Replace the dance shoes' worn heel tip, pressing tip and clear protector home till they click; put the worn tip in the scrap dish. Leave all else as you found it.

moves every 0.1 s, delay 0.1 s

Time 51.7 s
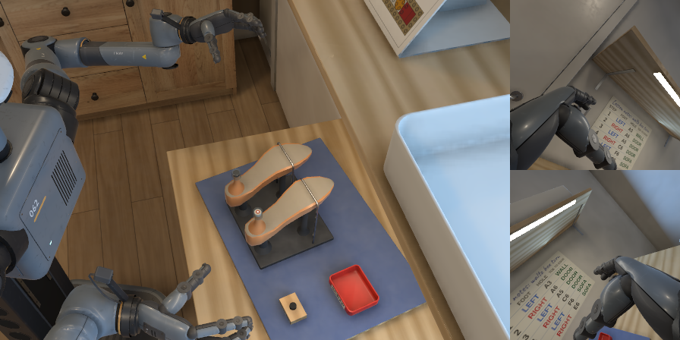C552 R483710347581510558558502419096t517487622i529606624m506607625r482607621e371758298 L483703500555502416422538450096t517513622i529394624m506393625r482393621e354739530

hold
Rm500498500
Rm500481499r501490501
Rm500456486r504458495
Ri500499500m500446464r505437468
Rm500460458r503450449
Rm500483470r501479455
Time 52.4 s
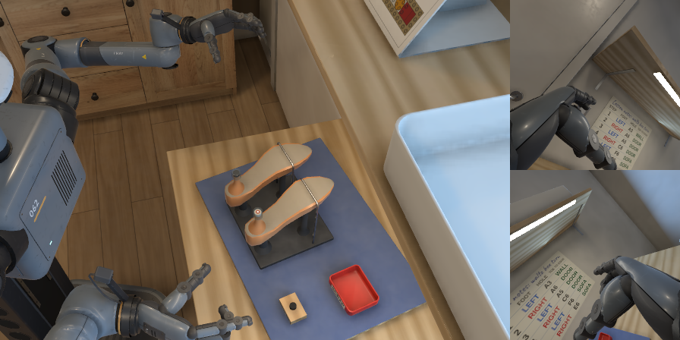C552 R483710347581510558558502419075t517487622i529605624m506553599r487549602e371758298 L483703500555503416422538450096t517513622i529394624m506393625r482393621e354739530

hold
Rm500499494r500500493
Rm500500496r500500498
hold
Lr501511502
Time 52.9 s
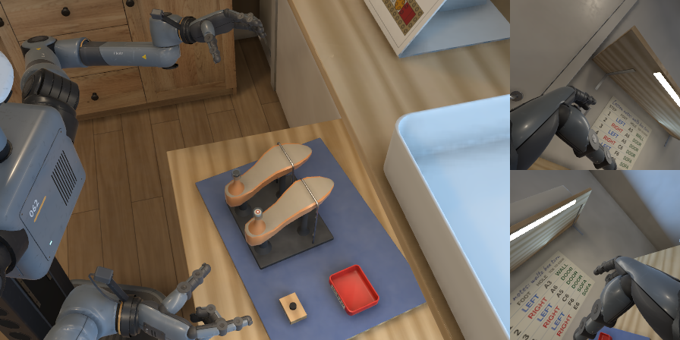C552 R483710347581510558558502419071t517487622i529605624m506544576r487540567e371758298 L483703500555503416422538450096t517513622i529394624m506393625r482393621e354739530

Lr504542495
Lr505563468
Lr503550450
Lr501522458
hold
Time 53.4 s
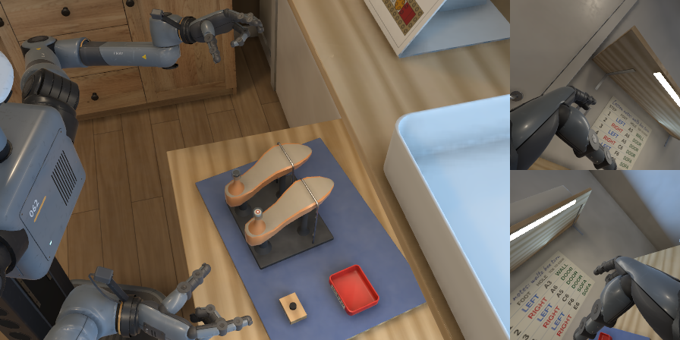C552 R483710347581510558558502419071t517487622i529605624m506544575r487540567e371758298 L483703500555503416422538450096t517513622i529394624m506393625r487461576e354739530

Lr500501493
Lr500499495
L502500499
L509501493499501501500
L521503484498502503500
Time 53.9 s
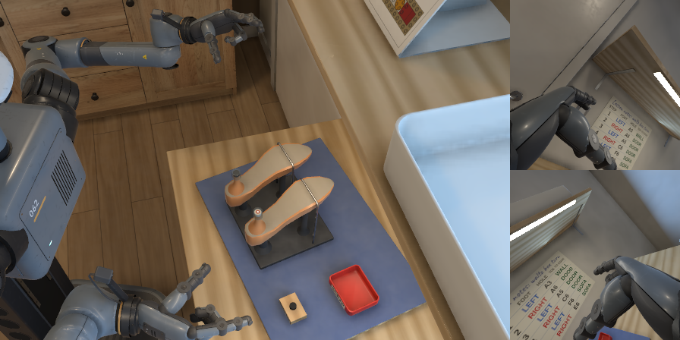C552 R482710347581510558558502419071t517487622i529605624m506544575r487540567e371758298 L485703498554502416421537450096t517513622i529394624m506393625r487460567e356739531

L534506474499502507500
L542511464501502510500
L543518457505503513500e547478516
L539524456509503516500e549472512
L531529458513502517500e544470508
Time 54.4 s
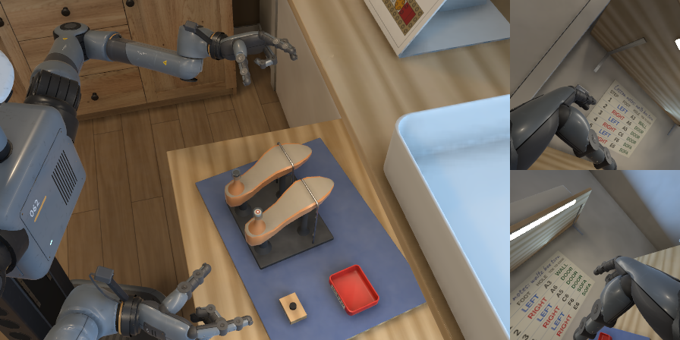C552 R483710347581510558558502418071t517487622i529605624m506544575r487540567e371758298 L503710482548513414414525456096t517513622i529394623m506393625r487460567e374734538

L523528468514501515500e537471504
L515524480513500512500e525475502
L508516490509499508500e516483500
L502506496504500504500e506493500
Le502497500
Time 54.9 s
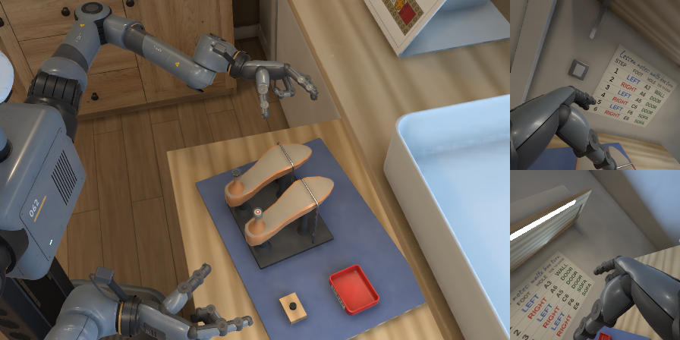C552 R483710346581510558558502418071t517487622i529605624m506544575r487540567e371758298 L513723470541540418409513460096t517513622i529394623m506393625r487460567e391721540

hold
hold
hold
L500500500e501510499
Le503524497
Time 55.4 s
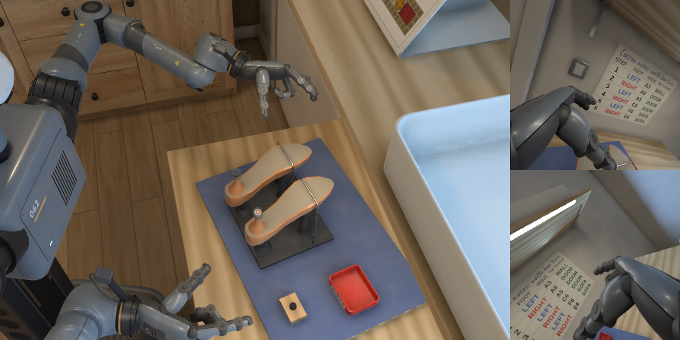C552 R483710347581510558558502419071t517487622i529605624m506544575r487540567e371758298 L512723470541541418409513461096t517513622i529394623m506393625r487460567e391721540

Le504532495
Le504535493
Le506537490
L500501499e508539487
L500501499e509540483
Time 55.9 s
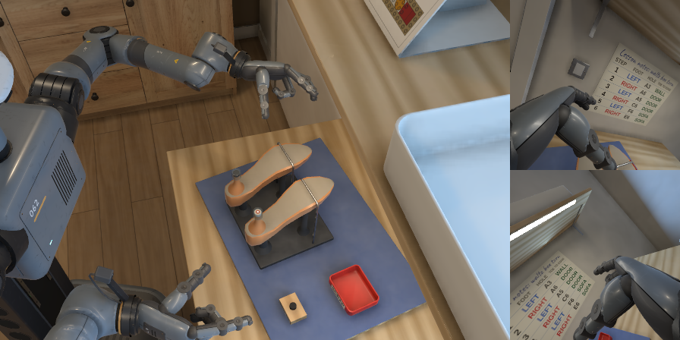C552 R483710347581510558558502419071t517487622i529605624m506544575r487540567e371758298 L512723470541540418409513461096t517513622i529394623m506393625r487460567e393736537

Le507529486
hold
hold
hold
R501501503499499501500t500505501i499490501 L499500498501501500500t500495501i500504501m500505500
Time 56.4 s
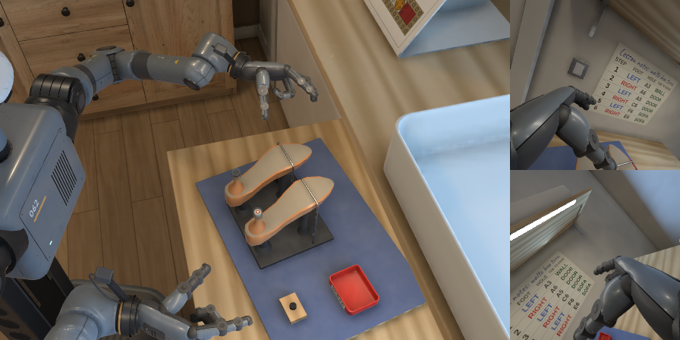C552 R483710347581510558558502419071t517487622i529605624m506544575r487540567e371758298 L513723470541540418409513461096t517513622i529394623m506393625r487460567e396748532

R502504506499497502500t500510502i499485501 L498501496502502501500t500490502i499510501m500511500
R503506510498495503500t500511501i499485496 L497502494502503501500t500486502i499511501m500512500
R505508514497494504500t500511499i499487489 L496502493503504501500t500489501i499512500m500512500
R506510518496492505500t500511494i499487486 L495502490504505501500t500493500i499511500m500512500
R507511520495491506500t500513487i499489490 L495502488504506502500i499511500m500512500
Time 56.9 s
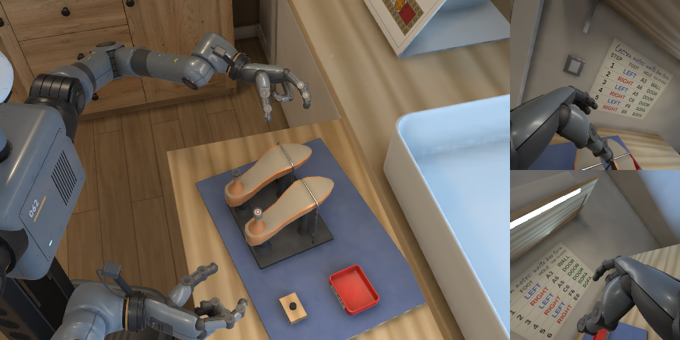C552 R484714353574518565566502425041t517504622i527580614m506544575r487540567e374754296 L511724466535545418406513467070t517497625i527411625m506411625r487460567e396745534

R507511521495490506500t500512486i499490495 L494503487505506502500t500496498i499511500m500512500
R507512521495490506500t500510490i499491498 L494503487506507502500t500491500i499511500m500512500
R507512521495490507500t500510495 L493503486506507502500t500489500i499510500m500510500
R507512521495490507500t500506499i500498500 L493503486505507502500t500489500i499505500m500505500
R507512521495490506500t500506498i499492497m500500498r500500498 L493504485505508502500t500490500i500503500m500503500
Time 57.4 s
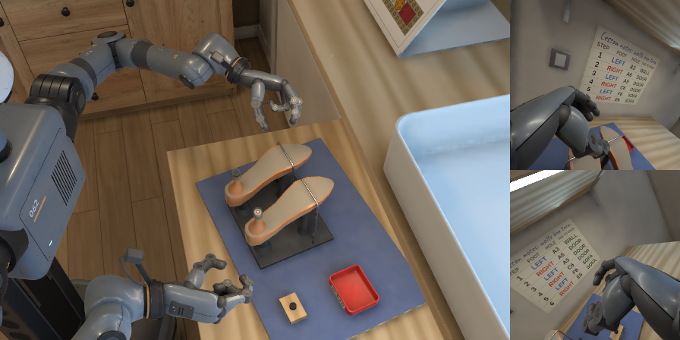C552 R487720364560531574577504436019t517520608i526568609m506544575r487540567e381749293 L507726459524554419403513479044t517487624i526426625m506427625r487460567e398739535

R508512522495490506500t500499500i500499500m500500499r500500499 L494504485506508502500t500497499i500504499m500503499
R508512522495490507500t500502500i500501501 L493503485506507502500t501481496i499512498m500511497r500500498
R507512522496490507500t501507499i500496499 L493503486505507502500t500497500i500499500m500499500r500500499
R507512522496490506500t502517495i499485493m500500497r500500497e523499506 L493503486505508502500t501488498i500504499m500504499r500500499
R508512522495490506500t500500501i500503501m500500501r500500501e524500507 L493503485506508502500t499506502i501494501m500495502r500500501
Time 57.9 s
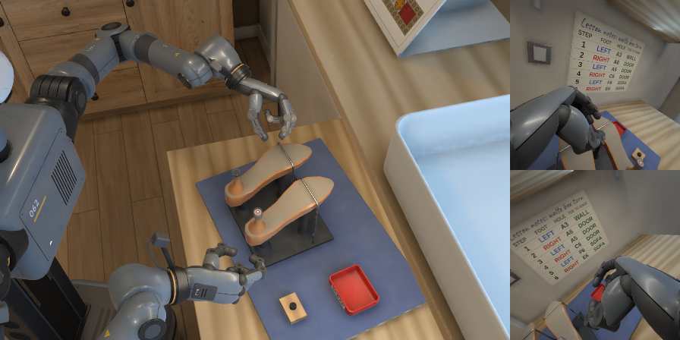C552 R491727377540544580587508451009t518527607i525562607m506544574r487540566e393744293 L503729451511562423401510494025t517473623i525432624m506432623r487460566e402733536

R508512522495490506500e525498508 L493504485506507502500
R508512522495491506500e525498509 L494504486505507502500t499507501m500496501
R507512521495491506500 L494503486505507502500
R507511521496491506500t500499500 L494502488505506501500
R507510518496492506500 L495502490504505501500
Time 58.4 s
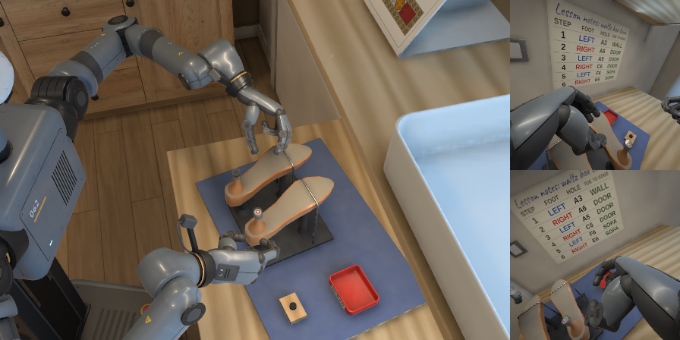C552 R495735390518556581594516468014t517525608i526568609m506544575r487540567e408743299 L499731443497571430401506510033t517478623i526428625m506429625r487460567e409727536

R505509516496493505500 L496502492502504501500e505495499
R504506512497495503500 L497502494502503501500
R502504507499497502500 L498501496502502501500
R501502503 L499500498
L500499499500501500500
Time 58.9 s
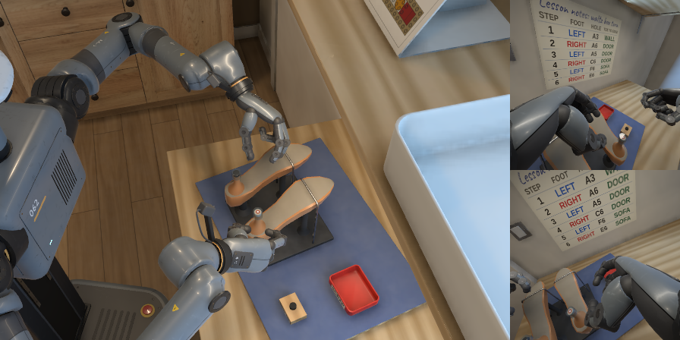C552 R496738396508560580595520476014t518525608i526568609m506544575r487540567e414742303 L497732440493573433401504515033t517478623i526428625m506429625r487460567e412725535

hold
hold
hold
L499506494
L498512488
L498518482
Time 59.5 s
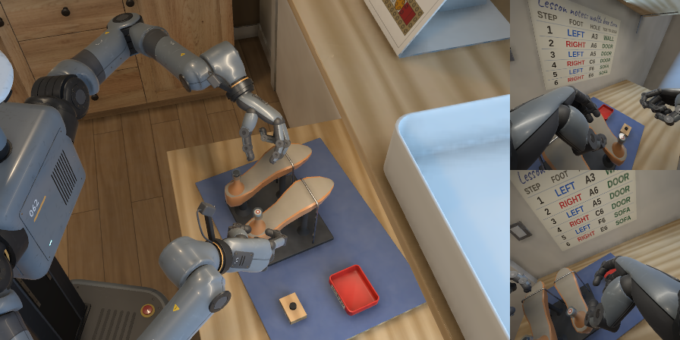C552 R496738396508560580595520475014t518525608i526568609m506544575r487540567e415743303 L497733439492573432401504515033t517478623i526428625m506429625r487460567e412725535

L498522478
L497524475
L497524475
L497522478
L497519482
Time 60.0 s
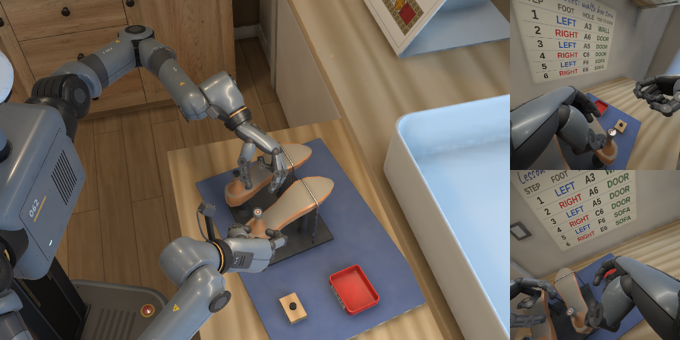C552 R496738396508560580595520475014t518525608i526568609m506544575r487540567e414743303 L496744427492573432401504516033t517478623i526428625m506429625r487460567e418733531

L498516486
L499513489
L499511491
L498509492
L498506495
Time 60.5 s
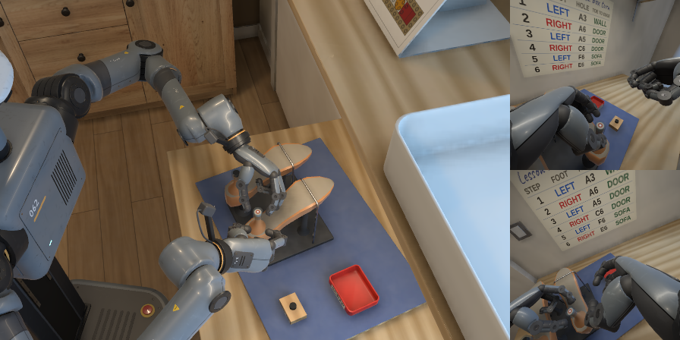C552 R496738396508560580595520475014t518525608i526568609m506544575r487540567e414743303 L495753419492573432401504515033t517478623i526428625m506429625r487460567e421742526

hold
hold
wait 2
L500499501t500496500i500502500m500502500
Lt501487498i499507499m500506499r500500498
Lt500496500i500505500m500505500r500500501
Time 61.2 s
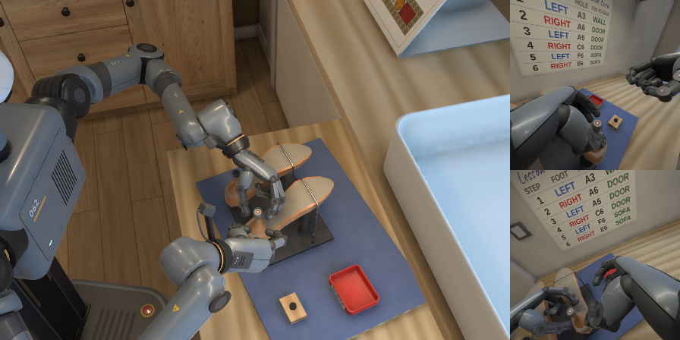C552 R496738396508560580595520475014t518525608i526568609m506544575r487540567e414743303 L495754419492573432401504515032t517477623i526429625m506429625r487460567e421742526

Lt500497500i500505500m500505500r500500501
Lt500504501i500504500m500504500r500500501
Li500505500m500505500
Li500501500m500505500
Li500499500m500502500
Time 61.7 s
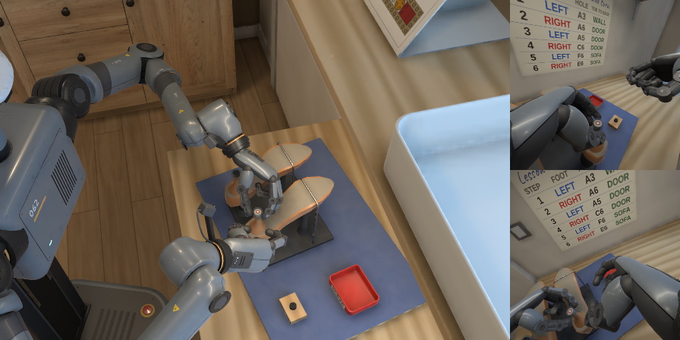C552 R496738396508560580595520475014t518525608i526568609m506544575r487540567e414743303 L495754419492573432401504515020t517473624i525436625m506437624r487460567e421742526

Lt501482495i499509497m500507496r500500498
Lt504467488i499517494m500514493r500500497
Lt505460480i498522491m500519490r500500497
Lt505467485i498519493m500516492r500500497
Lt505466484i498520492m500516492r500500497
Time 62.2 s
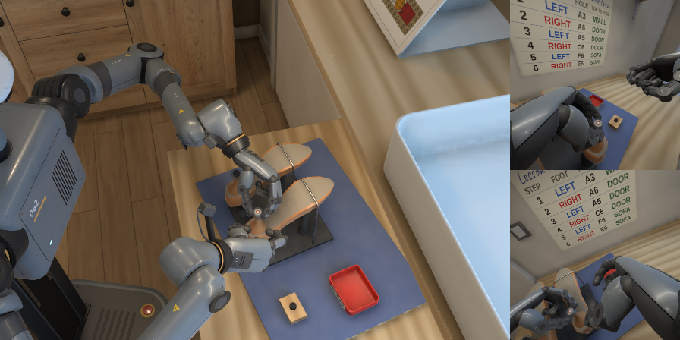C552 R496738396508560580595520475014t518525608i526568609m506544575r487540567e414743303 L495754419492573432401504515013t516468622i525438624m506440623r487460564e421742526

L500499500t505466484i498521492m500517492r500500497
Lt506465483i498522491r500500497
Lr500500497
Lt506463481i498522490m500517491
L500497500t506462481r500499498
L500494500t506462480i498523490
L500491500
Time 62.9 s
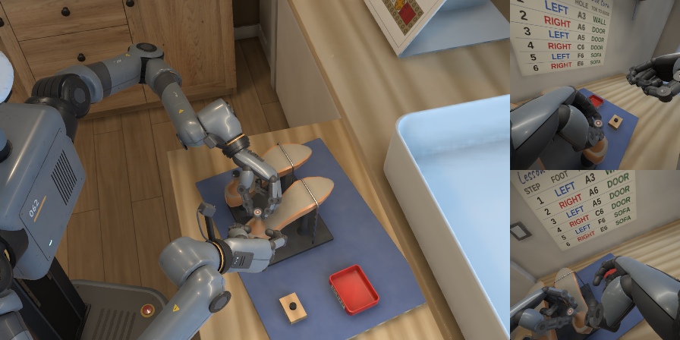C552 R496738396508560580595520475014t518525608i526568609m506544575r487540567e414743303 L495754419492573433401503515013t516468623i525438625m506441623r487459558e421742526

L500489500r500499499
L499493500
L500495500
R500500500
L500499500
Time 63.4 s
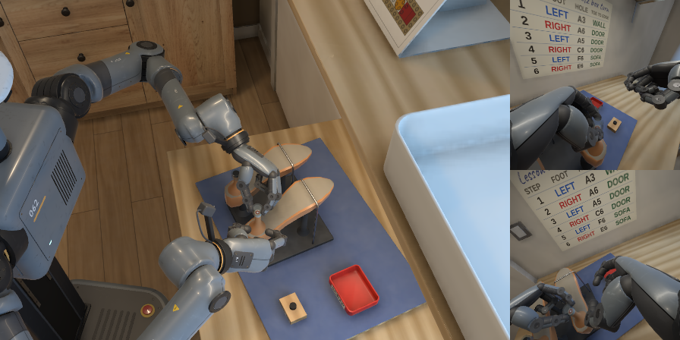C552 R496738396508560580595520475014t518525608i526568609m506544575r487540567e414743303 L495750419492573432401504515012t516468622i525438625m506441623r487458557e422740526

hold
hold
L500493500t507465483i498521491m500515493r500499499
R500501501 L500485503t506471488i499518493m500512495
R500505508 L502480511t506477492i499515495m500509497
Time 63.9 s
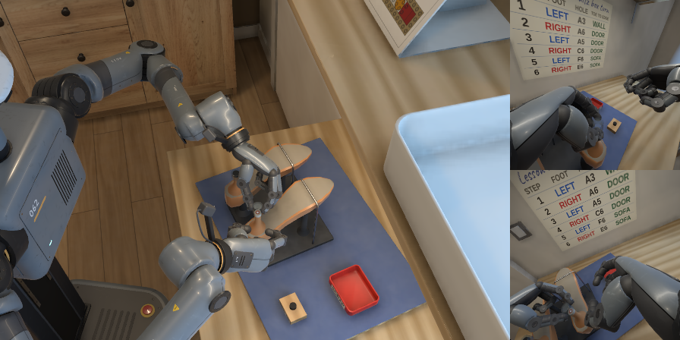C552 R496738396508560580595520475014t518525608i526568609m506544575r487540567e414743303 L495748419492573432401504515012t516468622i525438625m506441623r486457556e422740526

R499511516 L504479521t505481494i499513496m500507497
R499517525 L507481529t504483494i499511496m500505497
R499521531 L509484533t502485495m500504498
R500522532e511513517 L513489537t502486496m500503499
R500521529e510513517 L516493540t501487497i499511497
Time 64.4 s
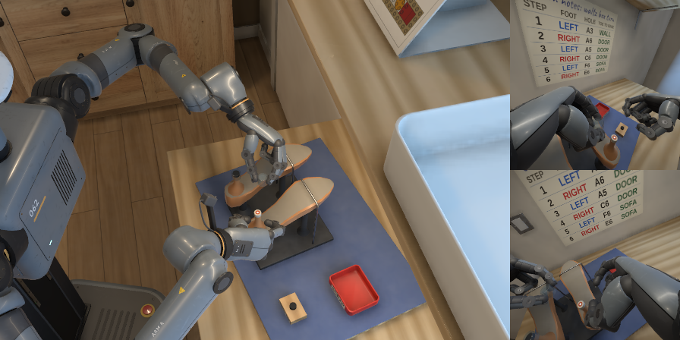C552 R496748409508560580595520476014t518525608i526568609m506544575r487540567e419747310 L499738435492573432401504515014t518469623i525437624m506441624r486457556e416729533

R500518522e507510513 L517495540t501487496i499510497m500503499
R500514515 L516495536t502487496i499509497
R501513511 L512496527t502488496
R500511509 L508498518m500502499
R500506505 L504499509e497496502
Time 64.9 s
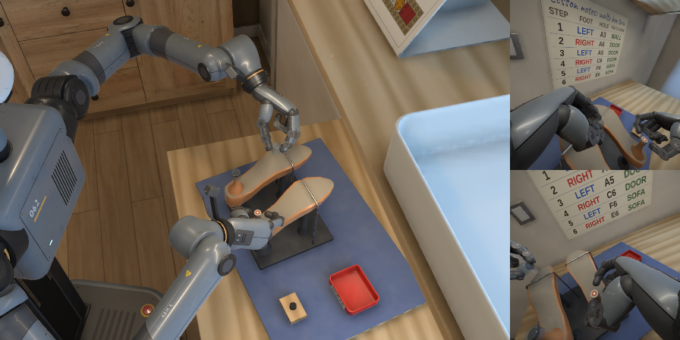C552 R496755418508560580595520475014t518525608i526568609m506544575r487540567e422751314 L506736451492573432401504516014t517470623i525438624m506441624r486457556e412727535

R500502502 L501500503t502488497i499508498e499496501
hold
L500500499
Lt502489497i499509497
hold
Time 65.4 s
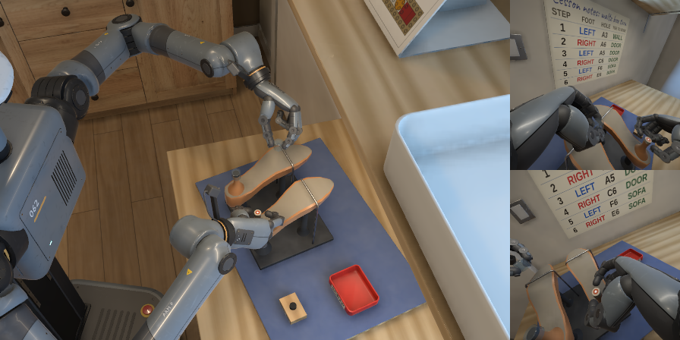C552 R496756419508560580595520475014t518525608i526568609m506544575r487540567e422751315 L507736453492573432401504516014t517469623i525437625m506441624r486457556e412726535

hold
R499500498t500502499i500498499
R499501497t500507498i499493497m500500498r500500498
R499501498t500505500i500495500m500499500r500501500
Ri500496501m500500501
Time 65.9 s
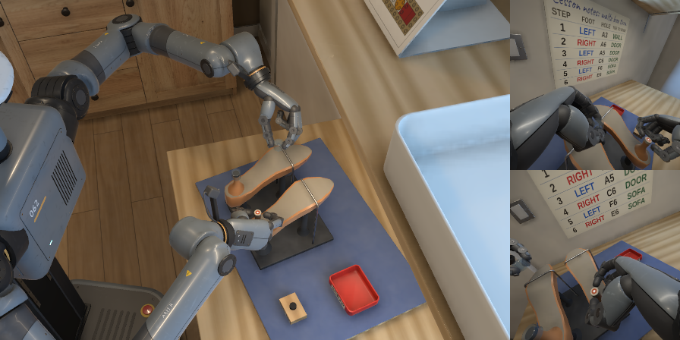C552 R496757418508560580595520475006t518530607i525563608m506544574r487540566e421751315 L507736453492573432401504516014t517470623i525438625m506441624r486457556e412726535

Ri500497501m500500501r500500501
Ri500495500
Rt500502500i500498500
Rt500503500i500501500
Rt500504498i499495497m500500499r500500499
Rt502512494i499486492m500500497r500500497
Rt502514492i499484490
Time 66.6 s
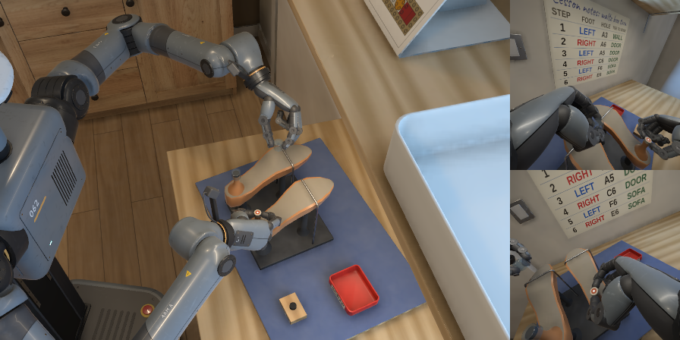C552 R496757418508560580595520475002t517533607i525559609m506544574r487540566e421751315 L507736453492573432401504515014t517470623i525438625m506441624r486457556e412726535

Rt502511494i499487493m500500497r500500497
Rt502509496i499490495m500500497r500500497
Rm500500497r500500497
Rm500500497r500500497
Rm500500497r500500497
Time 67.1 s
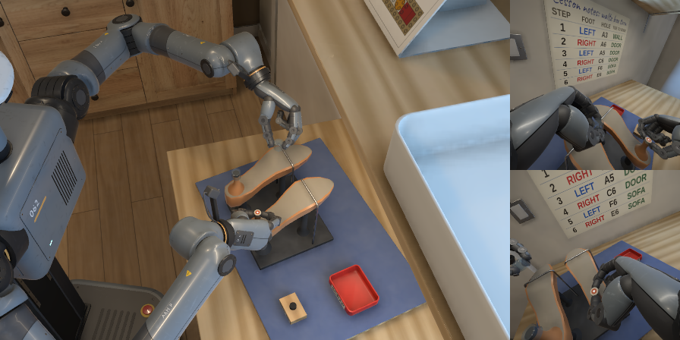C552 R496757418508560580595520475002t517533607i525558609m506544568r487540560e421751315 L507736453492573432401504515014t517470623i525438625m506441624r486457556e412726535

hold
Rm500500497r500501498
Lt501489497m500502500
hold
Rm500501498r500501499
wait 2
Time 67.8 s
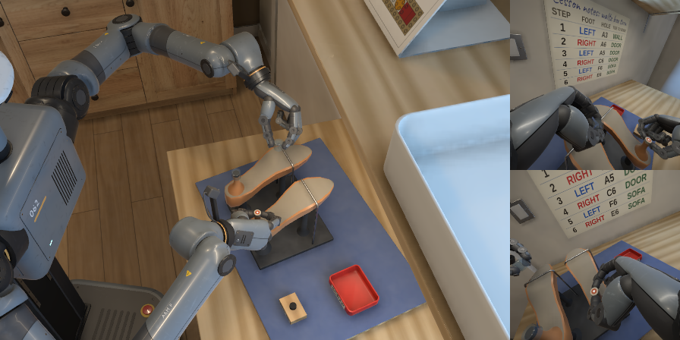C552 R496757418508560580595520475002t517533607i525558609m506544565r487542558e421751315 L507736453492573432401504515014t517470623i525438625m506440625r486457556e412726535

hold
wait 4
R500497500
R500494500
R499491501t502510496i499489494r500501499
R499489501t503512494i499487492
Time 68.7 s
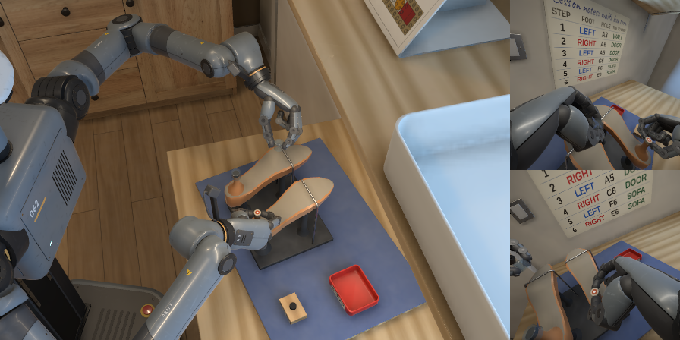C552 R496756418508560579595520475002t516533607i525558609m506545564r487542557e422751315 L507736453492573432401504515014t517470623i525438625m506440625r486457556e412726535

R500487501t505514493i499485491
R500492499i499487492
R502496498t503510495i500495498
Rt503514494i499489494
R500501500t500498504i500501504m500499511r500497511
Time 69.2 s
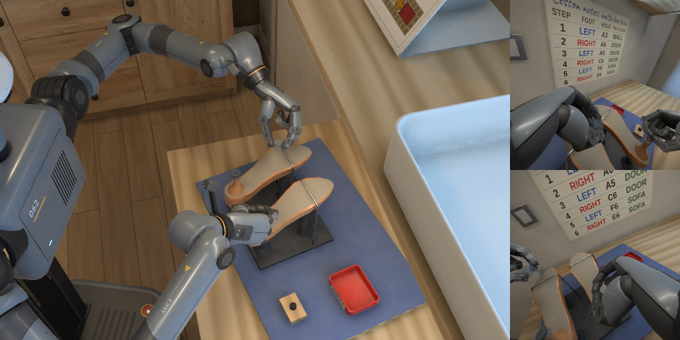C552 R496752418508560580595520475000t517540604i524550606m506545564r486543556e423749315 L507736452492573433401504515014t517470623i525438625m506440625r486457556e412726535

Rt500501503
Rt500502502i500501502
Rt502508496i500493496m500500501r500500501
Rt502510494i499490494m500500497r500500497
R500500500t502506496i500495496
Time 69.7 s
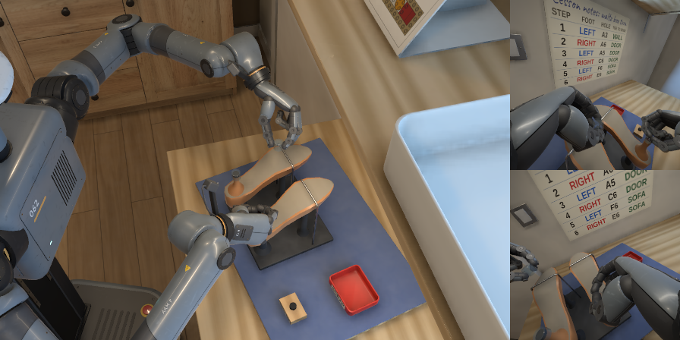C552 R496752418508560580595520475000t516541607i524550608m506544574r487540566e423749315 L507736453492573432401504516014t517470623i525438625m506440625r486457556e412726535

Rt501494501i501507500m500499500r500500499
Rt501485501i502517501m500500503r500500502
Rt501484501i502518501r500500503
Rm500501502
Ri500504500
Rt500499500
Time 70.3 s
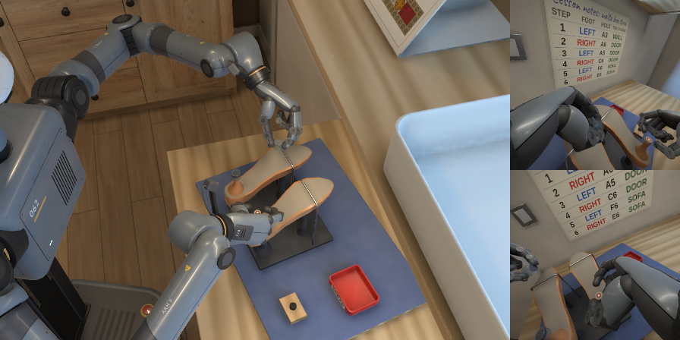C552 R496752418508560580595520475014t517525608i526568609m506544575r487540567e423749315 L507736453492573432401504515014t517470623i525438625m506440625r486457556e412726535

hold
R500503500
R500508499
R499511499
R499511499
R499507499
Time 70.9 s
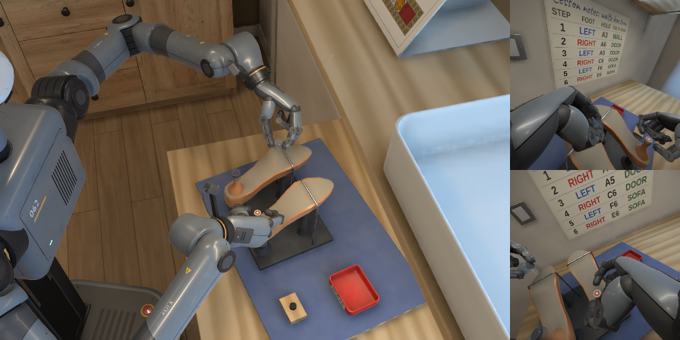C552 R496755418508560580595520475015t517525608i526568609m506544575r487540567e422750315 L507736453492573432401504515014t517470623i525438625m506440625r486457556e412726535

R500503500
hold
R500500500
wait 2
R500499499t500501500i500499500
Rt500503499i500498499
Rt501510497i499491497m500500498r500500498
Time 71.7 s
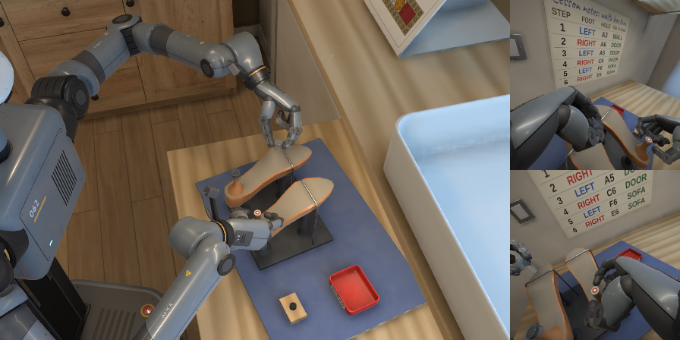C552 R496756418508560580595520475014t517525608i526568609m506544575r487540567e421751314 L507736453492573432401504515014t517470623i525438625m506440625r486457556e412726535

Rt500502500i500499500m500499500r500500499
Rt501507498i500494498m500500499r500500499
Rt502513495i499488494m500500497r500500497
Rt502517492i499484491m500500497
R500500499t500497501i500500502m500500502r500500502
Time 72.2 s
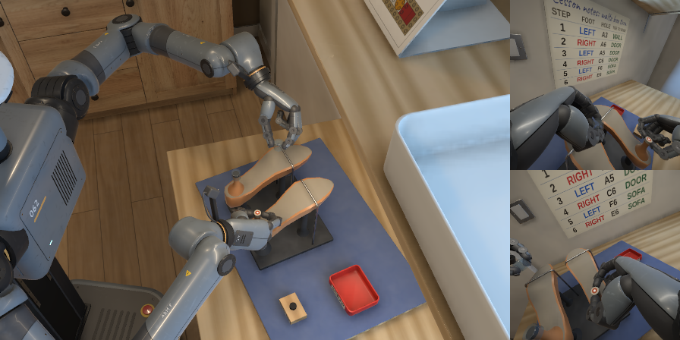C552 R496756418508560580595520475002t518533606i525560606m506544573r487540565e421751314 L507736453492573432401504515014t517470623i525438625m506440625r486457556e412726535

Rt501506497i500492497m500500501r500500501
Rt502514493i499486492m500500497r500501498
Rt503518490i499483489m500500497r500500497
Rt503521490i498481489m500500497r500500497
Rm500500497r500500497
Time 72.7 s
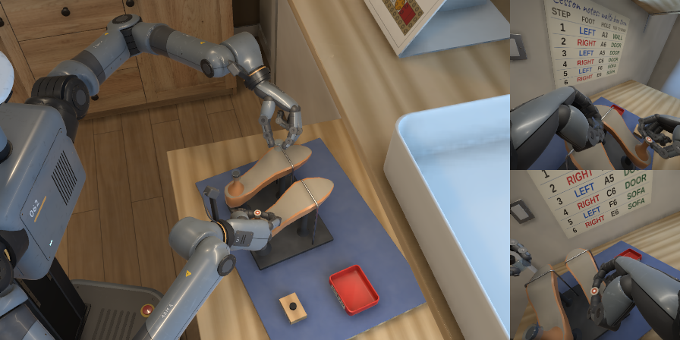C552 R496756418508560580595520475001t518534606i525559607m506544570r487541563e421751314 L507736453492573432401504515014t517470623i525438625m506440625r486457556e412726535

Rm500500497
Ri499480487m500500497r500500497
hold
R500501500t504520488m500500497r500501498 Lt503489497m500503498
R500498500
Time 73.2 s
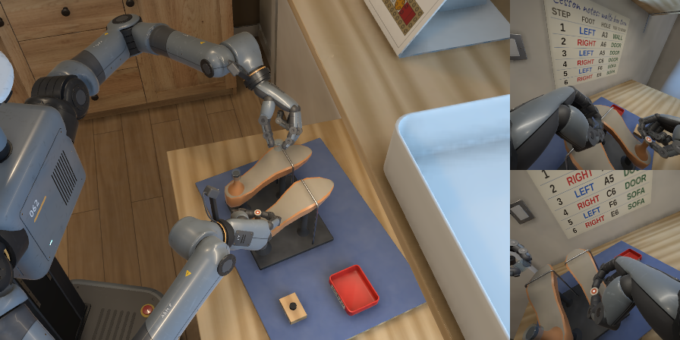C552 R496756418508560580595520475001t517534607i525559608m506544566r487541558e421751314 L507736453492573432401504515014t517470623i525438625m506440625r486457556e412726535

R499495501
R499492501m500501499r500501499
R499490501500499499500
R499487501
R500486501
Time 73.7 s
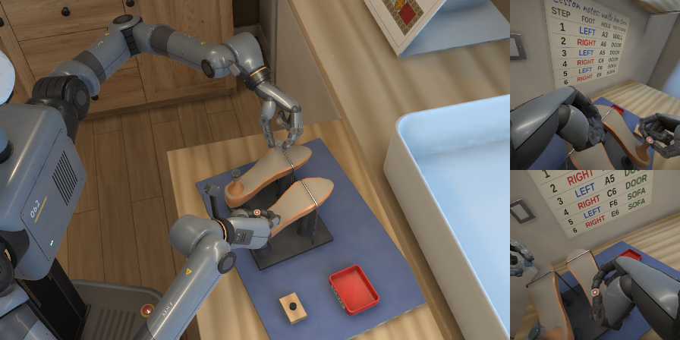C552 R495754418508560579595520476000t514535606i525558609m506545563r486542557e422750315 L507736452492573433401504516014t518470623i525438625m506441624r486457556e412726535

Lt501489497m500501500
hold
hold
hold
hold
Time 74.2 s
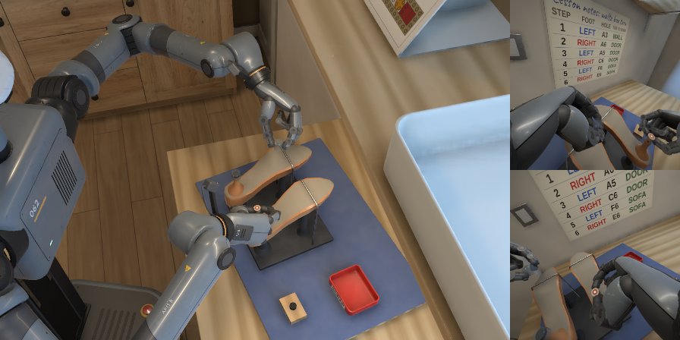C552 R496752418508560580595520476000t514535606i525558609m506545563r486542557e423749315 L507736453492573432401504515014t517470623i525438625m506440624r486457556e412726535

Rt508519490i499481485
R501496497499500500500t508515492i499484488
R503490493497501501500t507513494i499486490
R508488484493502501500t507511495i499488491
R515491472488503502500t506510496i499489492
R525501467485504503500t505509496i499489493e509481498
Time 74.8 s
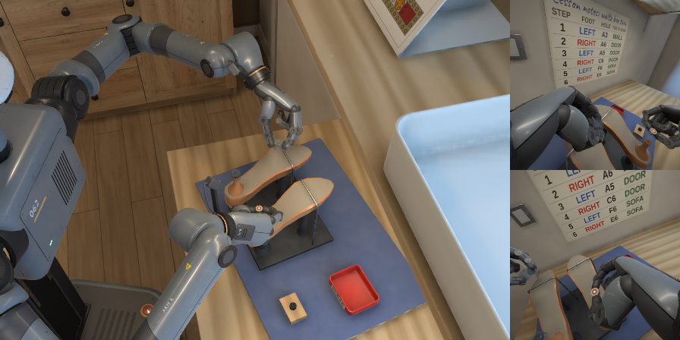C552 R498748413509566575594519473001t516534607i525558608m506545563r486542557e426743313 L507736453492573432401504515014t517470623i525438625m506440624r486457556e412726535

R534513470484505503500t504508497i499490494e512485505
R540522478485505503500e516489512
R542527485487504502500t503508497i499491494
R542530489488504502500
R543531489488504502500t503508497
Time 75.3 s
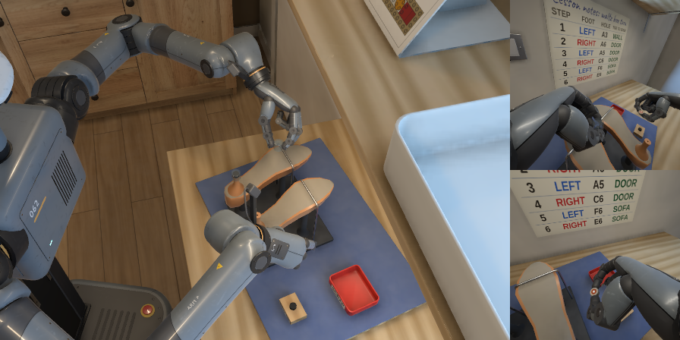C552 R516757400510583555591515462002t518533607i525558608m506545563r486542557e432737317 L507736453492573433401504515014t517470623i525438625m506440624r486457556e412726535

R543532489488503501500
R543532490488503501500
R542531491488504501500i499492495
R540529491489504501500
R534525492491503500500
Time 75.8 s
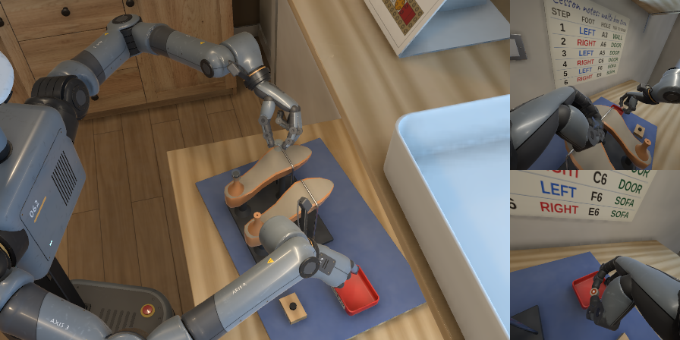C552 R541776393508594533588509453002t518533607i525558608m506545563r486542557e444732338 L507736453492573433401504515014t517470623i525438625m506440624r486457556e412726535

R524517494493502500500
R514510497
R506504500498501499500
hold
hold
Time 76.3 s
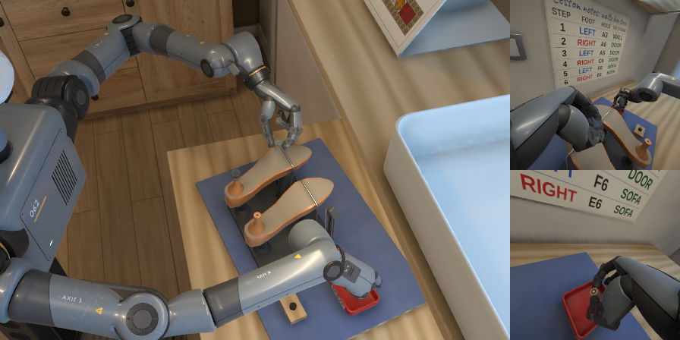C552 R550783391508597524586505450002t518533607i525558608m506545563r486542557e447729348 L507736453492573433401504515014t517470623i525438625m506440624r486457556e412726535

hold
hold
R500505500
R500510500
R500515500
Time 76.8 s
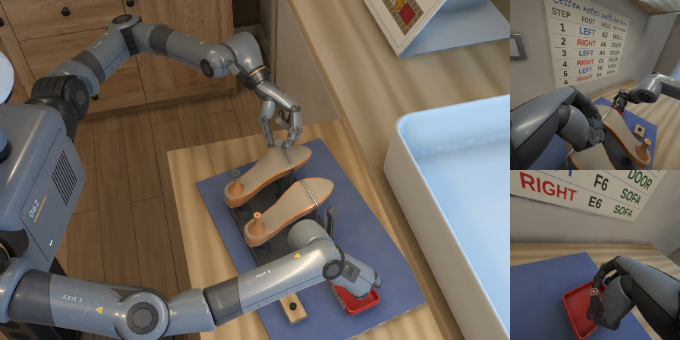C552 R550785391509597524586505450002t518533607i525558608m506545563r486542557e446730348 L507736453492573432401504515014t517470623i525438625m506440624r486457556e412726535

R500518500
R499516500
R499511500
R500506500
R500503500t501506497i499494496
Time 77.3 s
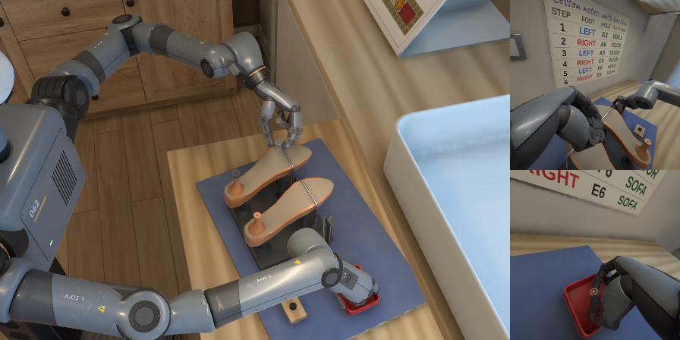C552 R550792391509597524586505450002t518533607i525558608m506545563r486542557e446732349 L507736453492573432401504515014t517470623i525438625m506440624r486457556e412726535

R500501500t501502499i500498499
Rt500499500i500501500
R500500500t500499500i500501500
Rt500498500i500502500
Rt500498500i500502500
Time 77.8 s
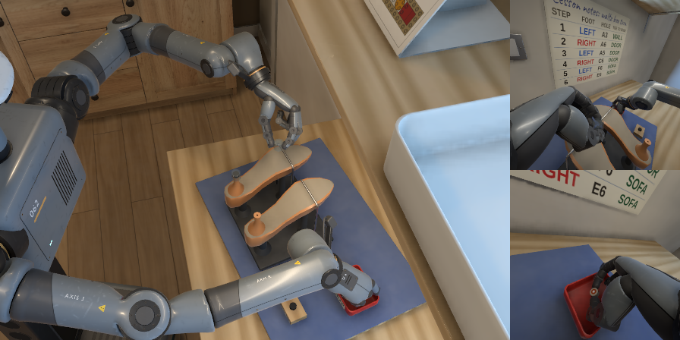C552 R550793391509597524586505450005t518531608i525560608m506545563r486542557e446733350 L507736453492573432401504515014t517470623i525438625m506440624r486457556e412726535

Rt500496500i500504500
Rt500497500m500499502r500499502
Rm500500506r500499505
Rm500500506r500499505
Rm500500506r500499506
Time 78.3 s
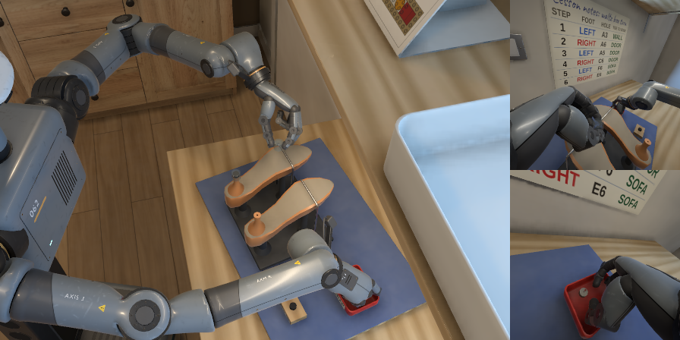C552 R550793391509597524586505450010t518528607i526564608m506544567r487541560e446733350 L507736453492573432401504515014t517470623i525438625m506440624r486457556e412726535

Rm500500505r500499505
Rm500500504
Ri500501501m500500503r500500502
hold
R500498500
R500490500
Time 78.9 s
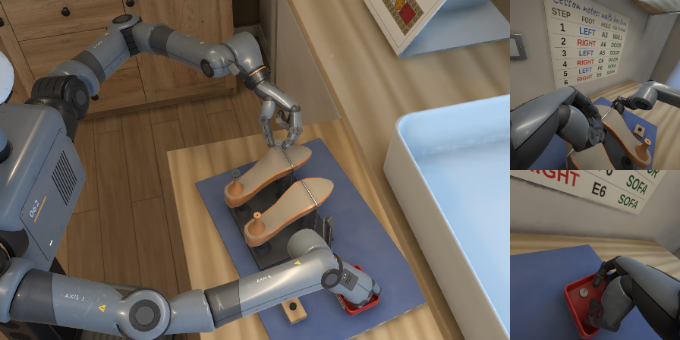C552 R550793391509597524586505450011t518527607i526565609m506544575r487540566e446733350 L507736453492573432401504515014t517470623i525438625m506440624r486457556e412726535

R498481500499499500500t499498500i500502500e501497494
R490476497497498501500e498498484
R480478493494497501500
R466487488492496502500
R454498484491495503500
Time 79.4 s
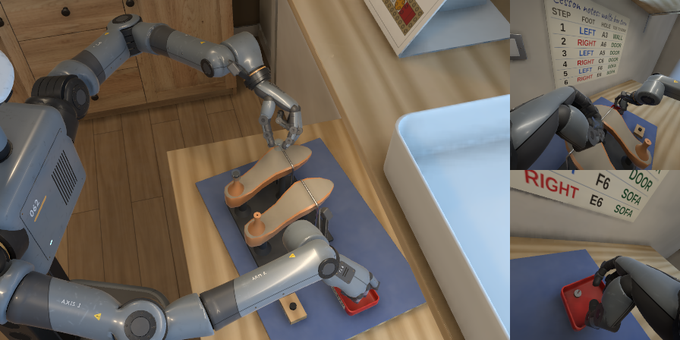C552 R545783389508598518588502453013t517526607i526567609m506544575r487540566e444732338 L507736453492573432401504516014t517470623i525438625m506440624r486457556e412726535

R448502483491494503500
R448504484491495503500e480504461
R455506486492496503500e483503471
R464508489493496503500e486502479
R478512493
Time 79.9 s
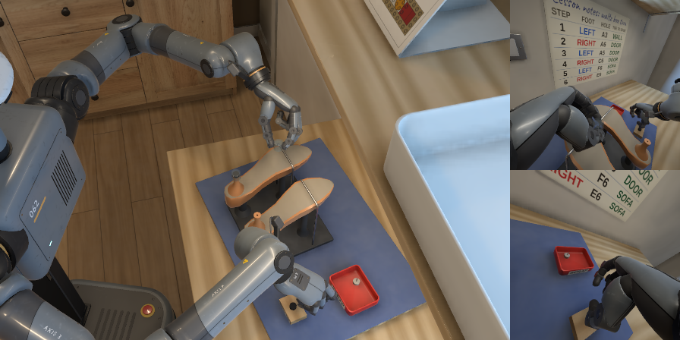C552 R521784381504600504591498460013t517526607i526567609m506544575r487540566e436733321 L507736452492573432401504516014t517470623i525438625m506440624r486457556e412726535

R491515497498499501500
R497511499
hold
hold
hold
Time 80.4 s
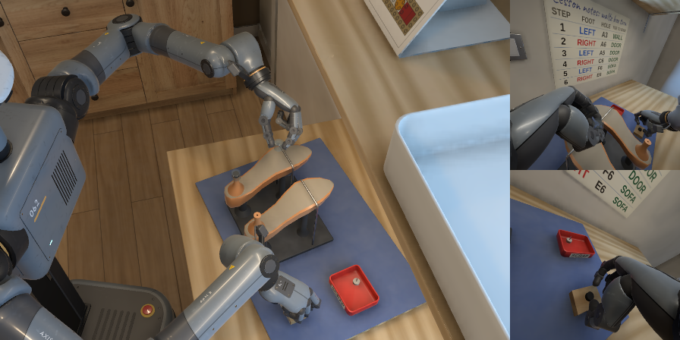C552 R515789378502600500592498462013t517526607i526567609m506544575r487540566e433735318 L507736453492573432401504516014t517470623i525438625m506440624r486457556e412726535

hold
hold
R500501500
R500503500
R499504500
R499504500
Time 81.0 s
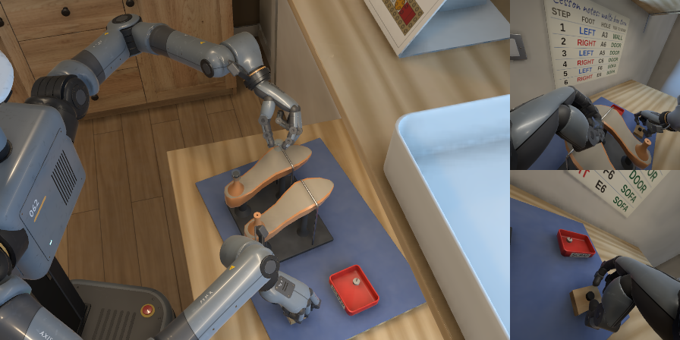C552 R515790378502600500592498462013t517526607i526567609m506544575r487540566e433735318 L507736453492573432401504515014t517470623i525438625m506440624r486457556e412726535

R499505500
R499505500
R500505500
R500505500
R500505500
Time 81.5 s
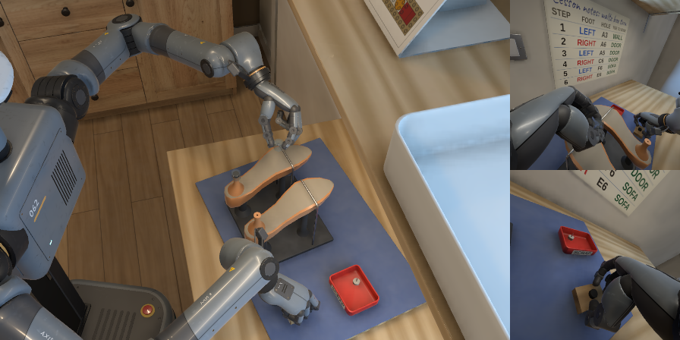C552 R515792379502600500592498462013t517526607i526567609m506544575r487540566e433736319 L507736453492573432401504515014t517470623i525438625m506440624r486457556e412726535

R500505500
R500500500t501500501
hold
R500500499
hold
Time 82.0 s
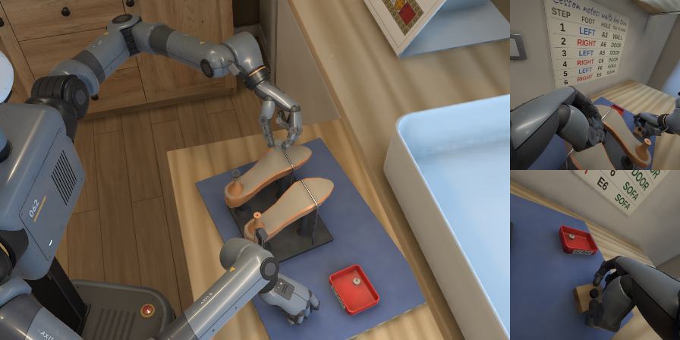C552 R515792379502600500592498462013t517526608i526567609m506544575r487540566e433736319 L507736453492573432401504515014t517470623i525438625m506440624r486457556e412726535

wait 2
Rt500501499i500498499
R500502499t500504499i500496499m500500498r500500499
Rt500507498i499493497m500500497r500500497
Rt500509498i499492497m500500497
Rt500508498m500500497r500500497
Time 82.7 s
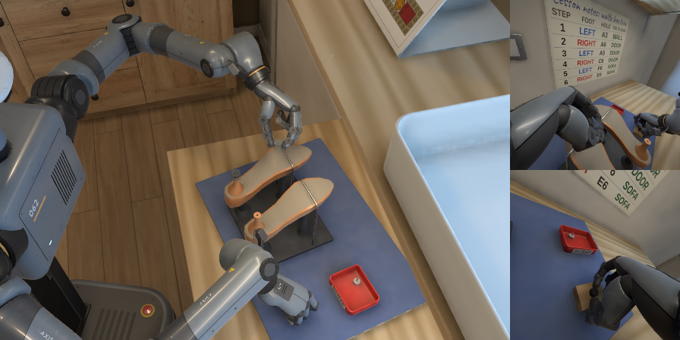C552 R515793378502600500592498462004t518532606i525560607m506544572r487540564e433736318 L507736453492573432401504515014t517470623i525438625m506440624r486457556e412726535

Ri500496499m500500497r500500497
Rt501505498i500495498m500500497r500500497
R500499500t501506498i499494498m500500497r500500497
R500496500i499493498m500500497r500500497
R500493500t501507498m500500497
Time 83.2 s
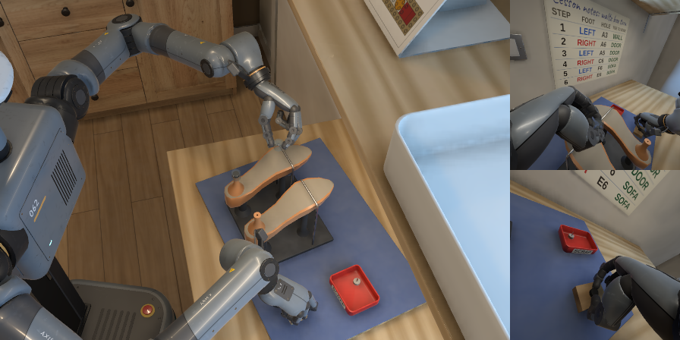C552 R515792378502600500592498462002t517533606i525560608m506544567r487540559e433736318 L507736453492573432401504515014t517470623i525438625m506440624r486457556e412726535

R500490500t502508497i500492497m500500497r500501498
R500488500m500500497
R500488500
R500489500t502509497i499492496m500501499r500501499
R500493500
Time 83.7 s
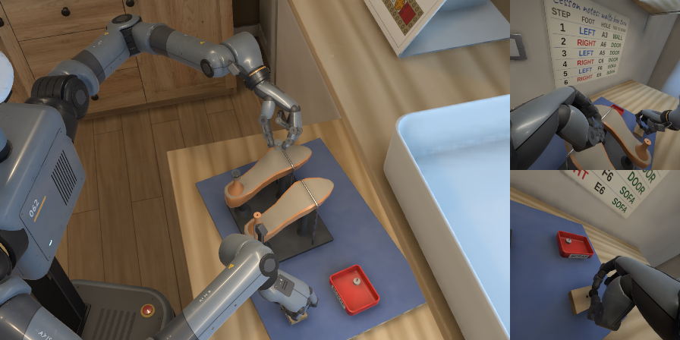C552 R515786378502600500593498462002t517533607i525559608m506545563r487542557e434733318 L507736453492573432401504515014t517470623i525438625m506440624r486457556e412726535

hold
hold
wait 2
R498492504500498500500
R495483508500496500500
R493471513500494501500
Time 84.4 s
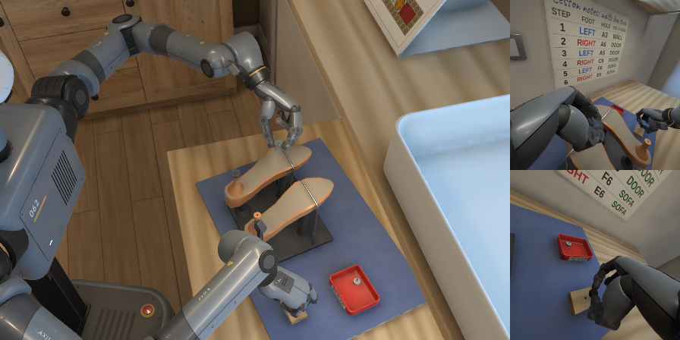C552 R514783379502600500593498464002t517534607i525559608m506545563r487542557e434732318 L507736452492573432401504515014t517470623i525438625m506440624r486457556e412726535

R491462517500492501500
R489456520500491501500e504486500
R488454521501490501500
R488454522501490501500
R488456523500489501500
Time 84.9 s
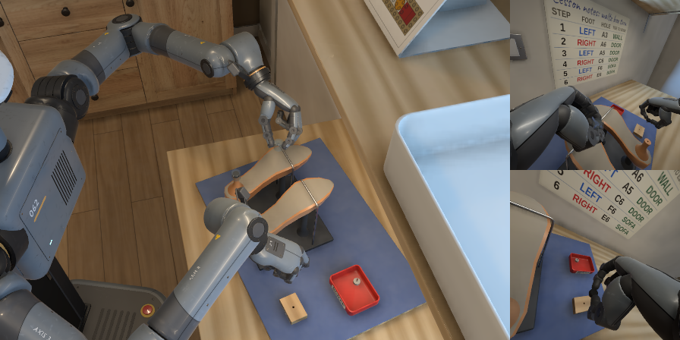C552 R508759390501600501598499481002t517534607i525559608m506545563r487542557e437723318 L507736453492573432401504516014t517470623i525438625m506440624r486457556e412726535

R487459527500488501500
R485465532501487501500
R482476538501486501500e510494516
R481489540501485501500e509501516
R485501534501488501500e507504514
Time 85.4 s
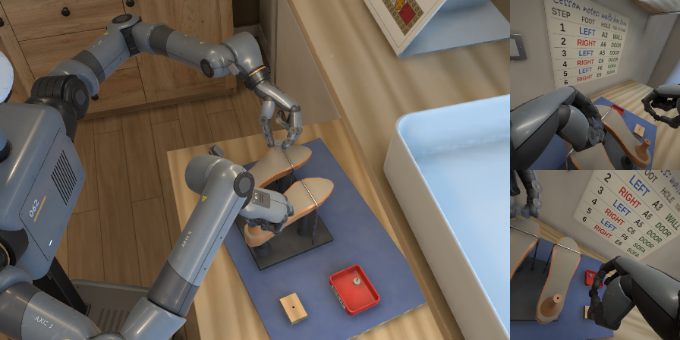C552 R500744406499600502600500504002t517534607i525559608m506545563r487542557e441717323 L507736453492573432401504515014t517470623i525438625m506440624r486457556e412726535

R490508524501492500500e504506509
R494513513501495500500
R497514505
R499508501
hold
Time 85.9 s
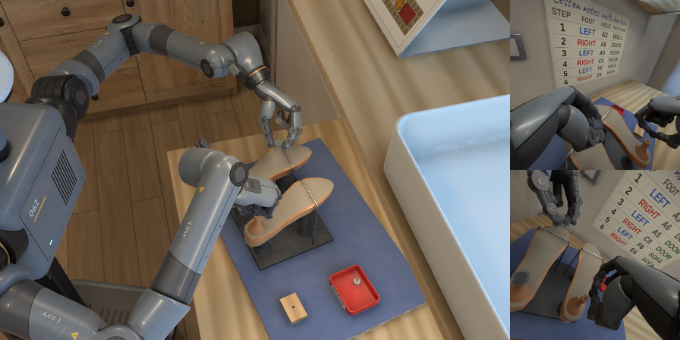C552 R496749416499600503599501515002t517534607i525559608m506545563r487542557e442720328 L507736453492573432401504515014t517470623i525438625m506440624r486457556e412726535

R500500500
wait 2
R500503500500500499500
R499506500499500498500
R499507499
R500507499
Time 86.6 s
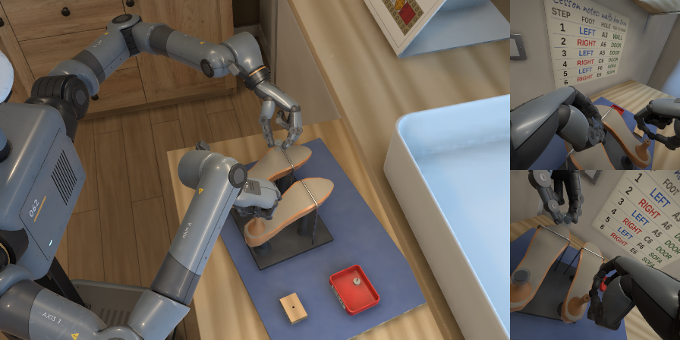C552 R496750416500600503599499515002t517534607i525559608m506545563r487542557e442721328 L507736453492573432401504515014t517470623i525438625m506440624r486457556e412726535

R500506500
R500505500
R500503500
hold
hold
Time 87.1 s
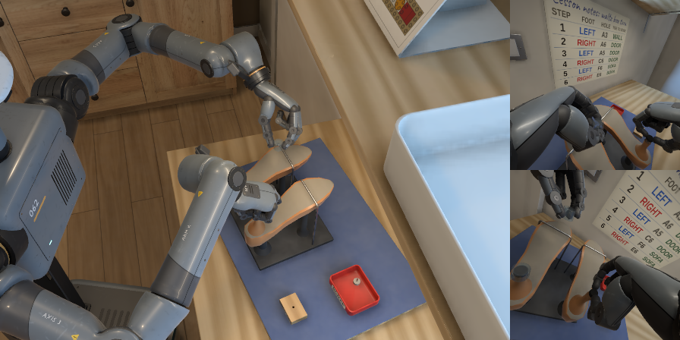C552 R496752416501600502599499515002t517534607i525559608m506545563r487542557e442722327 L507736453492573432401504515014t517470623i525438625m506440624r486457556e412726535

R500502500
hold
hold
R500504500t504514494i499486492m500500501
R500507500t505519490i499482488
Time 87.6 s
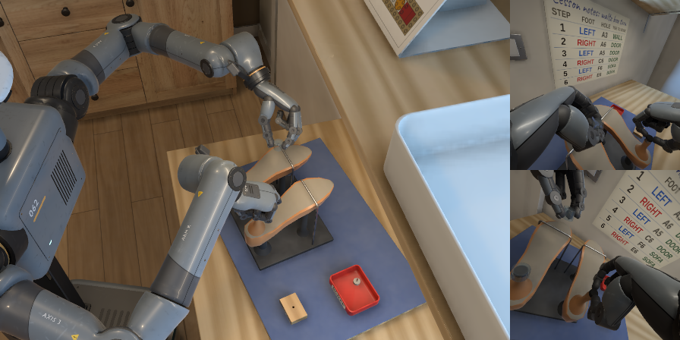C552 R496753416501600502599499515002t517534607i525559608m506545563r487542557e442722327 L507736453492573432401504515014t517470623i525438625m506440624r486457556e412726535

R500509500t505520489i499481487
R500510500
Rt505521489m500500499r500501500
hold
hold
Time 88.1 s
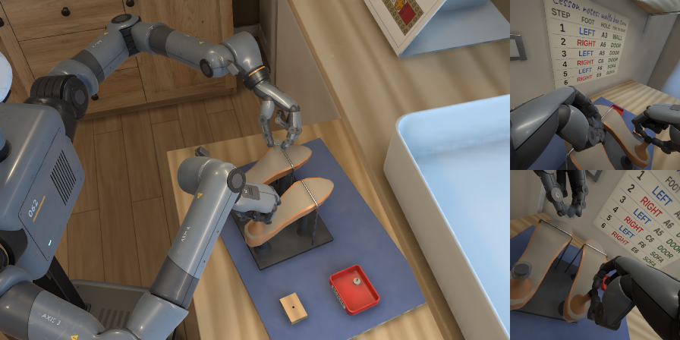C552 R496754416501600503599498515002t517534607i525559608m506545564r486542557e442722327 L506735452492573433401504516014t517470623i525438625m506440624r486457556e412726535

R500506499t503511495i499489494
R500503499t501500500i500499500m500500501r500499500
R500502500t500499500i500501500
Rt500498500i500502500
Rt500498500i500503500
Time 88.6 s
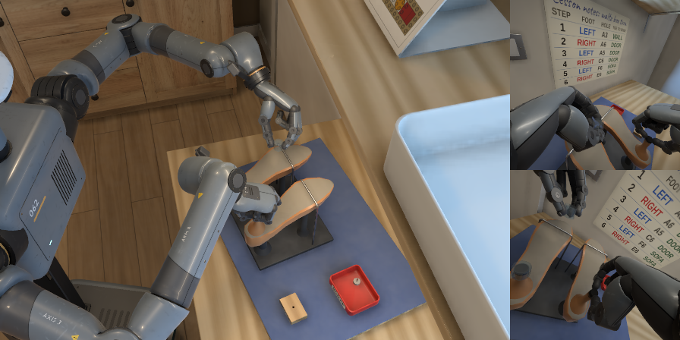C552 R496754416501600502599499515004t516532607i525560608m506545564r486542557e442722327 L507736453492573432401504515014t517470623i525438625m506440624r486457556e412726535

Rt500497500i500503500
R500499500t500497500i500503500
R500497499t500497500m500499503r500499503
R500495499t501498500m500500506r500499505
R500494500i500501501m500500506r500499505
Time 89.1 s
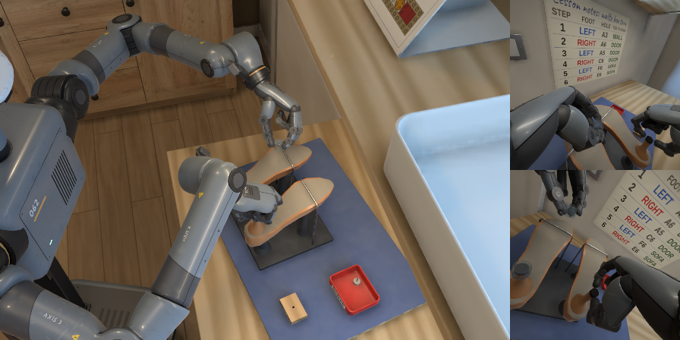C552 R496754416501600502599499515009t516528607i526564608m506545566r487541558e442722327 L507736453492573432401504515014t517470623i525438625m506440624r486457556e412726535

R500494500t501504501i500496501m500499508r500499507
R500494500
R500496500t500504500i500495500
Ri500495500
Ri500495500
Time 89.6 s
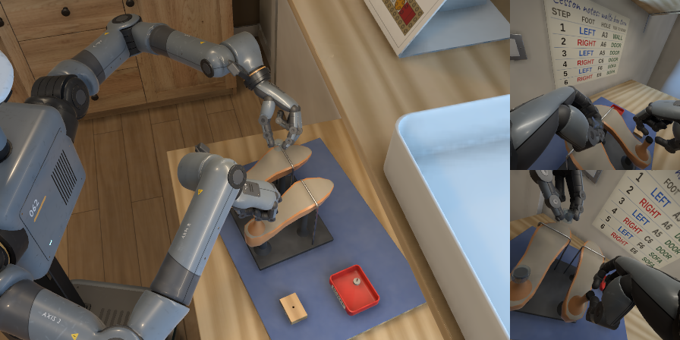C552 R496751416501600502599499515004t518532608i525560609m506543575r487540566e442721327 L507736453492573432401504515014t517470623i525438625m506440624r486457556e412726535

Rt500502500i500495500
R500501500t500503500i500495500
R500503500t500504500i500495500
R500505500t500504500
R500505500t500504500
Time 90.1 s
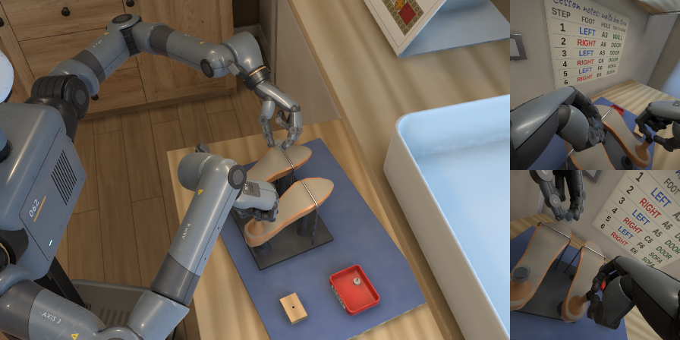C552 R496752416501600502599499515000t517535608i524552609m506543575r487540566e442721327 L507736453492573432401504515014t517470623i525438625m506440624r486457556e412726535

R500506500t500504500
R500508499t500503500
R500510499t500503500
R500512499t500503501
R501514499t501501499i500497498m500500499
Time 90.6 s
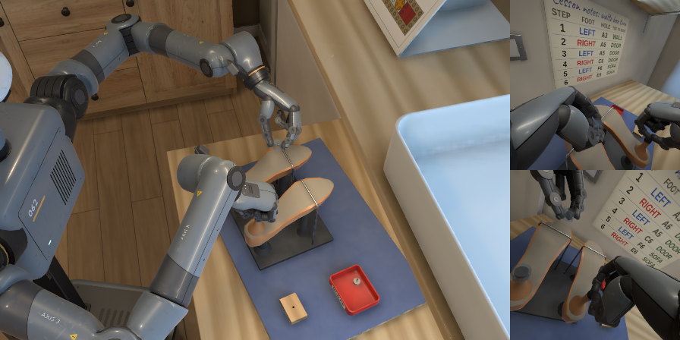C552 R496752416501600503599498515000t517540607i524551608m506543575r487540566e442721327 L506735453492573432401504515014t517470623i525438625m506440624r486457556e412726535

R501515499t501505497i499493496m500500497r500500497e498511499
R501517499t501508496i499490494e498511499
R501518499i499491496m500500497r500500497
R501516499m500500497r500500497
R501518499499500501500m500500497r500500497
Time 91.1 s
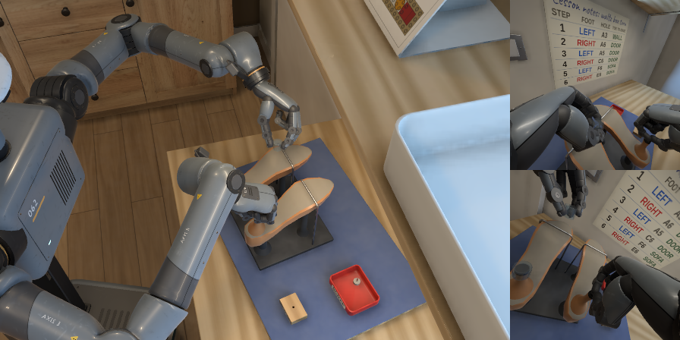C552 R496754416502600503599498515000t517540605i524549606m506544572r487540563e442723327 L506735452492573432401504516014t517470623i525438625m506440624r486457556e412726535

R501520499m500500497r500500497
R502502500499500501500m500500497r500500497
Rm500500497
Rt502508497m500500497r500501498
Rt503509497m500500497
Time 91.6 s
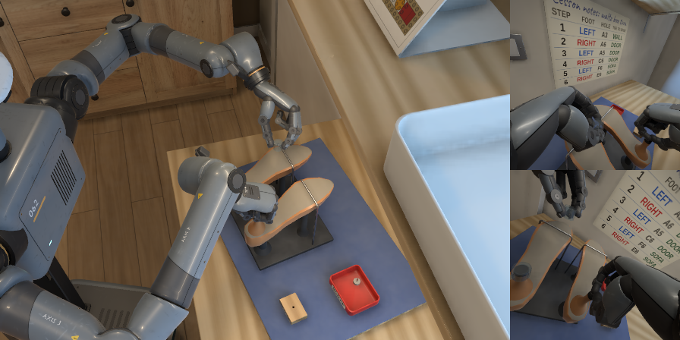C552 R496754416501600503599498515000t516540605i524548607m506544567r487540558e442723327 L507736453492573432401504515014t517470623i525438625m506440624r486457556e412726535

R500503499m500501498r500501499
Rm500501498r500501499
R500502498500500501500m500501499
R500497496503500502500t502501499i500501498m500500503r500500502
R501492493506501503500t501491501i501512501m500500506r500499505
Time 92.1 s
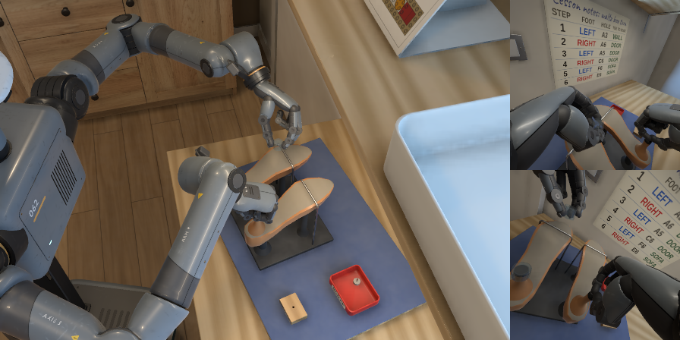C552 R496754416501600504599499515000t516540606i524549608m506545564r487542557e441723326 L507736453492573432401504515014t517470623i525438625m506440624r486457556e412726535

R503487490511501504500t501485503i502518502m500498508r500499505
R504486488514501506500m500499508r500499506 L499500497
R504489486516501507500t500493501r500499505 L496502491
R505492486517501506500i500502500 L493504482
R505495485517502506500t500499499r500500502 L489506472
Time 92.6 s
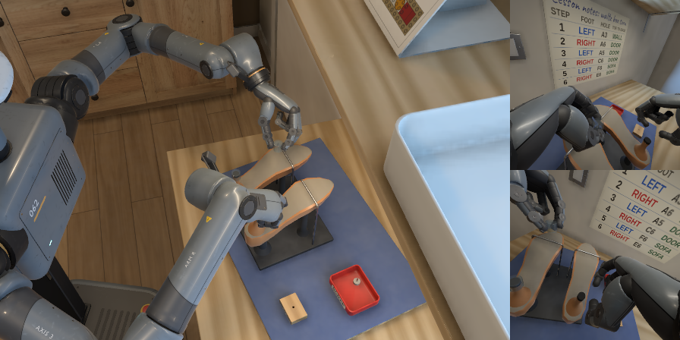C552 R497748411492597524599505514012t517526609i526567609m506543574r487540565e437726320 L506736451492573432401504515014t517470623i525438625m506440624r486457556e412726535

R505496485517502507500e485520488 L487507465
R505498485517501507500 L486508462
R505499485517501506500 L485508462
R505498485516501506500 L485508463
R505498485516501506500 L487509466
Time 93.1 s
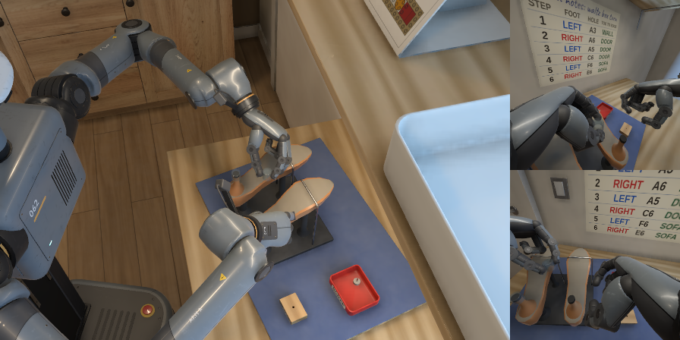C552 R500745404482583553598512514013t517526608i526567609m506543575r487540567e429736313 L500740433492573432401504515014t517470623i525438625m506440624r486457556e417729532

R504499487516502506500 L490511473
R504500488514502506500 L494512480
R503499491510501504500 L496512487
R502499495507500502500 L497510491
L499506496
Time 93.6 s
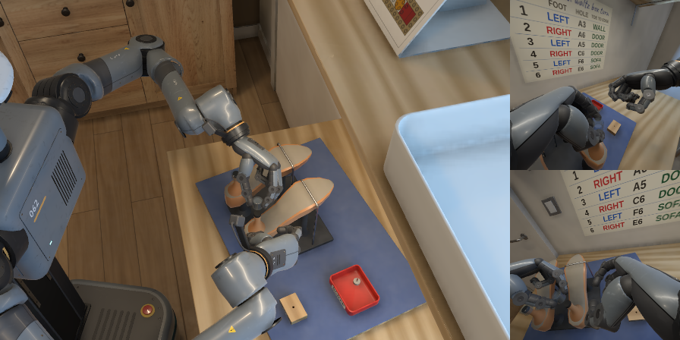C552 R502744398476563574597519516013t517526608i526567609m506543575r487540567e423745311 L495746419492573432401504515014t517470623i525438625m506440624r486457556e423737527

R500500500 L500502499
hold
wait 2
L500500500501500500500
L500501500504500499500
L500502500507500499500
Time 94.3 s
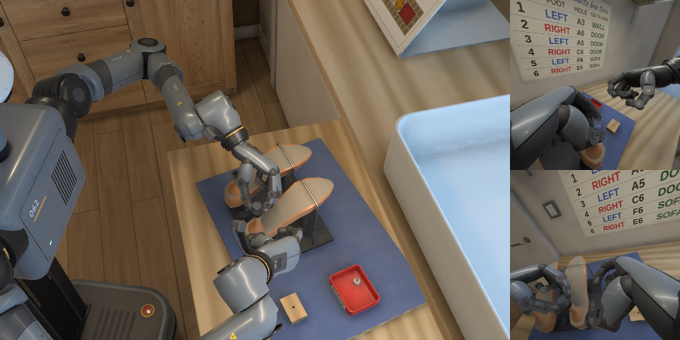C552 R502744398475562575597519516013t517526608i526567609m506543575r487540567e423745311 L495747418492574433401504515014t517470623i525438625m506440624r486457556e424737526

L500502500509500499500
L500502500508500498500
L500504500505500499500
L499505500
L499505500501500500500
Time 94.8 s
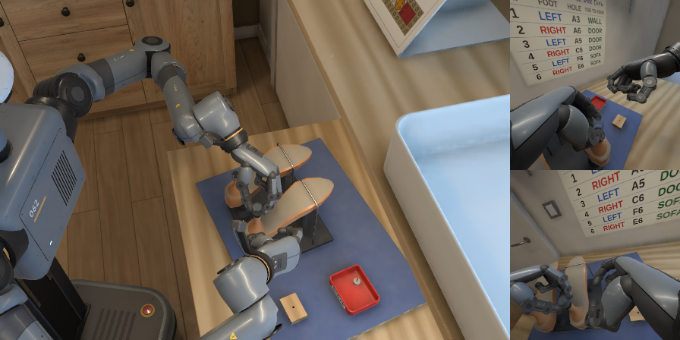C552 R502744397475562575597519516013t517526608i526567609m506543575r487540567e423745311 L495749418494582443401504516014t517470623i525438625m506440624r486457556e427736525

L500505500
L500505500
L500505500
L500506500
L500505500
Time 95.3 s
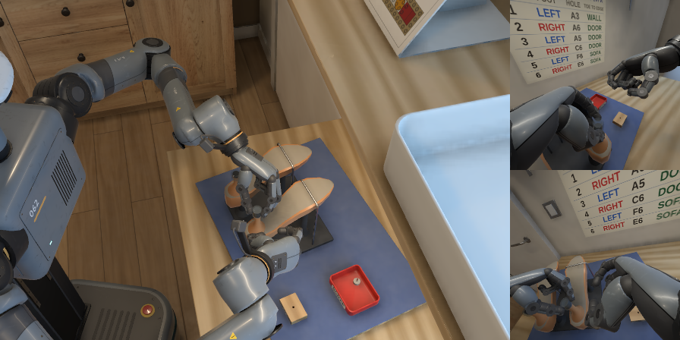C552 R503744397475562575597519516013t517526608i526567609m506543575r487540567e423745311 L495752418494582443401504516014t517470623i525438625m506440624r486457556e426737525

hold
hold
Lt502491498m500501500
L500499500t501496499i500504499
L500498500t500500499i500499500m500500499
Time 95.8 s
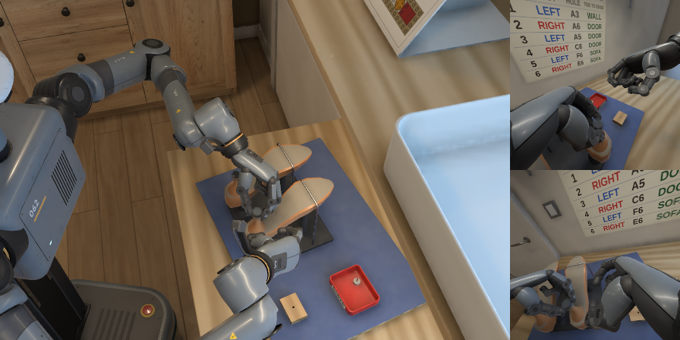C552 R502744397475562575597519516013t517526608i526567609m506543575r487540567e423745311 L495753418494582443401504516015t517470623i525438625m506440624r486457556e426737525

L500498500t500501500m500499500
L499498500t500501500i500498500m500498500
L499497500t500502500i500498500m500497500
L500491500t500503500i500496500m500496500
L499485500t500508500i501492500m500489500r500502504
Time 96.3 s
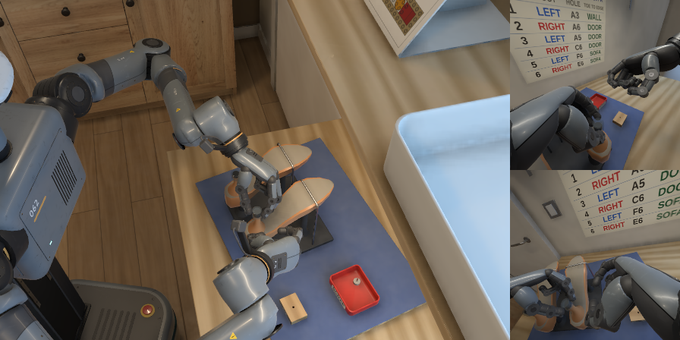C552 R503744397475562575597519516013t517526608i526567609m506543575r487540567e423745311 L495752418494582443401504516019t517472623i525435625m506438624r486457556e426737525

L492485499t500506500r500503506
L485488498r500502507
L483494498r500501506
L484498498r500500505
L490501498
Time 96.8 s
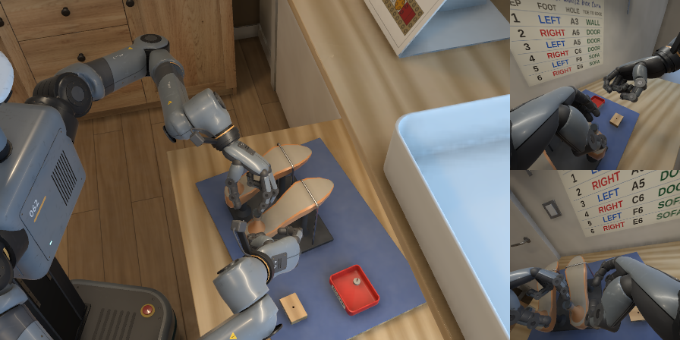C552 R502744397475562575597519516013t517526608i526567609m506543575r487540567e423745311 L489746418494582443401504516035t517479623i526427625m506427624r487460564e426734526

hold
hold
hold
L500501500
L501503500
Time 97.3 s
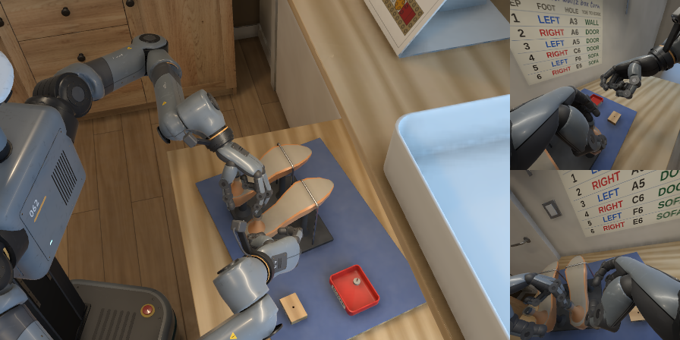C552 R503744397475562575597519516013t517526608i526567609m506543575r487540567e423745311 L487746417494582443401504516036t516479623i526427625m506427624r487460567e426735526

L502504499
L501505499
L500505500
L499507500m500499501
L500509500e498499502
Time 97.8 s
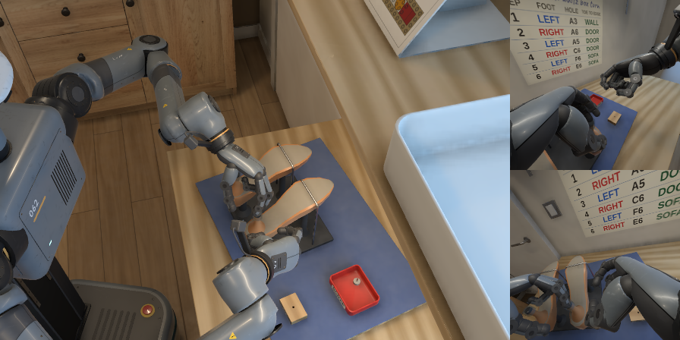C552 R502743397476562575597519516013t517526608i526567609m506543575r487540567e423745311 L488747417495582443401505516035t516479623i526427625m506428623r487460567e425736526

L500511500m500499502e498501501
L500513500m500498502
L500515500
L500517500m500497503
L500519500
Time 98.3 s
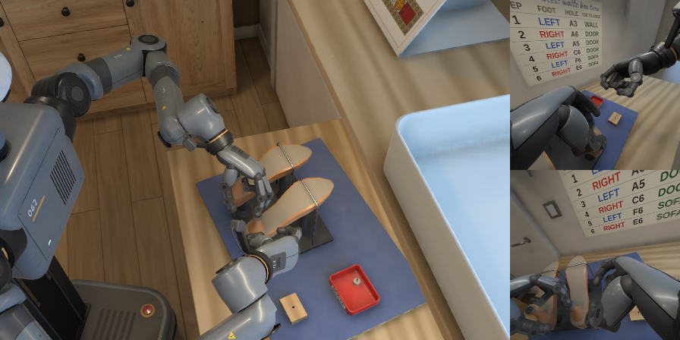C552 R502743397476562575597519516013t517526608i526567609m506543575r487540567e423745311 L488748417497582443402507516035t516479623i526427625m506428622r487460567e425736526

L500521501m500496504
L503501500500500501500m500496505
L503501500m500496505
Lm500495504
hold
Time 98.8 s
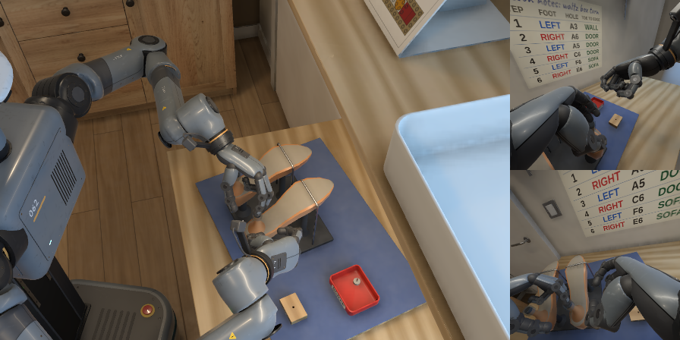C552 R503744398475562575597519516013t517526608i526567609m506543575r487540567e423745312 L489747417498582442402509516035t516479623i526427625m506429625r487460567e424736527

hold
Lm500495501
Rt500498500i500502500 L501504499t500502501i500499500m500494501
R502499498t500492501i501508500 L501497502t500507501i501493500m500487500
R502495495t500488502i501512501 L501488506500500501500m500486500
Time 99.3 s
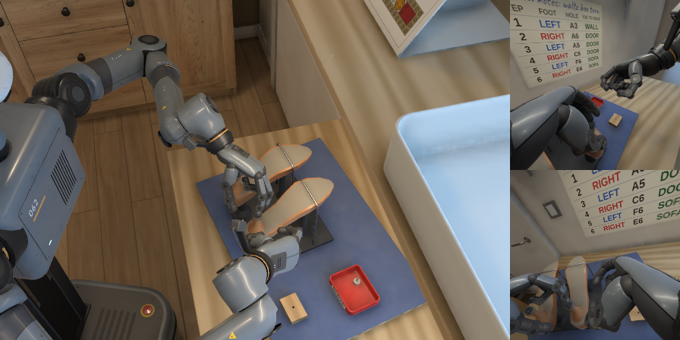C552 R503743397475562575597519516017t517523608i526570609m506543575r487540567e423745311 L488747418497582443402508516042t516482624i526425625m506422626r487460567e424735527

R503490492i501509501 L502479513m500493499
R503486490 L502475521m500502499
R503483487t500499500 L503474530m500505499
R504482486 L505474537
R504483487 L506475539
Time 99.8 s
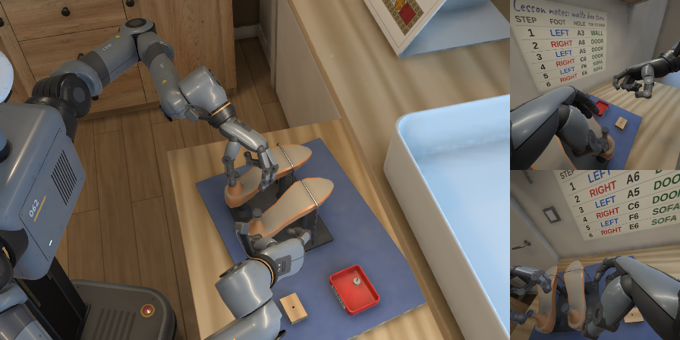C552 R505736391476562575597519516031t517514609i527579610m506543575r487540567e424741310 L490734430497582442402508516050t516486624i527420625m506419625r487460567e416724534

R504486489 L506477537
R503489491 L504482529
R502493494 L503488520
R501497497 L502494511
R500499499
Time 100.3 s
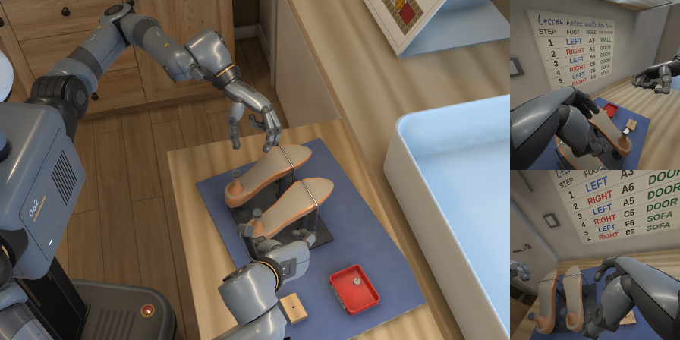C552 R506731387475562575597519516031t517514609i527579610m506543575r487540567e425738309 L492726444497582442402508516050t516486624i527420625m506420625r487460567e408720537

hold
hold
hold
R500500500
hold
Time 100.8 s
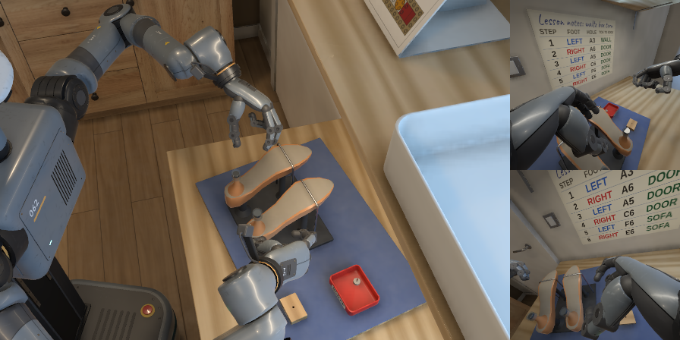C552 R506730387475562575597519516031t517514609i527579610m506543575r487540567e425738309 L492726444497582443402507516050t516486624i527420625m506420625r487460567e409720537

hold
hold
hold
hold
hold
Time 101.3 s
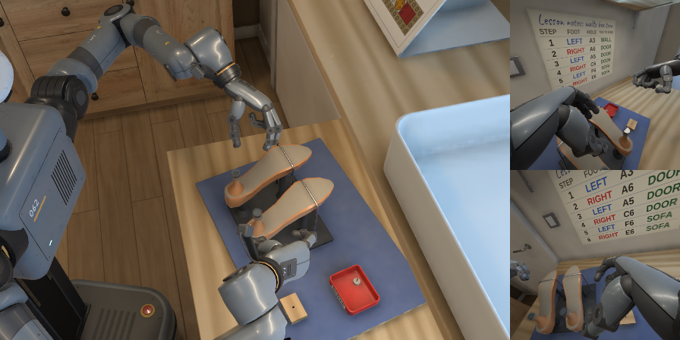C552 R506730387475562575597519516031t517514609i527579610m506543575r487540567e425738309 L492726444497582443402507516050t516486624i527420625m506420625r487460567e409720537

done
